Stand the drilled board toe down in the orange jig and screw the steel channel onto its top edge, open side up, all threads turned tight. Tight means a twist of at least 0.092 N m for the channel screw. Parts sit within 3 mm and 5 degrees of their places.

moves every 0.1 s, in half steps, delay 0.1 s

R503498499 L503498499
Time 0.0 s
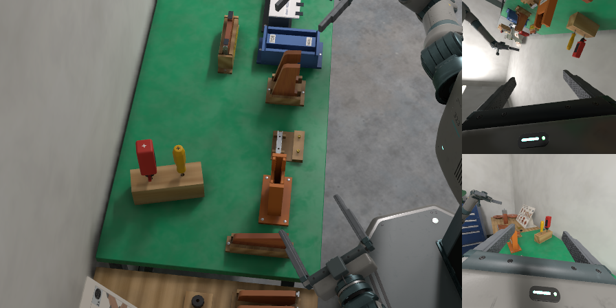C556 R545845587438507422423508563128e656891639 L542838436463507593417543463128e620895349

B502505500
B506517500
B512532500
B517545500
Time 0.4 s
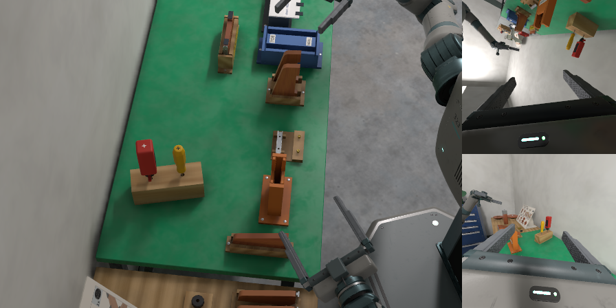C556 R545846584438507422423508563128e656891636 L542838433463508593417542463128e619895346

B520551500
B519550500
B515540500
B509525500
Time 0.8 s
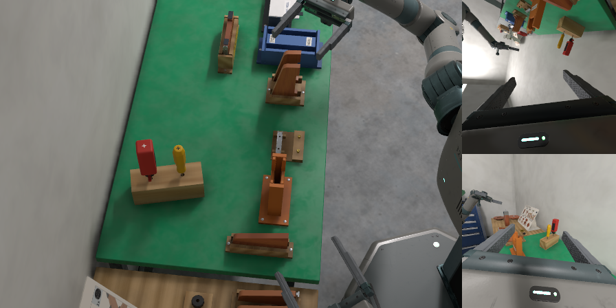C556 R542845560438507422423507563128e653891616 L538839409463507593417543464128e617895326

hold
hold
hold
hold
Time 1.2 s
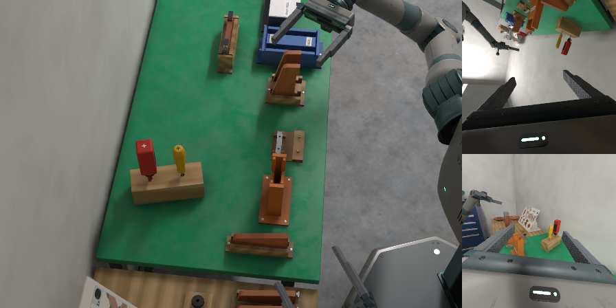C556 R542846558437507422423508563128e653891609 L539838407463507593417542463128e616895319

hold
hold
hold
hold
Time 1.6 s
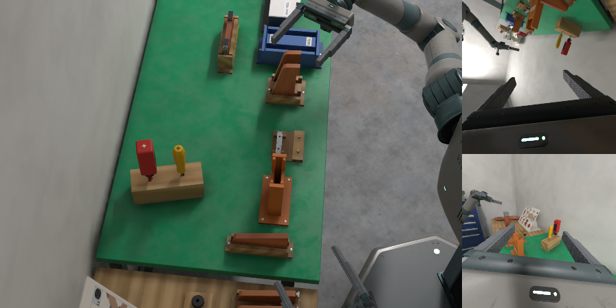C556 R542845557438507422423508563128e652891609 L538838406463507593417543463128e616895319

hold
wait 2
R501502496503500499500 L497504501498498499500
R500510494507498498460 L490512509496494499460
R499526487517494494460 L470532527488486497460
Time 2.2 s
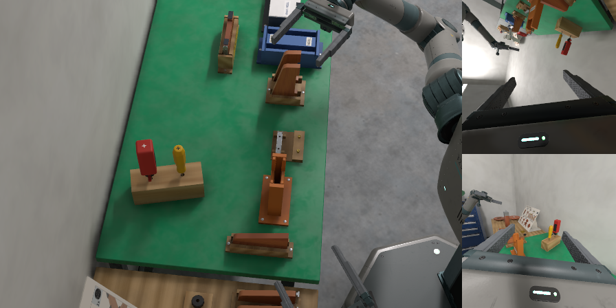C556 R542846557438507422423508563128e652891609 L538838406463507592417543463128e616895319

R497546480530488488460 L450554545481478495460
R494568472543484483460 L434580564471468491460
R491584468553482480462 L427598576466462489474e448486523
R492592467560480479500 L431608587462456487500e432494542
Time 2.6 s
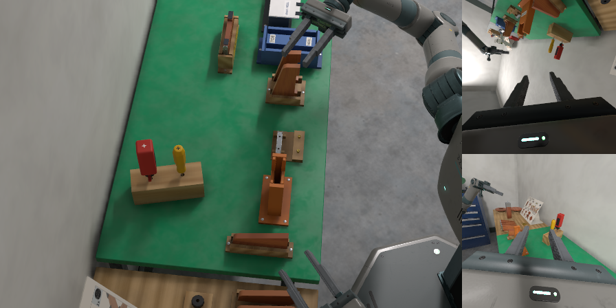C556 R541852555442520421420504560048e650886612 L532845412455516588422541452047e613894320

R492594467562480479500e430426535 L442612591459454488500e416506566
R494592467563480477500e423428532 L458616595458450488500
R493592469561480477500 L474620599456448487500
R492590471561480477500e404422525 L495616599458448488500
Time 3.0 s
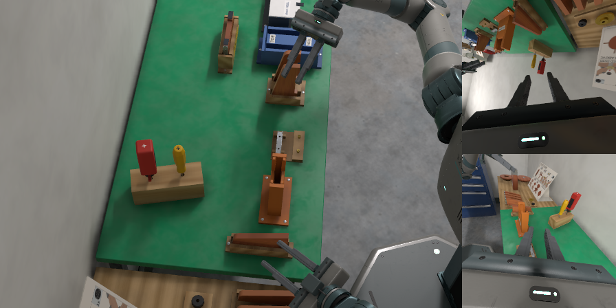C556 R539866549454550427414495551030e641874618 L522864426438537570439533428045e602894328

R494590472561478477500e398420520 L513612598458450488500
R493588474560480479500 L532604594459452490500
R493586474560480479500 L548598592461454489500e399492658
R494586476562480479500 L558590583465458490500e403458642
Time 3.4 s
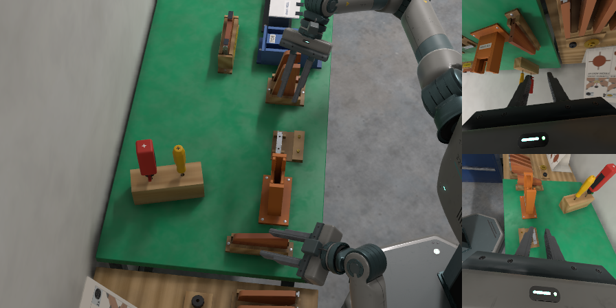C556 R538881545470576443408492538030e626862621 L522882442427555541462518409045e585898349

R494584476562478479500 L560578571469462492500e407430622
R492584476562478479500 L549558551476472495500e425432591
R492580477562478479500e342370455 L535538531484482496500e450448562
R494574478557480480500 L520518514491490496500
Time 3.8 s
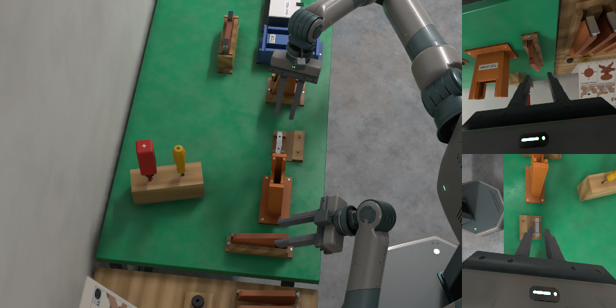C556 R536894542485594469403493525030e607845620 L530895454423563515483503401045e571891369

R494562483550484483500
R498544488537488487500e393408438
R498528493523492492500e430432453 L504500500
R501512498512496496500e462462472
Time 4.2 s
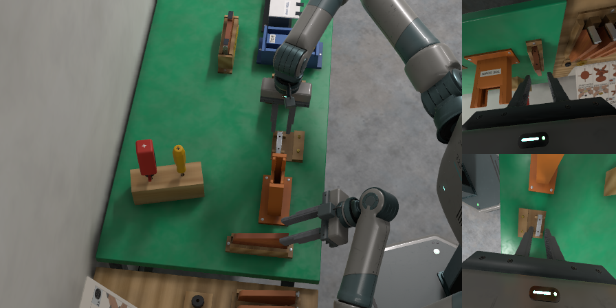C556 R535905538497600495401497514030e585827611 L532898456424564509488499401045e568887374

Re484482487
hold
hold
hold
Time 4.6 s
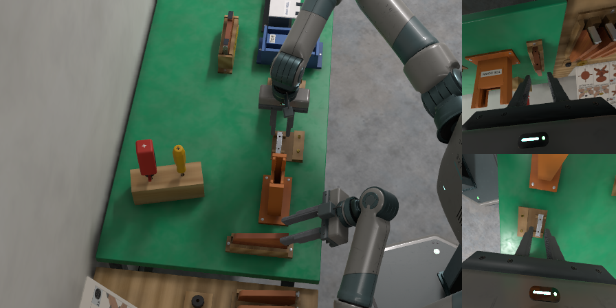C556 R535907538499600501401499512030e580822608 L532898456424564509487499401045e568887374

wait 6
R503496497 L503498497
hold
hold
R503496497
hold
hold
R503504499 L503506499e498496493
R501514498 L503516499e498490484
R501532498e488494491 L501538498e498480473
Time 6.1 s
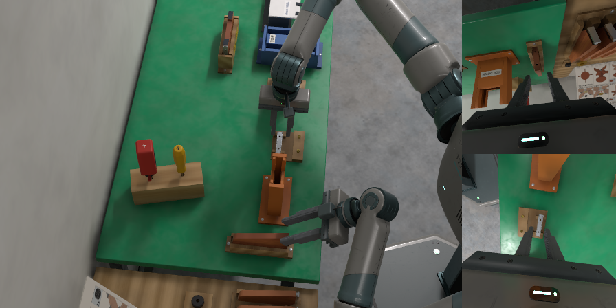C556 R535907538498600500401498512030e580822608 L532898456424564509487499401045e568887374

R500546496e482488486 L501558498e496472466
R501552496e480490486 L501566498e494470465
R501548498 L503562499e492468471
R502536501 L503546499e491470479
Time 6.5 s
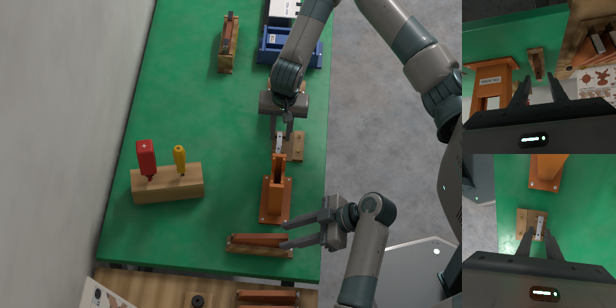C556 R535913538499600501401499512030e578821606 L532905456424564509487499401045e567883370

R502522501 L503530499e491472486
L503516499
R503504499
hold
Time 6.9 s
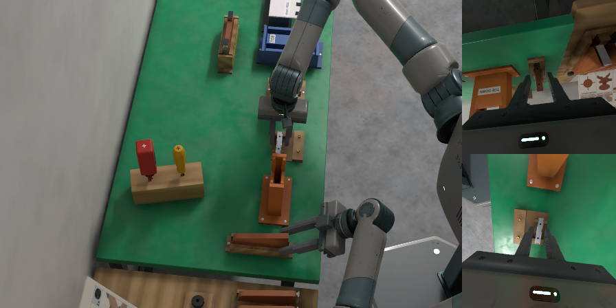C556 R534918538499600500401499512030e577821606 L532912456424564509487499401045e566879368

R503498499500500500470 L503498499500502500460
L503498499502502501460
L503498499502502501463
hold
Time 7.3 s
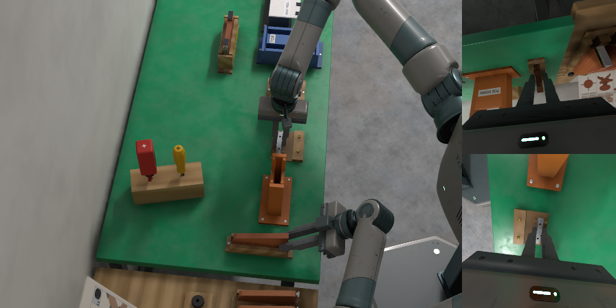C556 R535918538499600500401499512014e577821606 L532912456424564509487499401014e566879368

L503498499500500500500
hold
hold
hold
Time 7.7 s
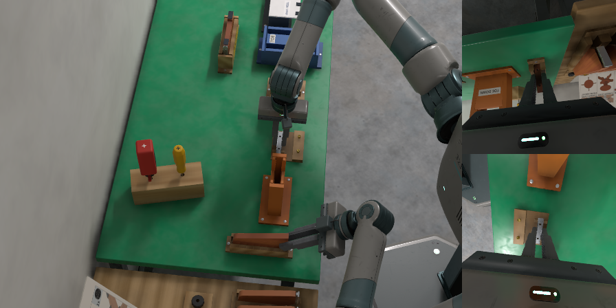C556 R535918538499600500401499512014e577821606 L532912456424564510487499401015e566879367

R503494499 L503492499e494486498
R501488498 L503482499e488470502
R503470499 L502458501501498498500e474430507
R503452499 L504430506503496497500e462388515
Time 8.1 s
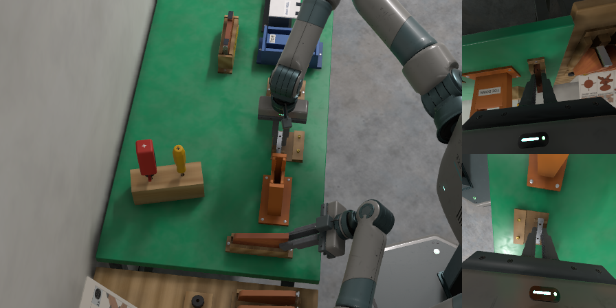C556 R534918538499600500401499512014e577821606 L532912456424564510487499401015e566878367

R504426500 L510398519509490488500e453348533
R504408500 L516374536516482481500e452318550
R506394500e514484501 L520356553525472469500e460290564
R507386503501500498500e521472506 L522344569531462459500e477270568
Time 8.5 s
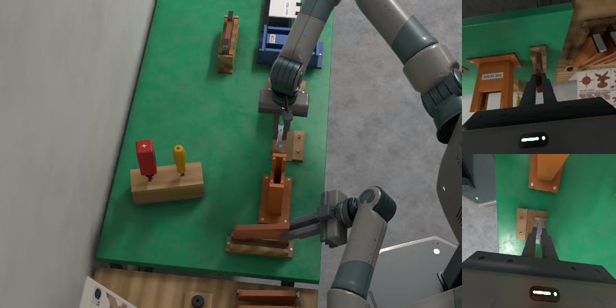C556 R535909538498600500401498512014e580820607 L533899458427567509491504400015e559858371

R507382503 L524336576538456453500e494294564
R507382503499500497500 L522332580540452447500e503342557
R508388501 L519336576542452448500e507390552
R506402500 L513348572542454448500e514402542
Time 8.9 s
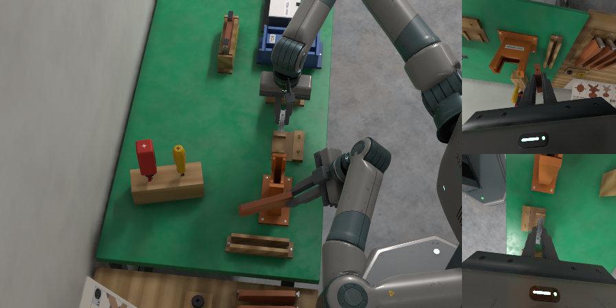C556 R535892539499600500401499512014e583816608 L535875470442581508516520403015e556826382

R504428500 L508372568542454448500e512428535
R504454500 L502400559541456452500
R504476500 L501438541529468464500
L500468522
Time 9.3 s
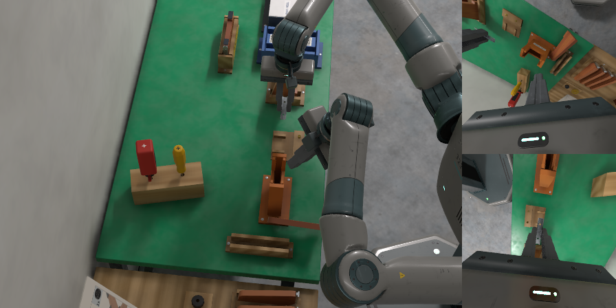C556 R536879539500600500401500512014e585812608 L537854480464592515546531417000e558813388

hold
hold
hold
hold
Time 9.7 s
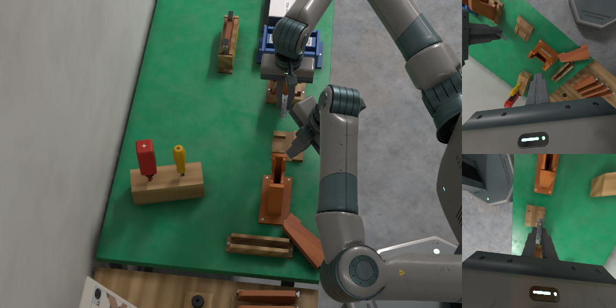C556 R536878539500600500401500512014e585812608 L536850483471594519555533423000e558812389

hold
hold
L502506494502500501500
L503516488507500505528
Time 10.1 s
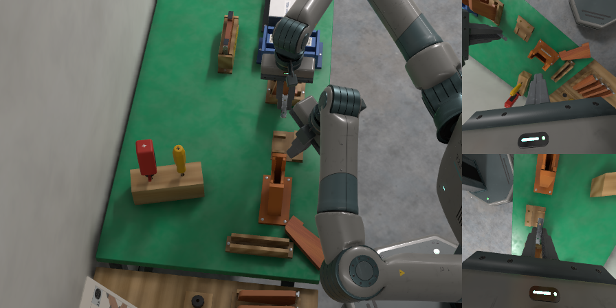C556 R536878539500600500401500512014e585812608 L536850483471594519555533423000e558812389

L504546474516502513500
L504574457525502523500
L508604441537504532500
L512620432544506537500
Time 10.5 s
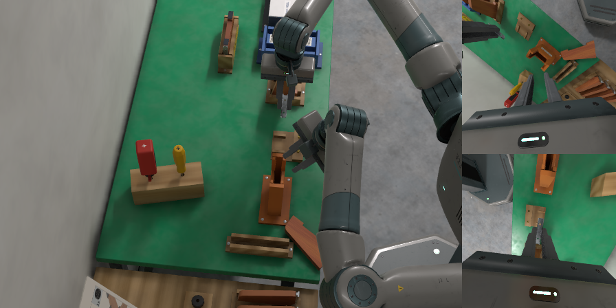C556 R536878539500600500401500512014e585812608 L536858479464589527552543426028e558818382

L515624430550506541500
L513622434552508542500
L502612441555508545500
L490604444555508545500e637738354
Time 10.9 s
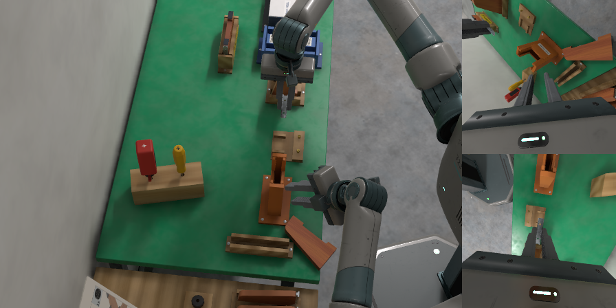C556 R536878539500600500401500512014e585812608 L537877469448570550538571440028e563846357

L491592441553506545500e667726366
L500584435551506544500e691702382
L519566441543504538500e692686417
L530548452533504530500e679670455
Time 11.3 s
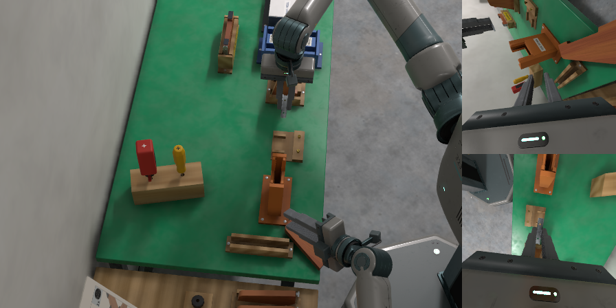C556 R536878539500600500401500512014e586812608 L535891460438539568517591463028e585881335

L534532462523502524500e662650487
L533526466521500519500e650628501
L533526466519500518500e644606505
L542526465519500516500e647592504
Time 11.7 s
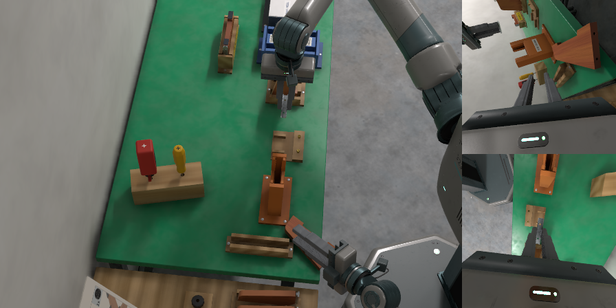C556 R536878539500600500401500512014e586812608 L540897454435522573504597475028e611905330

L560528461521502519500e666582505
L581530459524502520500e683568504
L598534459525502523500e697554502
L614540461527502524500e701536504
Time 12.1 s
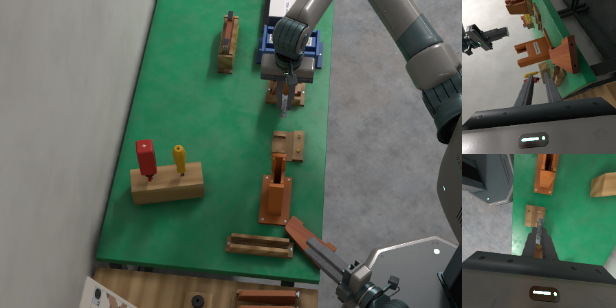C556 R536878539500600500401500512014e585812608 L549902449435507575495599486028e636918330

L613550469524502520500e681520505
L594566479519502516500
L566576490
L540582496
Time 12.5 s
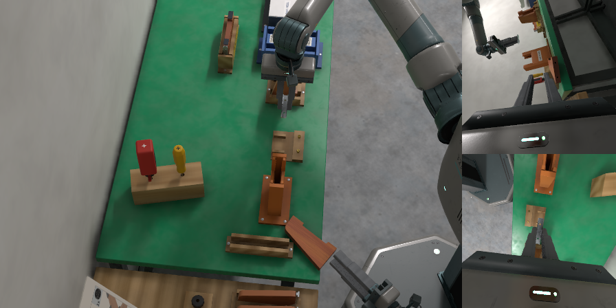C556 R536878539500600500401500512014e585812608 L565910444436491576485599498028e664923331

L523576503504500501500e516500502
L512558503
L506536502
hold
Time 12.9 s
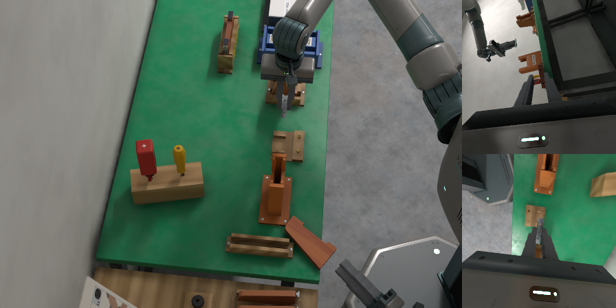C556 R536878539500600500401500512014e585812608 L569921444436489576483599501028e670923331

hold
hold
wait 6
L499498502
L495498507501500498500
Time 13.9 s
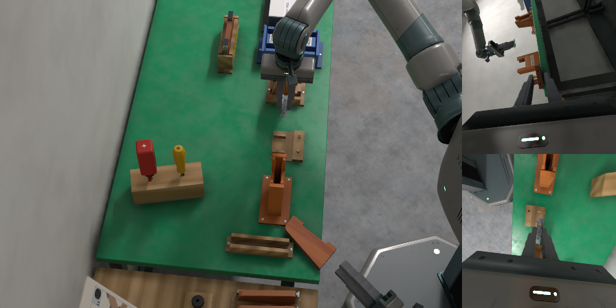C556 R536878539500600500401500512014e585812608 L569923445436489576483599500028e669923331

L485494516500500494500
L477492525502502490500
L472490534
L471492536500502494500
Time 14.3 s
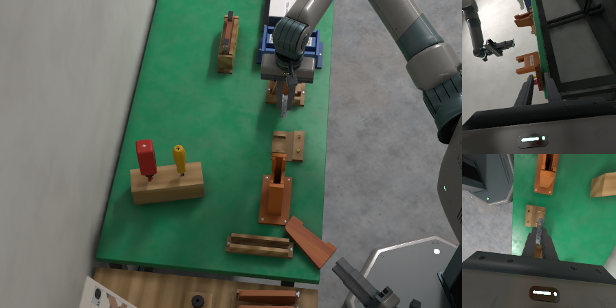C556 R536878539500600500401500512014e585812608 L567922447436490576486599501028e668925333

L471492536
L475494531501500498500
L480496524
L488496515
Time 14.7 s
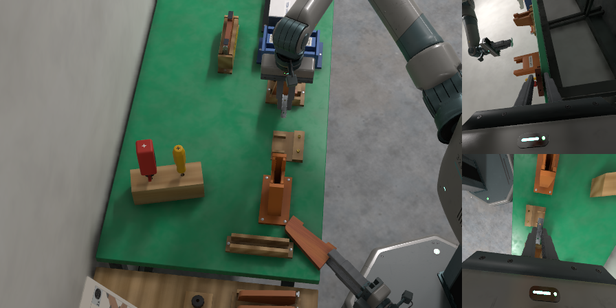C556 R536878539500600500401500512014e585812608 L562921453436492576489599501028e663929338

hold
L499498502
hold
L502498501500500500472
hold
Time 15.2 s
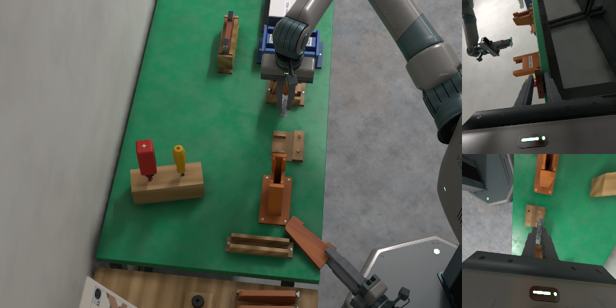C556 R536878539500600500401500512014e585812608 L561921454436492576489599502028e662930341

hold
hold
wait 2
L503494499
L503488497
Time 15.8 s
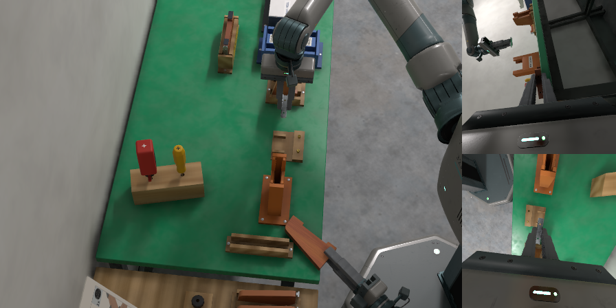C556 R536878539500600500401500512014e585812608 L561921454436492576489599502015e662930341

L506470496
L505454493e508504507
L500438489501502498500e503504508
L490424483500504494500e487500501
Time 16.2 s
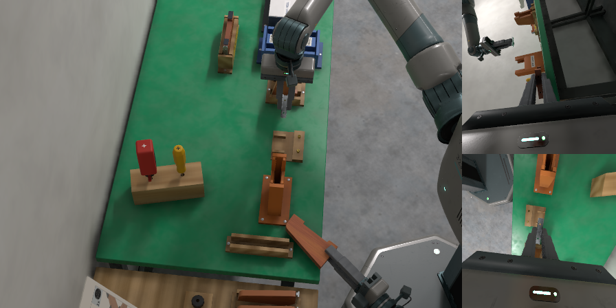C556 R536878539500600500401500512014e585812608 L561917454436492576489599501015e663931341

L467414470499508487500e447486481
L443404460497510480500e405470463
L422400458492512471500e365460460
L412398467488510465500e335450467
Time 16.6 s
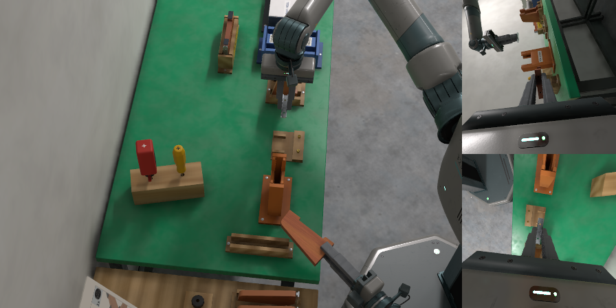C556 R536878539500600500401500512014e585812608 L555905449439498579497600500015e657930340

L408400487484504459500e309446493
L410404510479498455500e288442524
L416410533476490452500e272438560
L424416550474484451500e263422589
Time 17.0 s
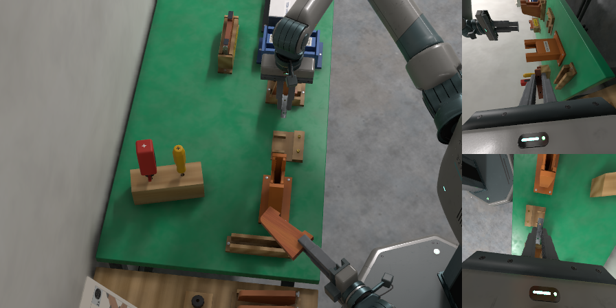C556 R536878539500600500401500512014e585812608 L541890448443518580519598491015e630922337

L438420564472478450500e262400612
L448418572470474450500
L462410575470474450500
L473406573471474448500
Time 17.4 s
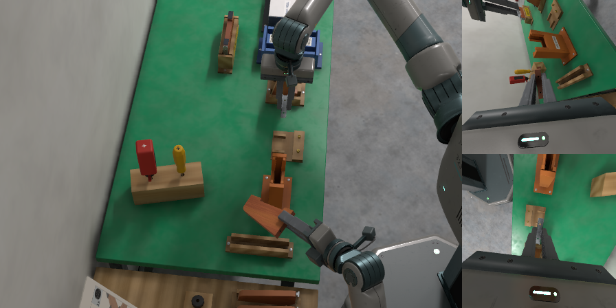C556 R536878539500600500401500512014e585812608 L530878458444545569546587481015e593909351

L484400569471474448500
L494398564470474450500e365302640
L503398563470476450500e394290617
L508404561470476450500e421282596
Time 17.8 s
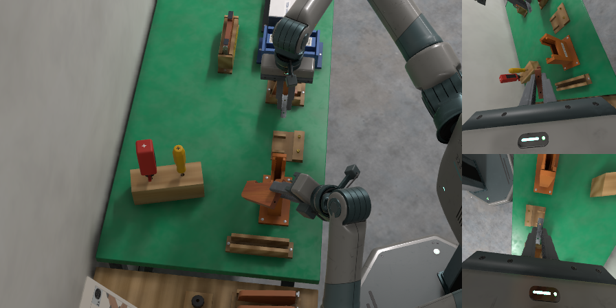C556 R536878539500600500401500512014e585812608 L527863469452570553571566477015e565882374

L512414563472478446500e447280586
Re499496497 L514426568473478444500e468292586
L516444575475478445500e486310596
L516462579476478447500e500334599
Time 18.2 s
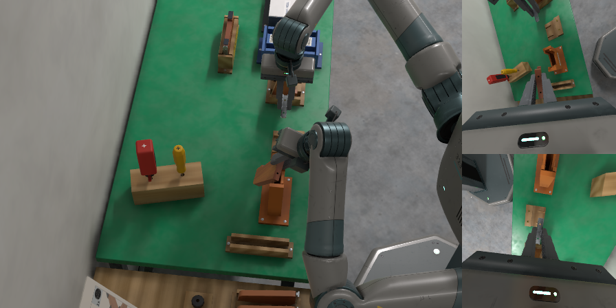C556 R536878539500600500401500512014e585811608 L528851479471589535590538478015e555848389

L515478581477480450500e511354608
L513490576480482453500e518378608
L509496559484484464500e519412587
L505498541490488477500e516442562
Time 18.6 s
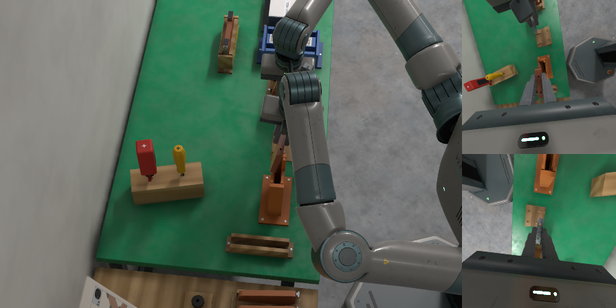C556 R536878539500600500401500512014e585811608 L530848492495598521598509484015e555823404

hold
L503498508
hold
L503498499501500498500
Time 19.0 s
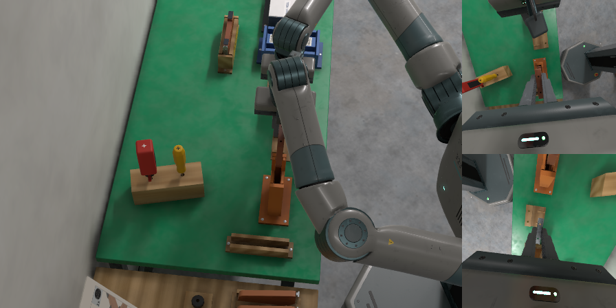C556 R536878539500600500401500512014e585811608 L531848496501598517599501488015e557816412

hold
hold
hold
hold
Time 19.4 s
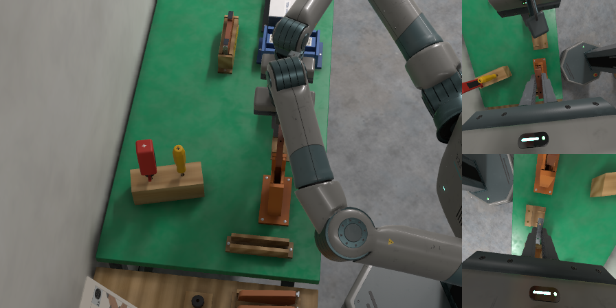C556 R536878539500600500401500512014e585811608 L531848496502598518599500488015e557816412

hold
L503500499
L503506499e502490501
L503520499498500499500e503490493
L503534499e503486488
L503548499e501488487
L503560499e500494483
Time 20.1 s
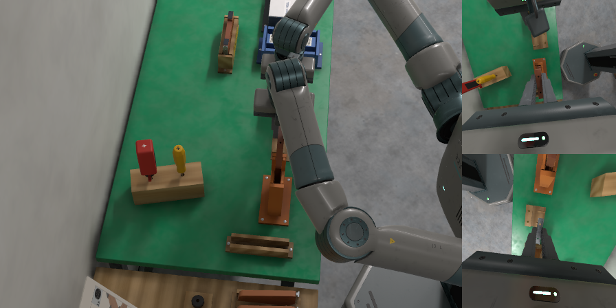C556 R536878539500600500401500512014e585811608 L531850496502599517599500488015e557815411

L503570499e498502482
L503578499e495516485
L503584497e490536487
L503588497
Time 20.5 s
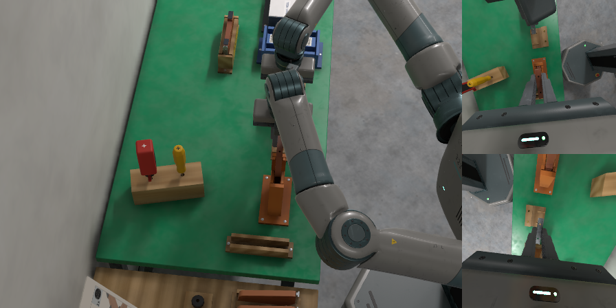C556 R536878539500600500401500512014e585811608 L530861497502599517599500488015e557814408

L503592499
L503594499
L502590501
L504582500
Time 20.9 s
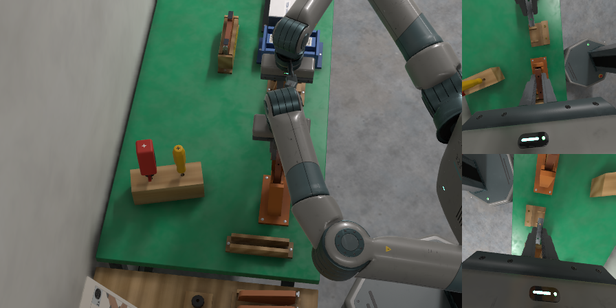C556 R536878539500600500401500512014e585811608 L530875497502599517599500488015e556822405

L503566499
L503550499
L503532499
L503518499
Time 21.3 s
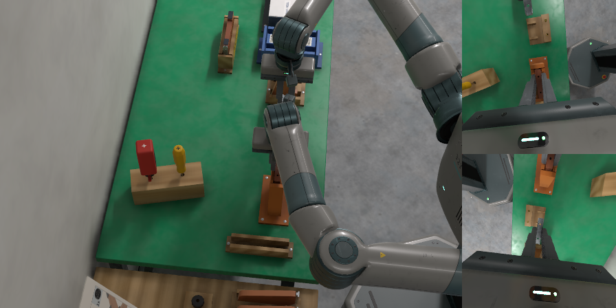C556 R536878539500600500401500512014e585811608 L530887497502599517599500488015e554829405

hold
hold
L503500499
hold
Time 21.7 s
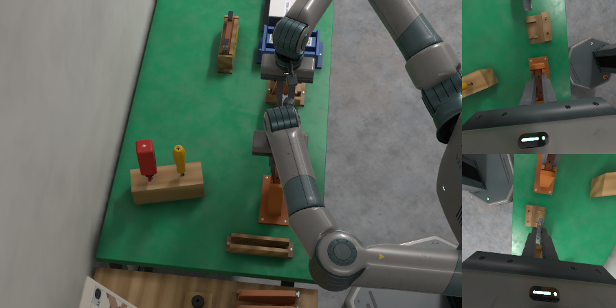C556 R536878539500600500401500512014e585811608 L530890497502599517599500488015e554830404

hold
L503498499500500500529
hold
hold
hold
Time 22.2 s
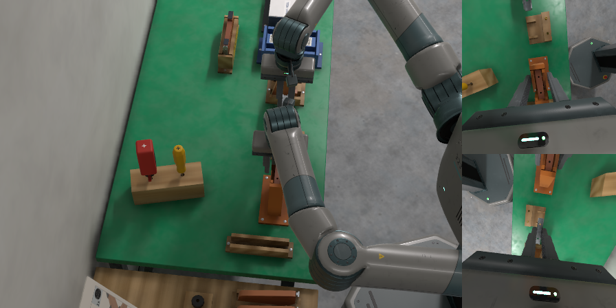C556 R536878539500600500401500512014e585811608 L530890497502599517599500488044e554830405

hold
L503494497
L502486494
L502468490502500501500
R502496494 L500448478504500501540
R501498481 L497432458511500500540
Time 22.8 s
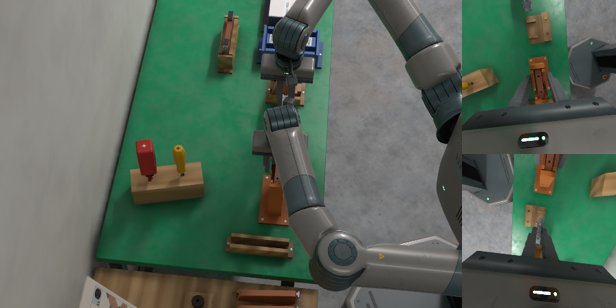C556 R536878539500600500401500512014e585811608 L530888496502599517599500488044e554830404

R498498461 L495422431518500498540
R493498431e453452456 L491420402527500496540
R488498401e432436432 L488420377535500494536
R485500380e419428412 L485424363541500495500
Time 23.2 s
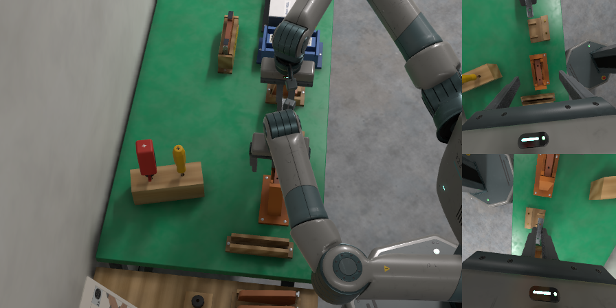C556 R535878535500600500401500512014e582807605 L530878488503597524599500488121e555826392

R487500370e415428400 L485424359543500495500
R488502373e420436397 L487426359543502495500
R488502377e425448397 L488426362541502495500
R490506389 L489430371538500496500
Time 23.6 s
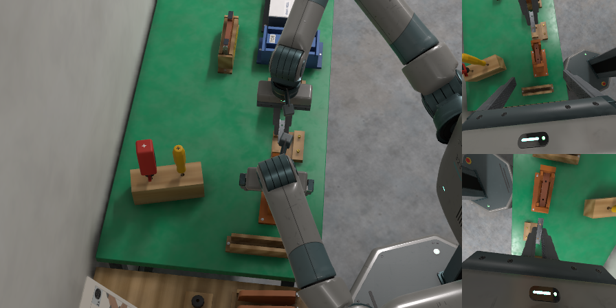C556 R533878516500600501401500512014e570796590 L527866467505589545599500488128e560832365

R490508399 L490436384534500496500
R493512415 L493452413525500497500
R494510429 L497468443516500498500
R496508449 L498484471
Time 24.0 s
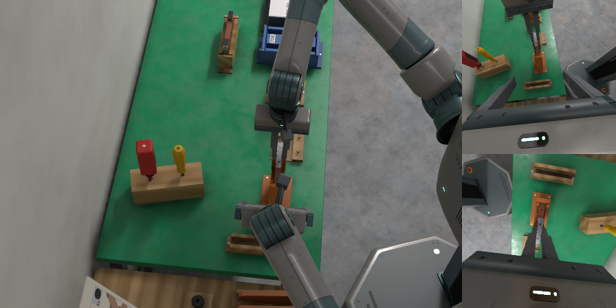C556 R531880500500600501401500512014e560789576 L525856449507579561599501488128e568837347

R497504469 L501492487
hold
hold
hold
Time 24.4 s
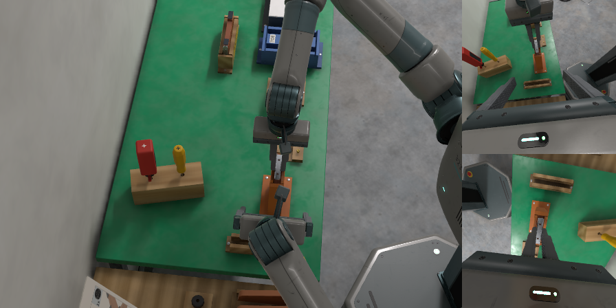C556 R530881493500600500401500512014e557788570 L524854445508577564599500488128e569838344

R503498499
hold
hold
R503498499
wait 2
R503500499
R503504499
R503510499501500503500
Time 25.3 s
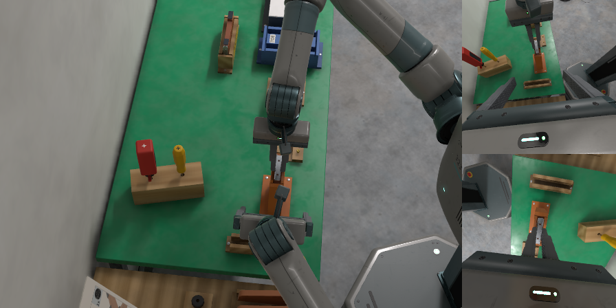C556 R530881493500600500401500512014e557787570 L524854445508577563599500488128e569838344

R503514499
R503516499
R503516499
R503512499
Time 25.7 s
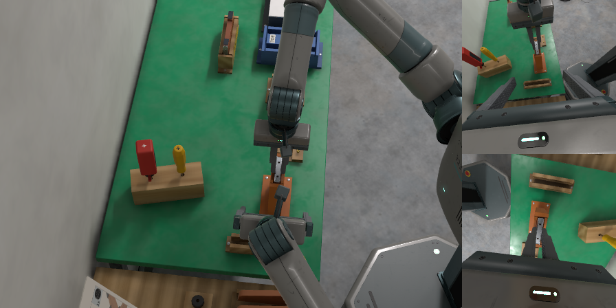C556 R530883493499600500401499512014e556788569 L524854445508577563599500488128e569838344

R503508499
R503504499
hold
hold
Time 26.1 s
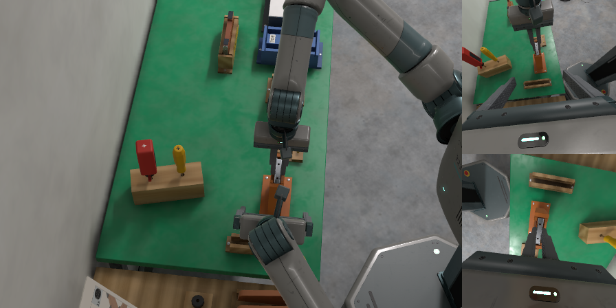C556 R530885493499600500401499512014e556788569 L524854445508577563599500488128e569838344

hold
hold
R503500499500500500511
hold
hold
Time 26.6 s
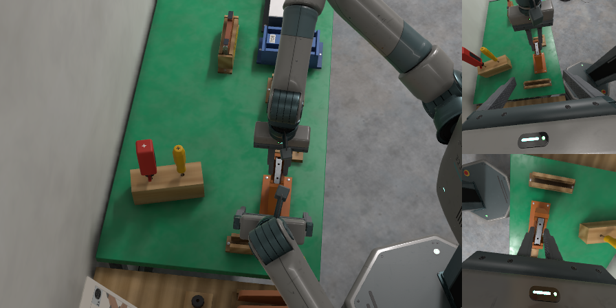C556 R530885493499600501401499512025e556788569 L524854445508577563599500488128e569838344

hold
R503496499
R503492499
R503482503
R505468510e511498515
R512462530e522502537
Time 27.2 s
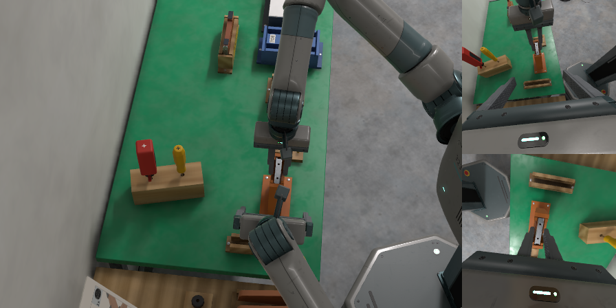C556 R530884493499600501401499512025e556788569 L524854445508577563599500488128e569838344

R521464560e539512565
R530476592501500498500e555526590
R540490617499500497500e570546611
R545510625e576564618
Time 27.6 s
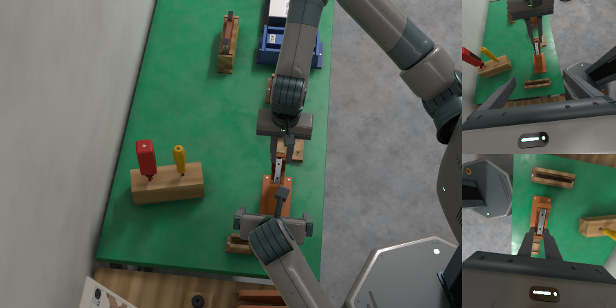C556 R532879500499600500401499512025e561789577 L524854445508577563599500488128e569838344

R548536624e575580616
R550562619e571596608
R550584614e572610601
R549596610e573622593
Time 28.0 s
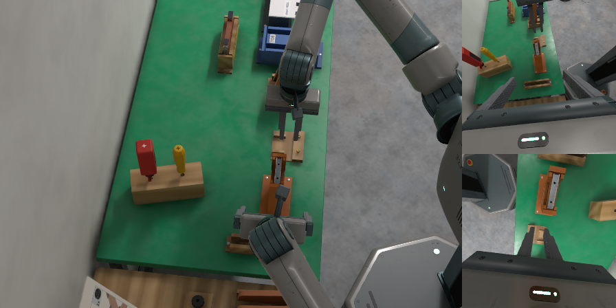C556 R539883519500600499401500512025e574801596 L524854445508577563599500488128e569838344

R549600605e578630585
R543598592
R536596572
R524580548
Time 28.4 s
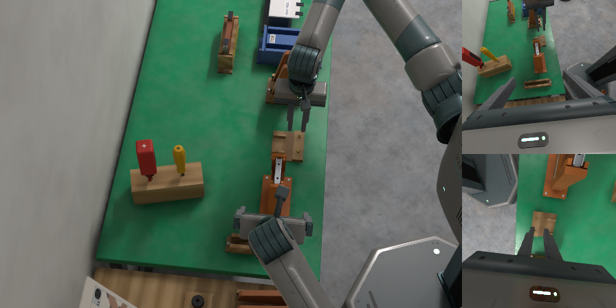C556 R546898536500600499401500512025e586821611 L524854445508577563599500488128e569838344

R516558526
R509534510
hold
hold
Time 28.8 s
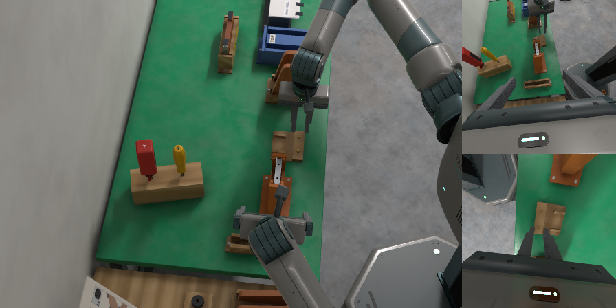C556 R549909542500600500401500512025e592830615 L524854445508577563599500488128e570838344

hold
hold
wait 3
R501502498
R501508498
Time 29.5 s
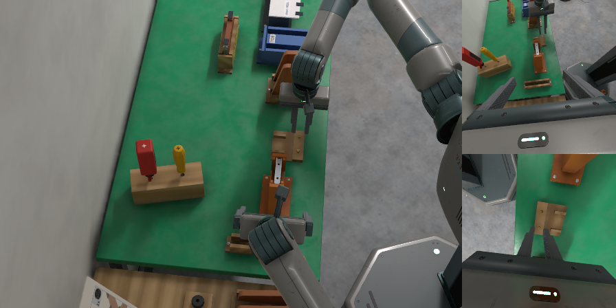C556 R549910542500600500401500512025e592831615 L524854445508577563599500488128e569838344

R501520498
R503530499
R503534499
R503532499500500500500
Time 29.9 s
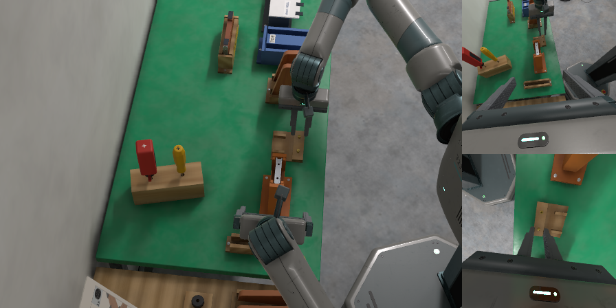C556 R549914542500600500401500512025e591830615 L524854445508577563599500488128e569838344

R503524499
R503514499
R503506499
hold
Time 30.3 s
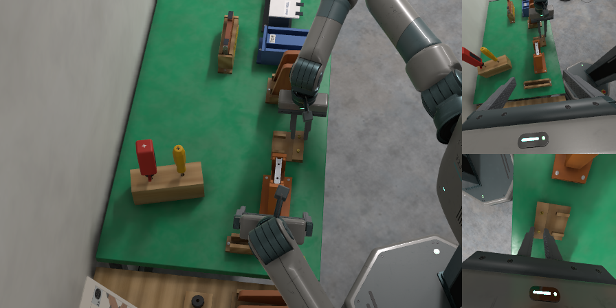C556 R549918542500600500401500512025e590830614 L524854445508577563599500488128e569838344

hold
R503498499500500500476
hold
hold
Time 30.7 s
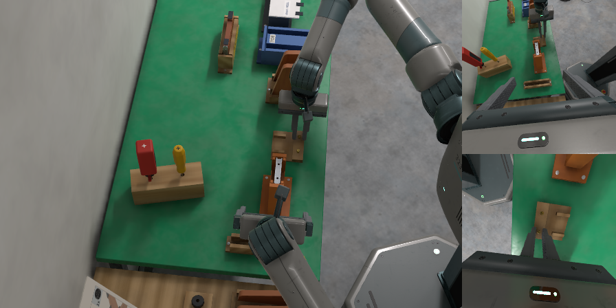C556 R549918542500600500401500512008e590831614 L524854445508577563599500488128e569838344

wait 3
R501494498
R501486498
R500468494
R496448488
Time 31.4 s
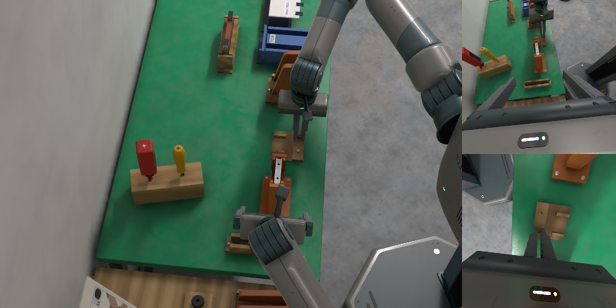C556 R549917542500600500401500512008e590830614 L524854445508577563599500488128e569838344

R488422470e473450481
R479402451e454424465
R469384432e437398447
R463376419e430384432
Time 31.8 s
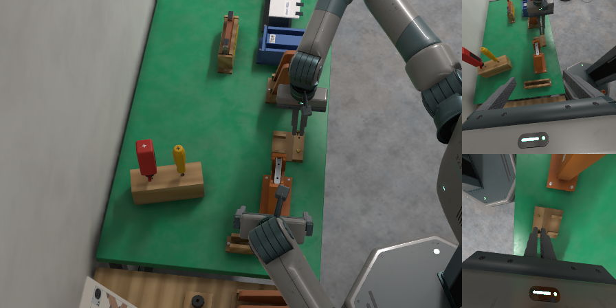C556 R546906538500600500401500512008e587825612 L524854445508577563599500488128e570838344

R459376408e429378418
R456382399e429378407
R455394392e430386399
R455408385e431398391
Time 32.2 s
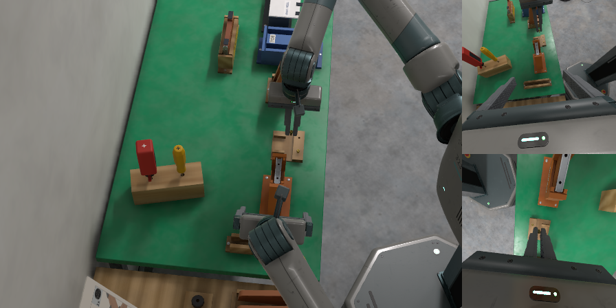C556 R540887524500600500401500512008e577806601 L524854445508577563599500488128e569838344

R460434379e429414386
R466458375e429430381
R472480375e429446381
R476494381e433460387
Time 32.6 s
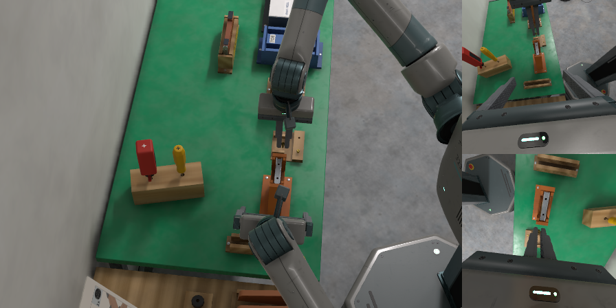C556 R533877506501600501401501512008e566791584 L524854445508577563599500488128e569838344

R482506398e441476404
R487510419
R493512446
R498508467
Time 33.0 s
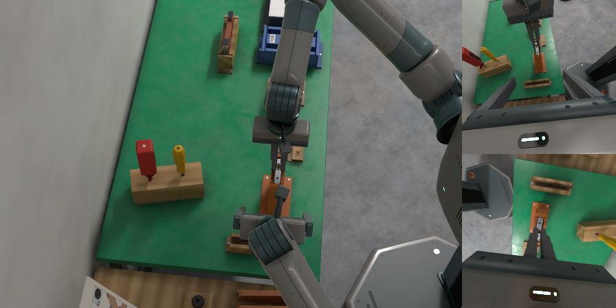C556 R530878490501600500401500512008e557786568 L524854445508577563599500488128e569838344

hold
hold
hold
hold
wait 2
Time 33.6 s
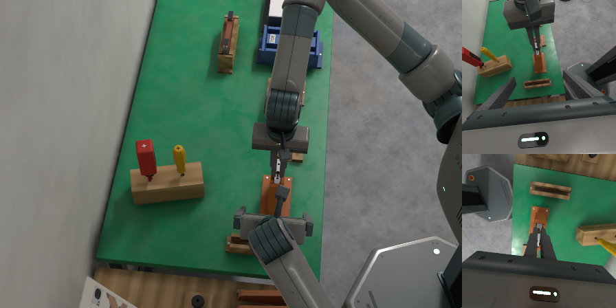C556 R529879488500600500401500512008e555785565 L524854445508577563599500488128e570838344

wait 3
R503500499
R503502499
R502506501
R502510501
R502514501
R503514499
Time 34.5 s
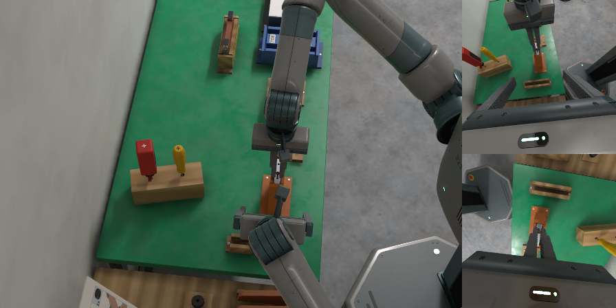C556 R529880488500600500401500512008e555785564 L524854445508577563599500488128e570838344

R503512499
R503508499
R503504499
R503502499
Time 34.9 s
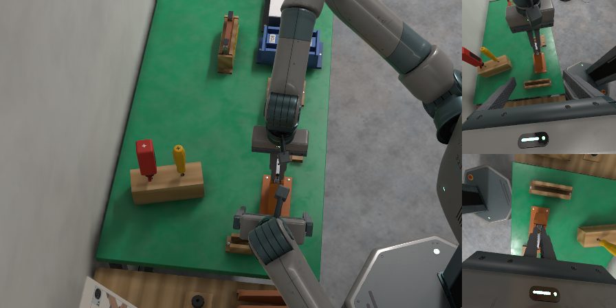C556 R529882488500600500401500512008e554786564 L524854445508577563599500488128e570838344

hold
hold
hold
R503498499500500500516
hold
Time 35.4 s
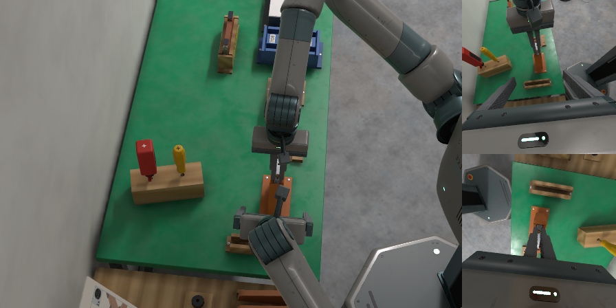C556 R529883488500600500401500512008e554786564 L524854445508577563599500488128e569838344

hold
hold
R502494501
R502490501
R505482510
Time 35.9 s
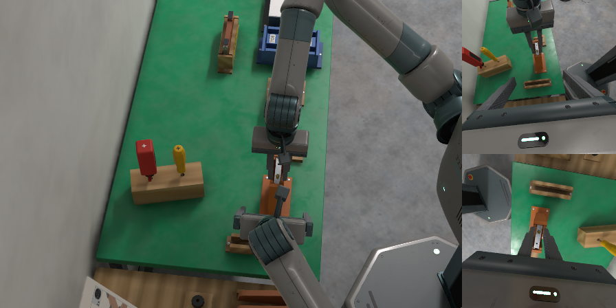C556 R529883488500600500401500512024e554786564 L524854445508577563599500488128e570838344

R511476528
R518474557
R528480593e550524591
R537490620e566540616
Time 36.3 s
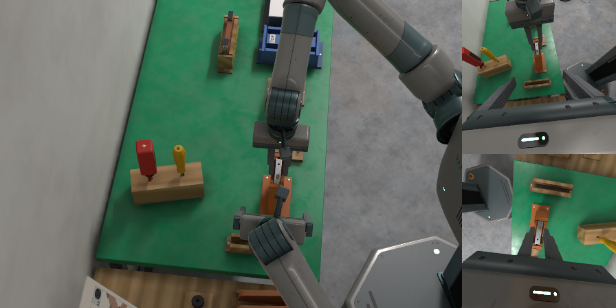C556 R530880491500600500401500512024e556786568 L524854445508577563599500488128e570838344

R543504635e576558629
R548530633e574572624
R553562618e564584609
R555594601e551596593
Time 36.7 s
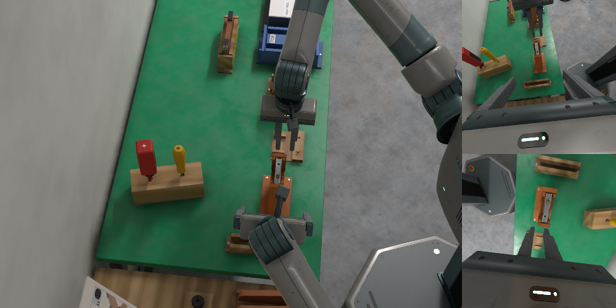C556 R536880510500600499401500512024e568793587 L524854445508577563599500488128e569838344

R554616586e542600579
R551622572e533596563
R543618556e523584546
R530598538
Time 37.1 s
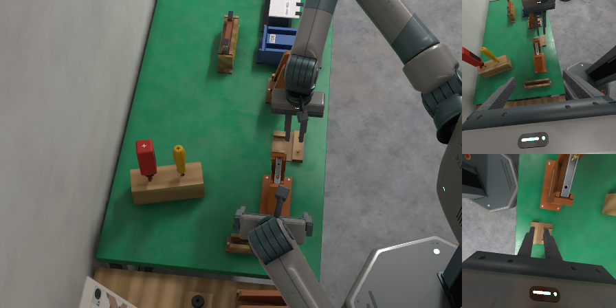C556 R543896525500600499401500512024e576809601 L524854445508577563599500488128e570838344

R518572520
R510542508
R506520502
hold
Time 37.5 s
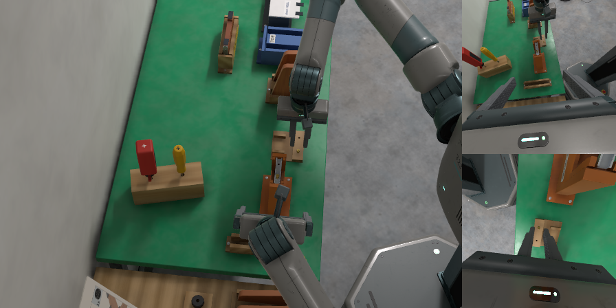C556 R547909530500600500401500512024e578817605 L524854445508577563599500488128e570838344

hold
hold
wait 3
R501502498
R501508498
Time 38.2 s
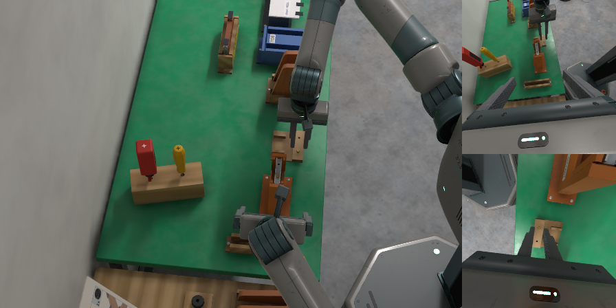C556 R547910530500600500401500512024e578817605 L524854445508577563599500488128e569838344

R501520498
R501530498
R503534499
R503532499
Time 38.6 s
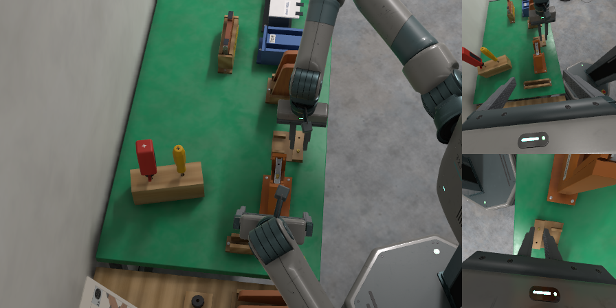C556 R547913530500600500401500512024e577817605 L524854445508577563599500488128e569838344

R503524499
R503514499
hold
hold
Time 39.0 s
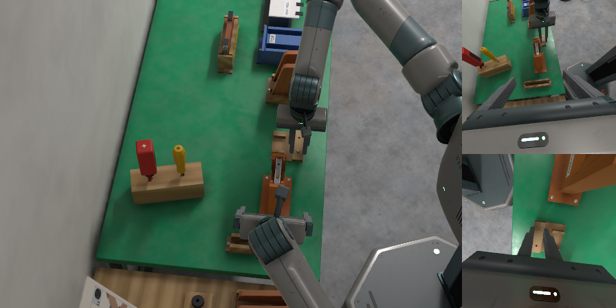C556 R547918530500600500401500512024e575819604 L524854445508577563599500488128e569838344

hold
R503498499502500501476
hold
hold
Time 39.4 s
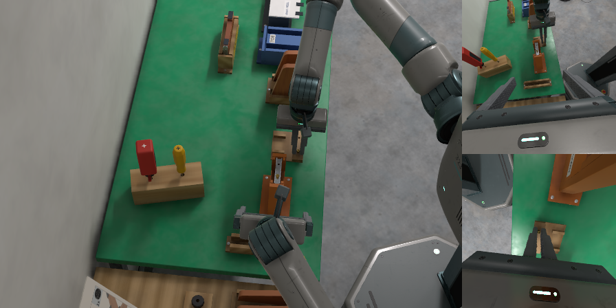C556 R547918530500600500401500512008e575819604 L524854445508577563599500488128e569838344

hold
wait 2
R503494499
R501484498
R498464495
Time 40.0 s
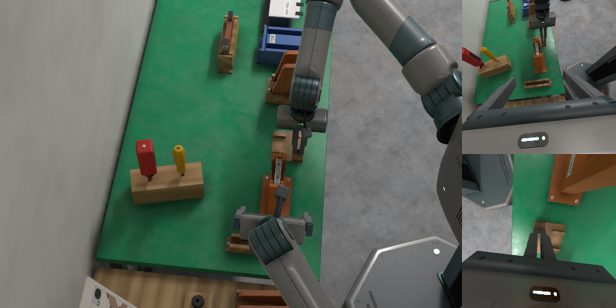C556 R547918530500600501401500512008e574818603 L524854445508577563599500488128e569838344

R494438489
R485406477e500460489
R475378464
R464362449
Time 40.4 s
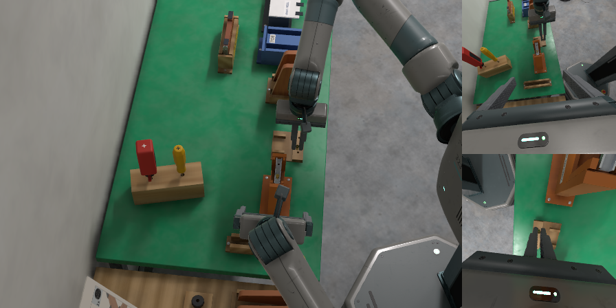C556 R546908528500600500401500512008e575815603 L524854445508577563599500488128e569838344

R458356438500500500500
R453362428
R451376418
R453406406e450420409
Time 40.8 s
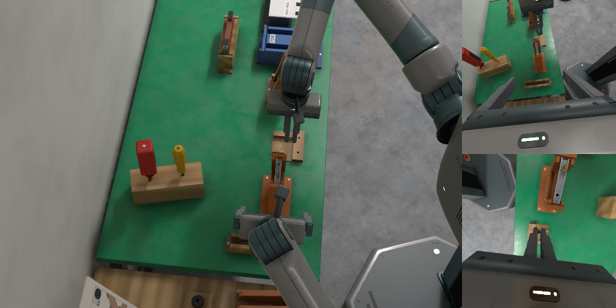C556 R539887519500600501401500513008e573802596 L524854445508577563599500488128e570838344

R457438397e440436401
R466472401
R476496413
R487506439
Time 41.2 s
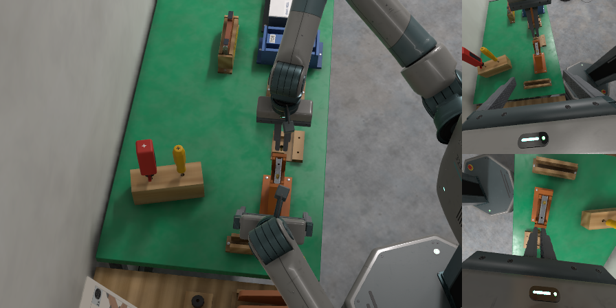C556 R532877504500600501401500512008e565790582 L524854445508577563599500488128e569838344

R496508462
R498504482
hold
hold
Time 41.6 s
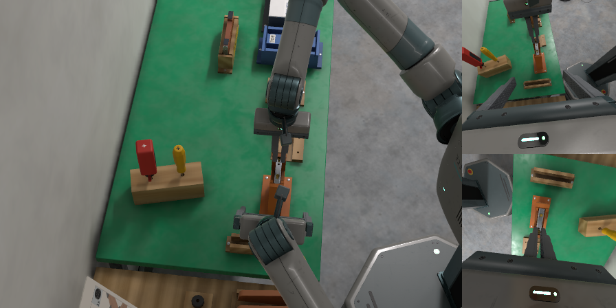C556 R531879498500600500401500512008e560787574 L524854445508577563599500488128e569838344

hold
R503498499
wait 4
R503500499
R503502499
R503506499
R504510500
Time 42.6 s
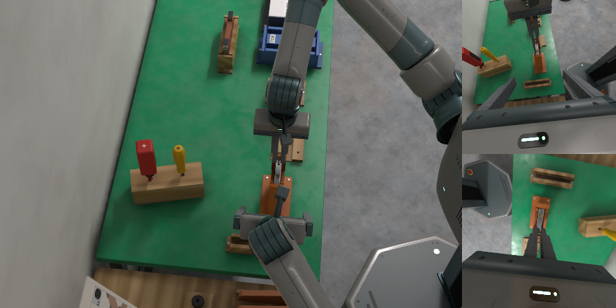C556 R530879498500600500401500512008e560787574 L524854445508577563599500488128e569838344

R504514500
R503514499
R503512499
R503508499
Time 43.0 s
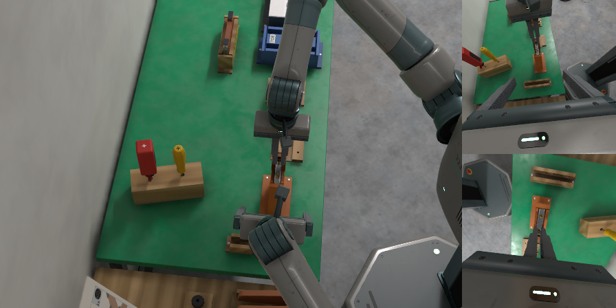C556 R531881498500600500401500512008e559788574 L524854445508577563599500488128e569838344

hold
hold
hold
hold
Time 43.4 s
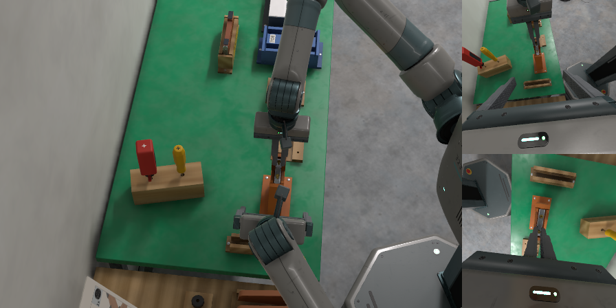C556 R531882498500600500401500512008e559789574 L524854445508577563599500488128e569838344

R503498499500500500516
hold
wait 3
R503494499
R500488500
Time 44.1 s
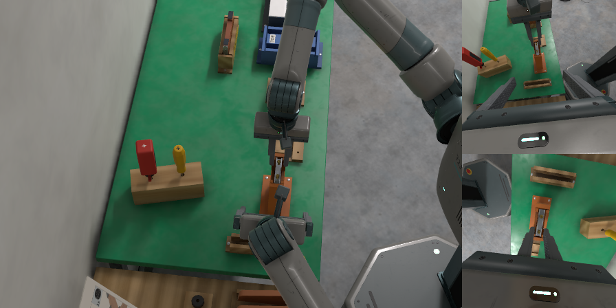C556 R531882498500600500401500512024e559789574 L524854445508577563599500488128e569838344

R492474499499504502500
R478462500497512503540
R451450500493526506540
R422446501490540509537e506494502
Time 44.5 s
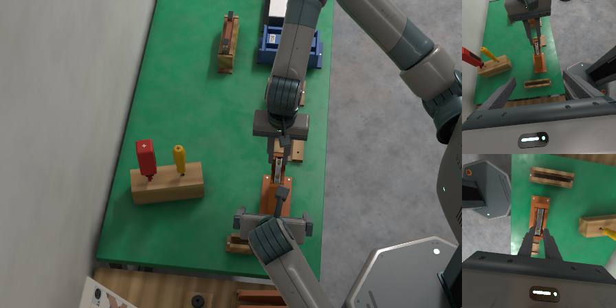C556 R529880498499600500401499514035e560788574 L524854445508577563599500488128e569838344

R393446503489554513500e500496496
R378448503486562514500e494496489
R367452505485566516500e490494481
R362456506485570516500e484494474
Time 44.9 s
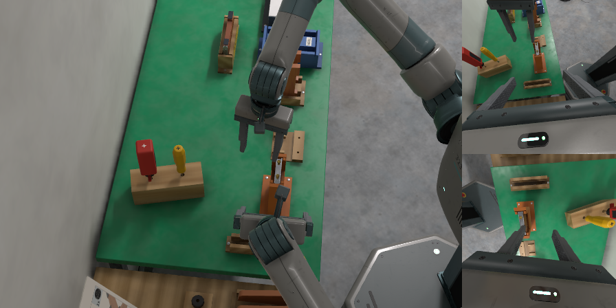C556 R515872499494600495408496538072e561787574 L524854445508577563599500488128e569838344

R358460506484570518500e479494466
R358464506484572518500e475494460
R358470506486570518500e471496454
R360474507486570518500e467498448
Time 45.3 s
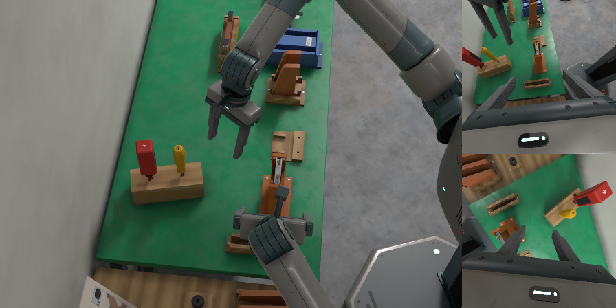C556 R494866500484598491428494569072e559785570 L524854445508577563599500488128e569838344

R360480507486570518500e463502442
R362484508486570518500e460506437
R370488507486566518500
R387492507487558516500
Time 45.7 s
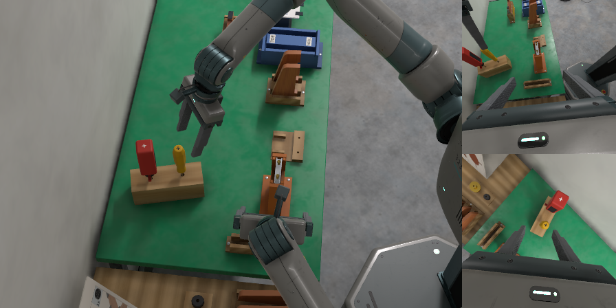C556 R472863501472596492459496591072e554785563 L524854445508577563599500488128e570838344

R416494506490542513500
R445496504494528509500
hold
R489498500499508504500
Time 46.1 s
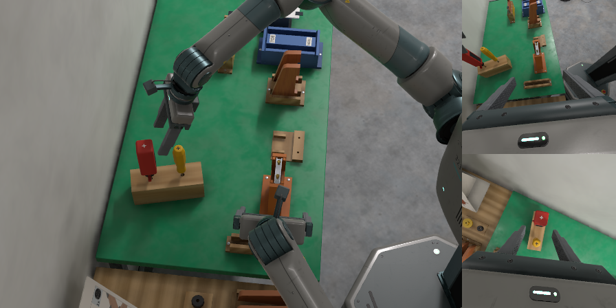C556 R456862502464593495485500599072e549786555 L524854445508577563599500488128e569838344

hold
hold
hold
hold
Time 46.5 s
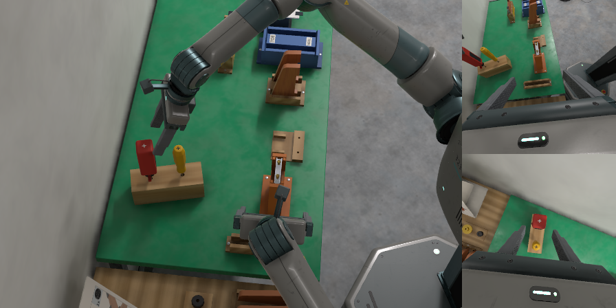C556 R455862502463593495488500599072e549786554 L524854445508577563599500488128e570838344

hold
R499508497
R493524497
R479554494502500501500
R468582494
R460604493e450570474
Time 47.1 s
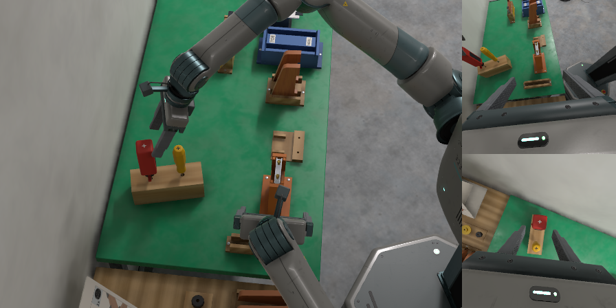C556 R453865502463593495488500599072e548787553 L524854445508577563599500488128e570838344

R457608494e449582478
R464600494e453584483
R469584496e461574485
R480558496e472556489
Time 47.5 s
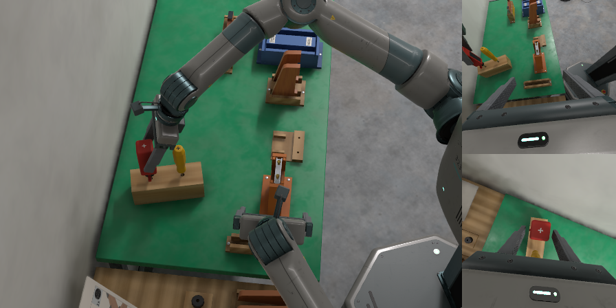C556 R447881501463593496488499599072e541798550 L524854445508577563599500488128e570838344

R488536497
R494516498
R498506499
hold
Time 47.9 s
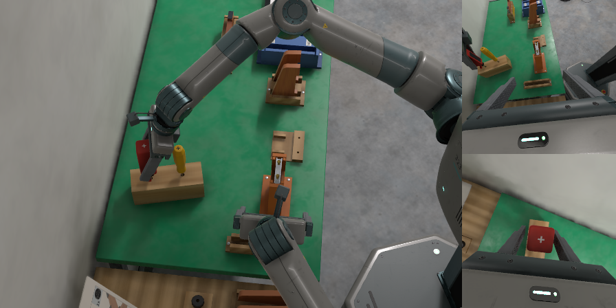C556 R444889501463593496488499599072e538804549 L524854445508577563599500488128e569838344

R503498499500498500460
R503498499500498500460
R503498499500500500460
R503498499500500500490
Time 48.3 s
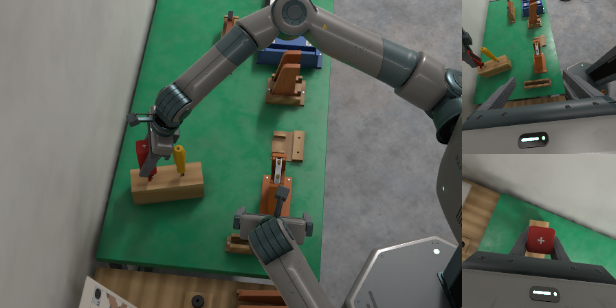C556 R443890501463593496488499599042e538804549 L524854445508577563599500488128e570838344

R503498499500500500490
R503498499500500500490
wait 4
R503488499
R503474499
R503446499
R503418499e508478497
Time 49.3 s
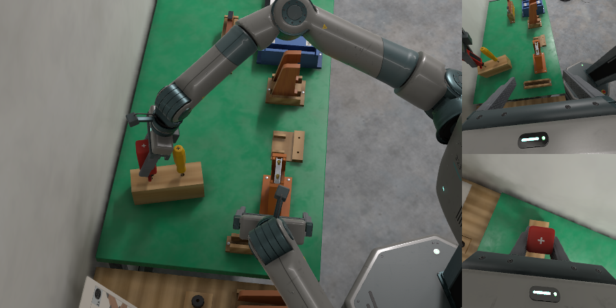C556 R443889501463593496488500599042e538804549 L524854445508577563599500488128e570838344

R505394498e510476497
R505388498e510476497
R512402492e509478495
R522424483
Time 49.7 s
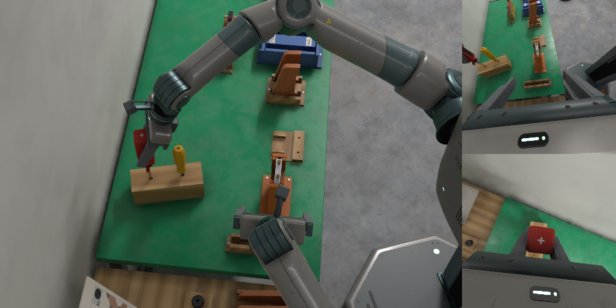C556 R443876501463593496488500599042e540800550 L524854445508577563599500488128e570838344

R549424468500498500500
R579414458500496500500
R612406456500494500500e547434527
R636410466500494500500e558434542
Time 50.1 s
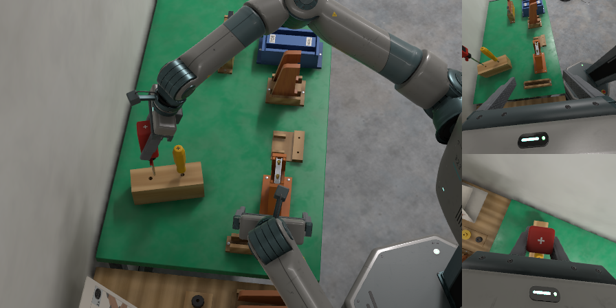C556 R448864497463593495487500599042e543794551 L524855445508577563599500488128e570838344

R656424480500494500500e566440561
R669440496501494498500e573448572
R680452507501494498500e578456580
R686462513499494497500e582466582
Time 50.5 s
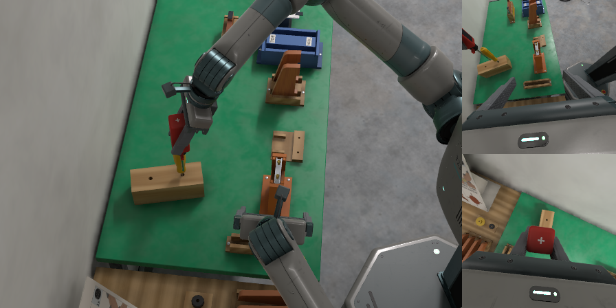C556 R470852493462592494484499599042e554783560 L524854445508577563599500488128e570838344

R688466518499494497500e582472580
R686470520499494497500e580480575
R678478517e572486567
R665488513501496498500
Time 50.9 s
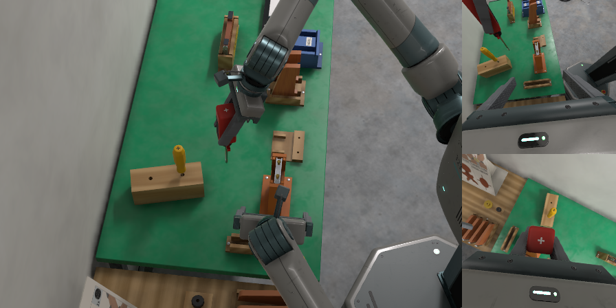C556 R498846495462592493481500598042e567778573 L524854445508577563599500488128e570838344

R645502510501496498500
R622510507501496496500
R587514504
R552512503
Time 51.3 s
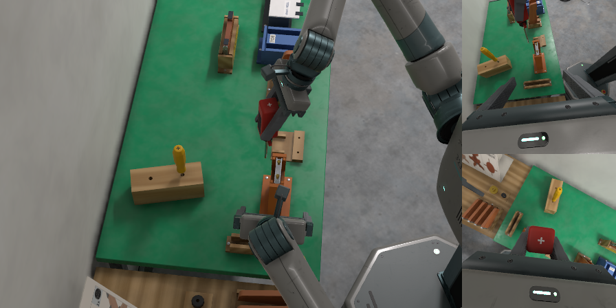C556 R521846497462592492479500598042e577776581 L524854445508577563599500488128e569838344

hold
R511502500
hold
hold
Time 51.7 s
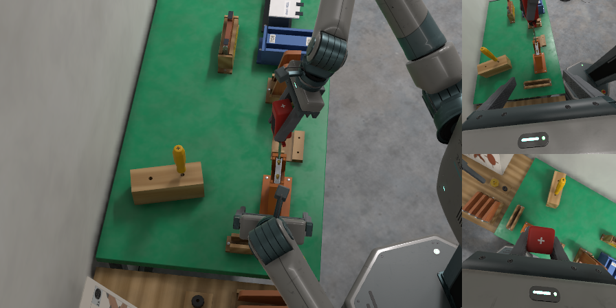C556 R527848498464593492478500598042e579776583 L524854445508577563599500488128e569838344

hold
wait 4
R503500497499500502500
R501506496
R503510497
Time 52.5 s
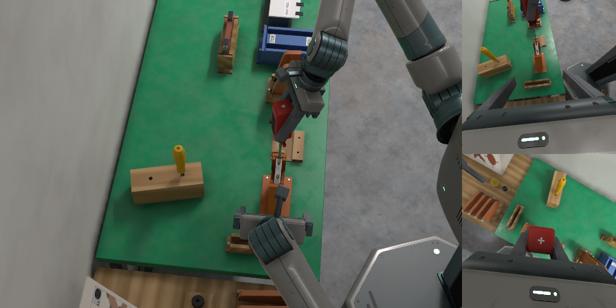C556 R527848497464593492478500598042e579776583 L524854445508577563599500488128e569838344

R503510497
R503512499
R501512498e487512499
R501514498
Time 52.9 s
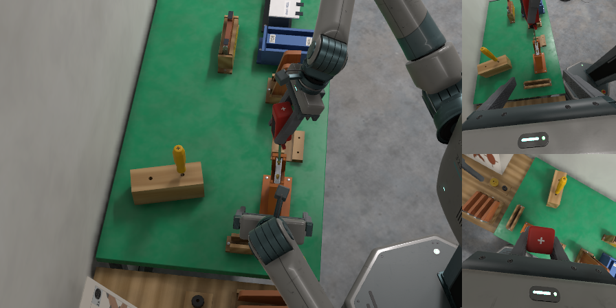C556 R527850497463593492478500598042e579776583 L524854445508577563599500488128e569838344

R501514498
R501516498
R499518497
hold
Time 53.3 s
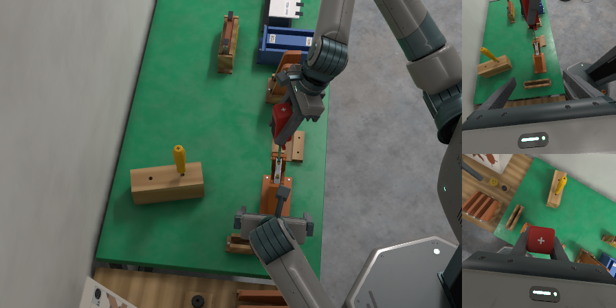C556 R527850497463593492478499598042e578777583 L525854445508577563599500488128e569838344

R498520499
hold
R500520500
hold
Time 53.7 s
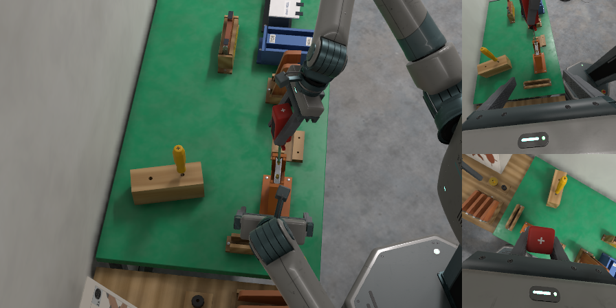C556 R527851497463593493478499598042e577777582 L524854445508577563599500488128e569838344

hold
R500520500
hold
hold
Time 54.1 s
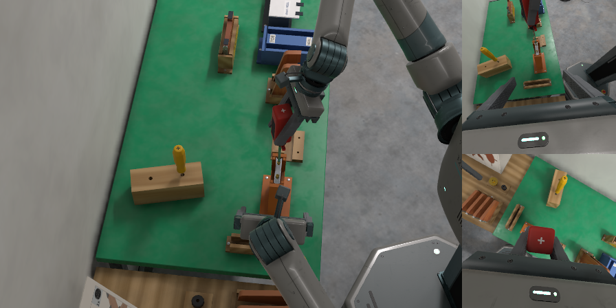C556 R527851497463593493478499598042e577777582 L524854445508577563599500488128e569838344

R500518500
R500518500
R500518500
hold
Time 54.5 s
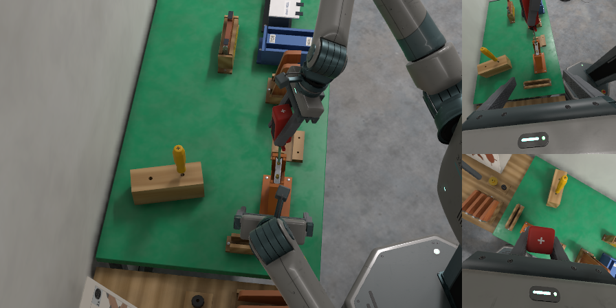C556 R527852497463593492478499598042e577778582 L524854445508577563599500488128e569838344

R501518498
hold
R501516498
hold
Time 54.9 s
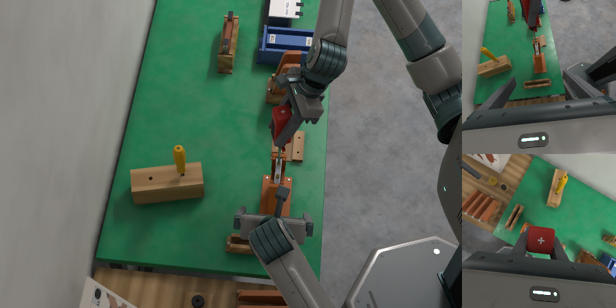C556 R527852497463593493478499598042e577778582 L524854445508577563599500488128e569838344

hold
R500518500
hold
hold
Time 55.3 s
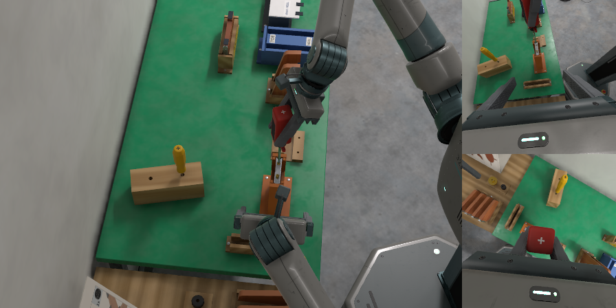C556 R527852497463593493478499598042e577778582 L524854445508577563599500488128e569838344

R500518500
hold
hold
R501518498
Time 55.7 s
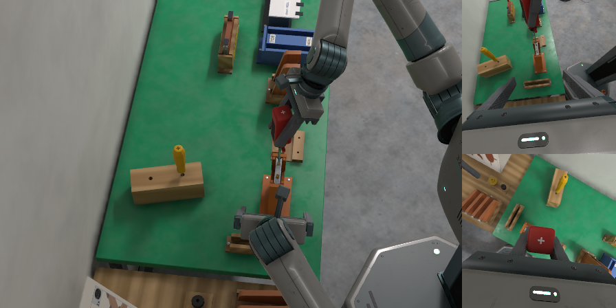C556 R527853497463593492478499598042e577778582 L524854445508577563599500488128e569838344

hold
hold
hold
hold
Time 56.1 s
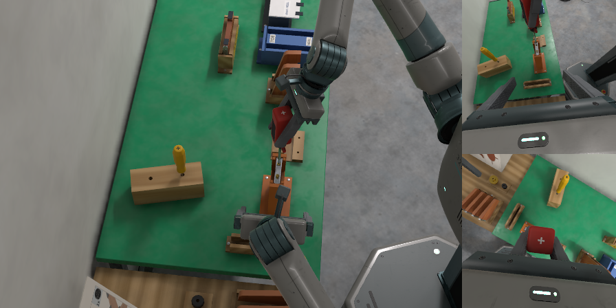C556 R527853497463593492476499597042e577778583 L524854445508577563599500488128e569838344

R500508500497498501500
R503502499497492501500
R503498499497488501500
R503496499497486501500
R503492499
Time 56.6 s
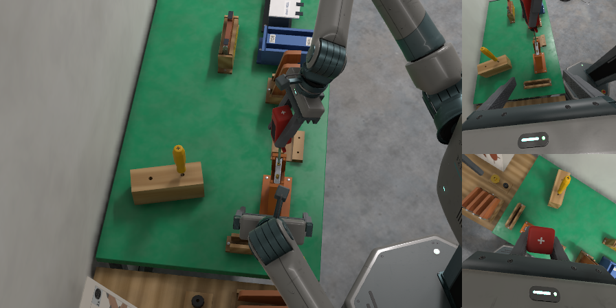C556 R527853497464593490473499596042e577779584 L524854445508577563599500488128e569838344

R505486498
R503476497
R503466493
R501466481
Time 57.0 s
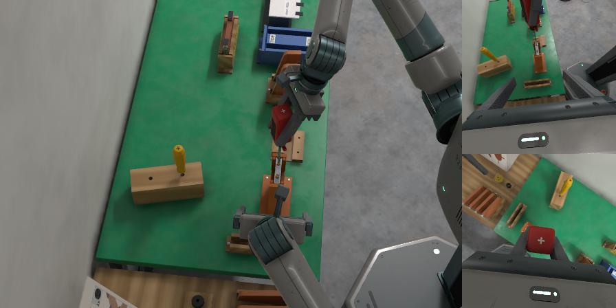C556 R527851497464592488469500595042e578780585 L524854445508577563599500488128e569838344

R500472468
R497482454501500498500
R498490445e469474447
R498494452
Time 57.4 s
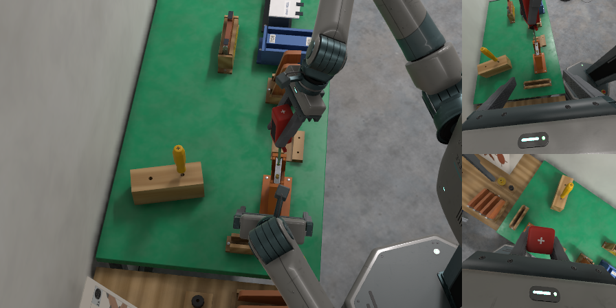C556 R527848492464593488469500595042e578776581 L524854445508577563599500488128e569838344

R499496463
hold
R502496490
hold
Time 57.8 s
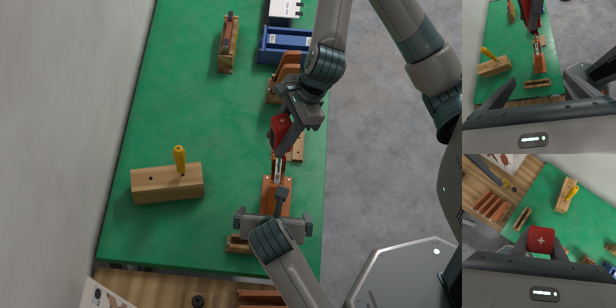C556 R526848487465593489469500595042e574773576 L524854445508577563599500488128e569838344

hold
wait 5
R503502499
R503508499
R503510499
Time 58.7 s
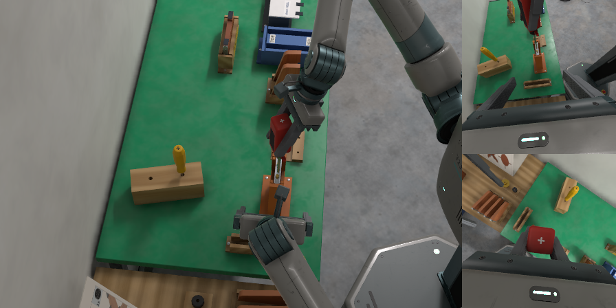C556 R526848487465593488469500595042e574773575 L524854445508577563599500488128e569838344

R503512499
R503512499
R503514497
R501514496
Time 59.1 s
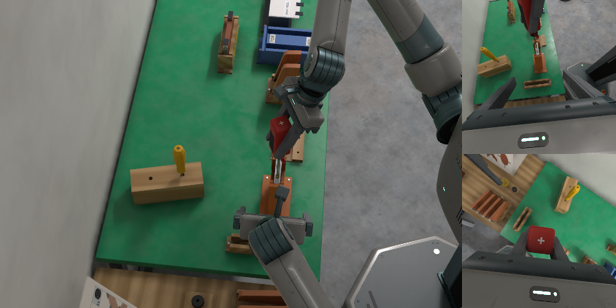C556 R526850487465593488469500595042e573774575 L524854445508577563599500488128e569838344

R501514498
R501518498499500502500
hold
R498520499
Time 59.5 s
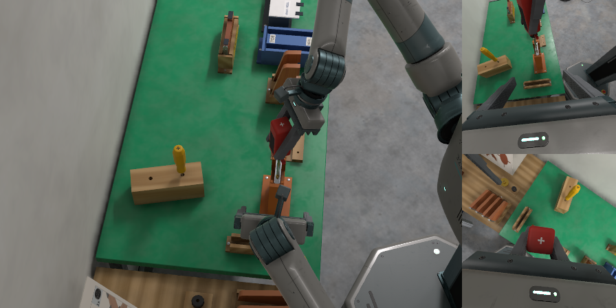C556 R526850487464593489469500595042e573773574 L525854445508577563599500488128e569838344

R498520499
R498520499
hold
R498520499
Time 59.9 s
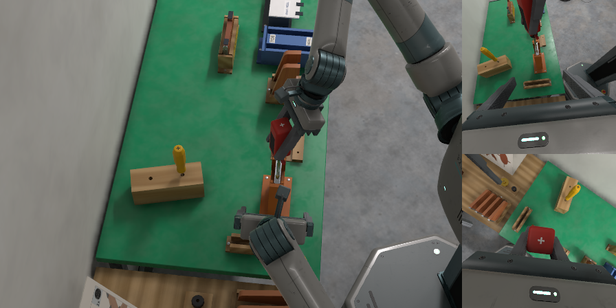C556 R526851486464593489469499595042e573773574 L525854445508577563599500488128e569838344

hold
R498520499
hold
R500520500
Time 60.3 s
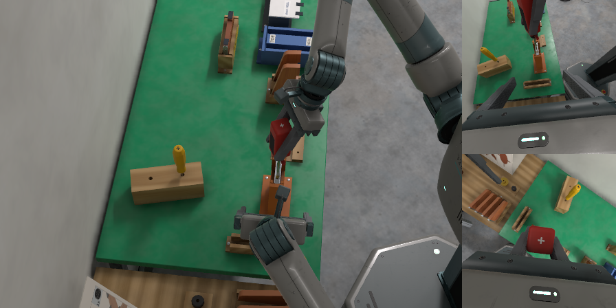C556 R526851486464593489469499595042e573773574 L524854445508577563599500488128e569838344

hold
hold
R498518499
R498518499
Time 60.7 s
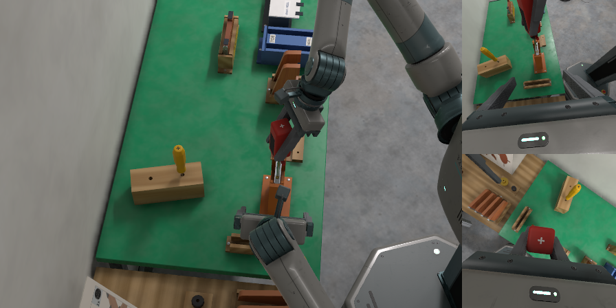C556 R526852486464593489469499595042e573773574 L524854445508577563599500488128e569838344

R498518499
R500518500
R500518500
hold
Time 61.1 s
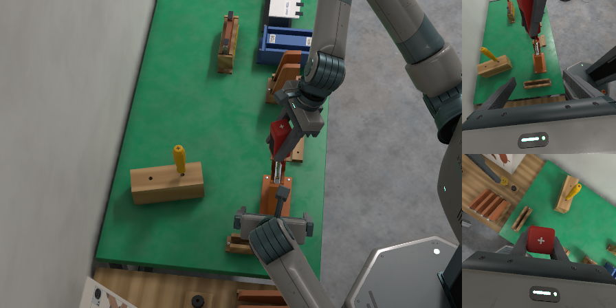C556 R526852486464593489469499595042e572774574 L524854445508577563599500488128e569838344

hold
R498518499
hold
hold
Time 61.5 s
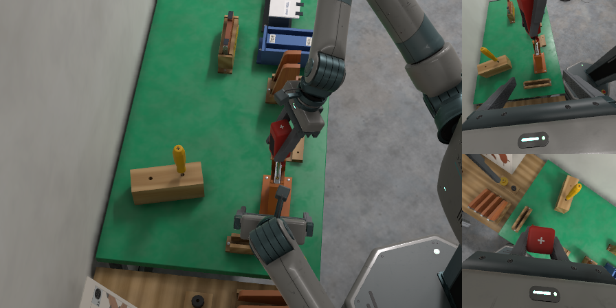C556 R526853486464593489469499595042e572774574 L524854445508577563599500488128e569838344

R500516500
R500516500
R500516500
hold
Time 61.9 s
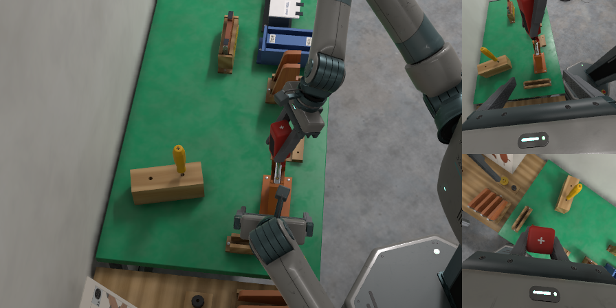C556 R526853486464593489468499595042e572774574 L524854445508577563599500488128e569838344

hold
hold
hold
R498516499498504499500
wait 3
R500510500498498499500
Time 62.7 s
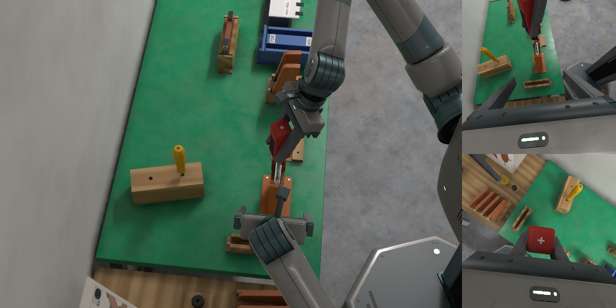C556 R526853486464593489468499595042e572774574 L524854445508577563599500488128e569838344

R503504499497492501500
R504500500497488501500
R504496500497486501500
R504492500
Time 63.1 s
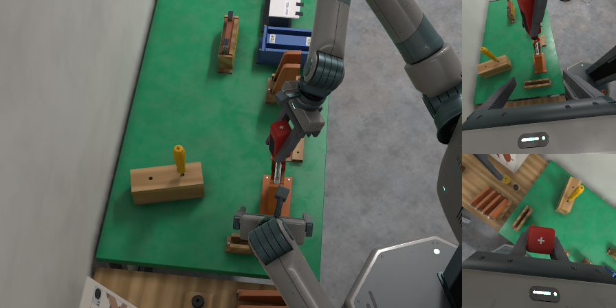C556 R526853486465593487464499593042e572775575 L524854445508577563599500488128e569838344

R503486499
R498472499500498500500
R487462499e497498497
R456460502500504500500e487502489
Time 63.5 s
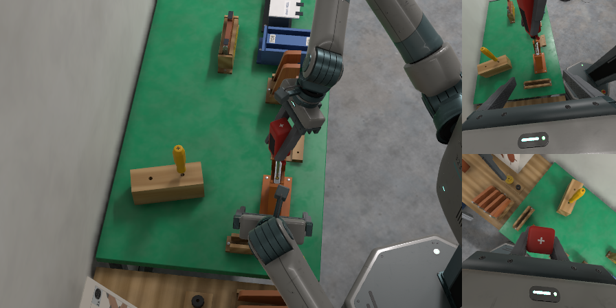C556 R526851486465593485461500592042e573776577 L524854445508577563599500488128e569838344

R421468505500508500500e473508481
R385480508500512500500e460512469
R360494511502514501500e451516461
R344506514501514503500e441522453
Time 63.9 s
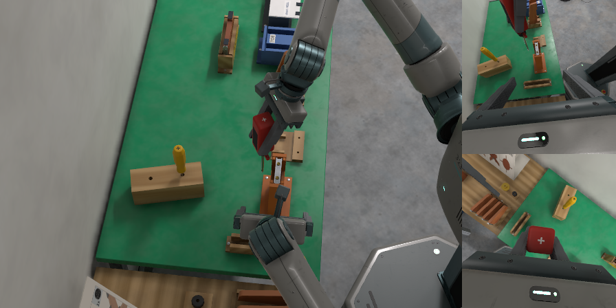C556 R513847487466593486464501593042e571776575 L524854445508577563599500488128e569838344

R335514514501514503500e435526446
R333520514499514502500e430530442
R333522514499516502500e429534435
R334528516499516504500e427538430
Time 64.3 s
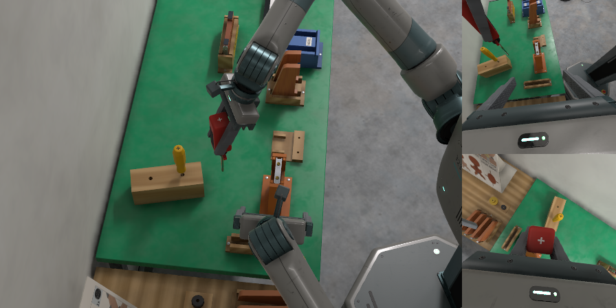C556 R488849489465593489471500596042e562780568 L524854445508577563599500488128e569838344

R338534518500516504500e425546428
R345544523500516504500
R356552527501516503500
R372562535501514503500
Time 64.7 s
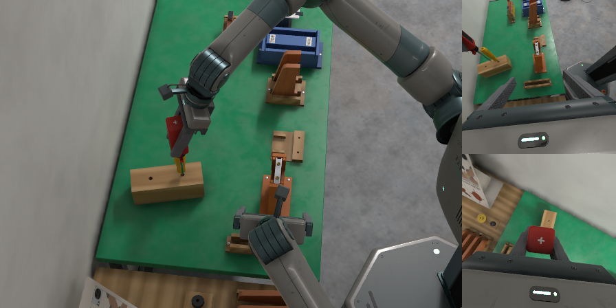C556 R463855492464593492480501598042e551786558 L524854445508577563599500488128e569838344

R391568543501514503500
R419566541
R447558535500508504500
R472540523
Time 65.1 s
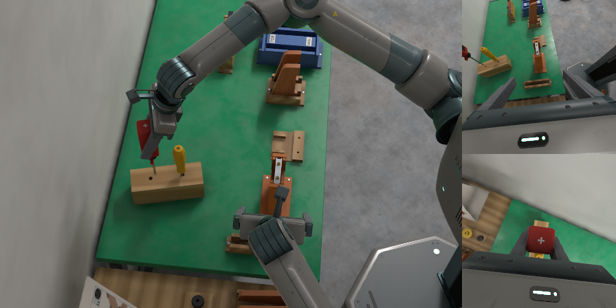C556 R446866499464593495486500599042e542794550 L524854445508577563599500488128e570838344

R489524511499504502500
hold
hold
hold
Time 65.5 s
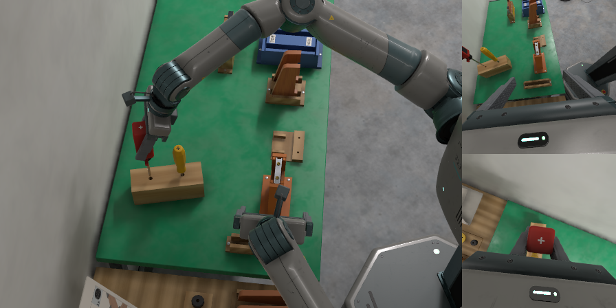C556 R443871501463593495488500599042e541798550 L524854445508577563599500488128e570838344

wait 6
R504498500
R504502500
R504510500e490518498
R504520500502498501500
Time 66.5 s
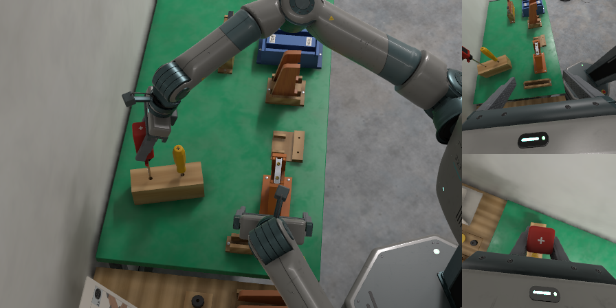C556 R443871501463593495489500599042e541798550 L524854445508577563599500488128e570838344

R503534499
R503548499
R503560499500500500500
R504566500
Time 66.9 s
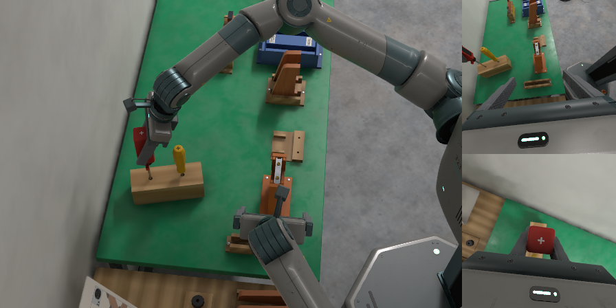C556 R443877501463593496488500599042e540801551 L524854445508577563599500488128e570838344

R504560500
R504550500
R504534500
R504520500
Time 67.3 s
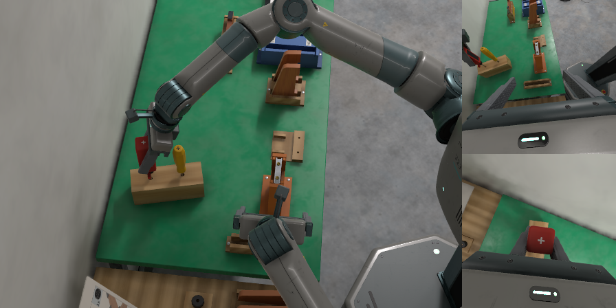C556 R443887501463593496488500599042e538804551 L524854445508577563599500488128e570838344

hold
hold
R503496499
hold
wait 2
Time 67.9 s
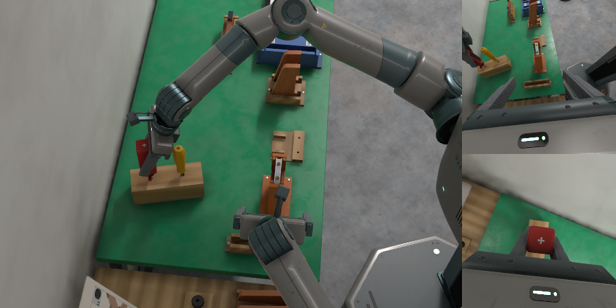C556 R443890501463593495488500599042e538806551 L524854445508577563599500488128e570838344

R503496499500500500526
hold
hold
hold
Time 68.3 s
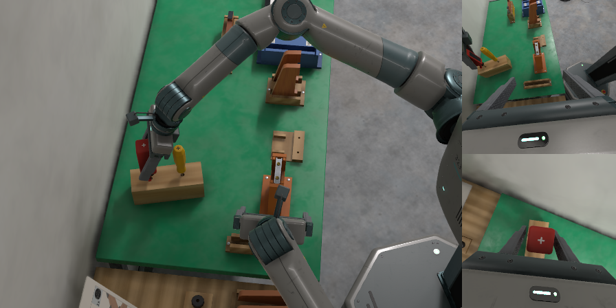C556 R443889501463593495488500599068e538806551 L524854445508577563599500488128e570838344

R504498500
R507492498
R511480500
R521456502e509486510
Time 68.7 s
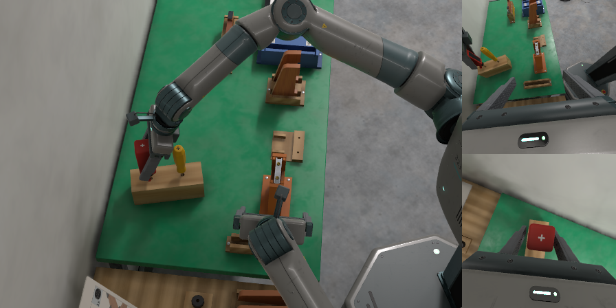C556 R444889501463593495488500599068e538806551 L524854445508577563599500488128e570838344

R529430503e518472516
R540406503e526458521
R546390503e532448521
R548388504e533448520
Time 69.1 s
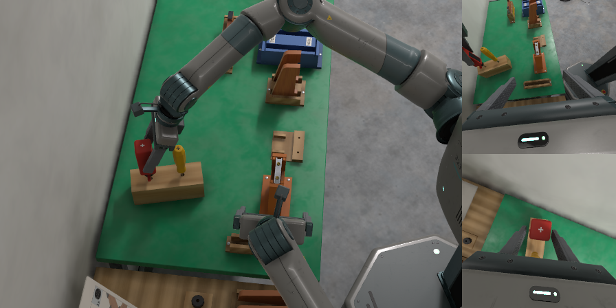C556 R448879501463593495488500599068e540801553 L524854445508577563599500488128e570838344

R543396504e530454516
R535422503
R523446501
R514470501
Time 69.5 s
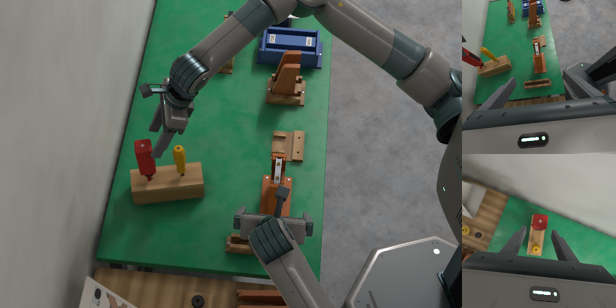C556 R454864502462593495488500599068e546793557 L524854445508577563599500488128e570838344

hold
R504492500
hold
hold
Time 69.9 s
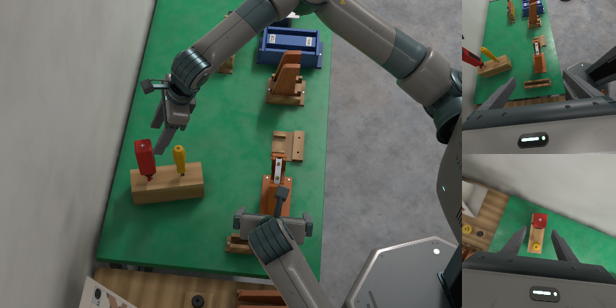C556 R455862502463593495488500599068e547791558 L524854445508577563599500488128e570838344

hold
hold
hold
hold
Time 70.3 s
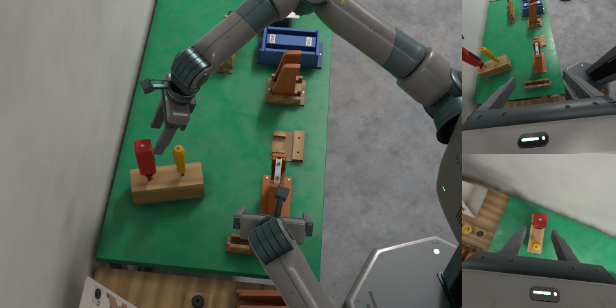C556 R455862502463593495488500599068e547791558 L524854445508577563599500488128e569838344

hold
hold
hold
hold
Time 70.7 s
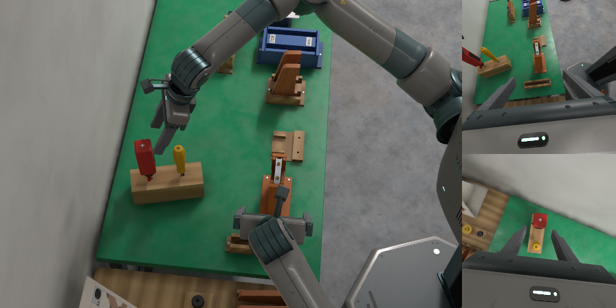C556 R455862502463593495488500599068e547791558 L524854445508577563599500488128e570838344

done
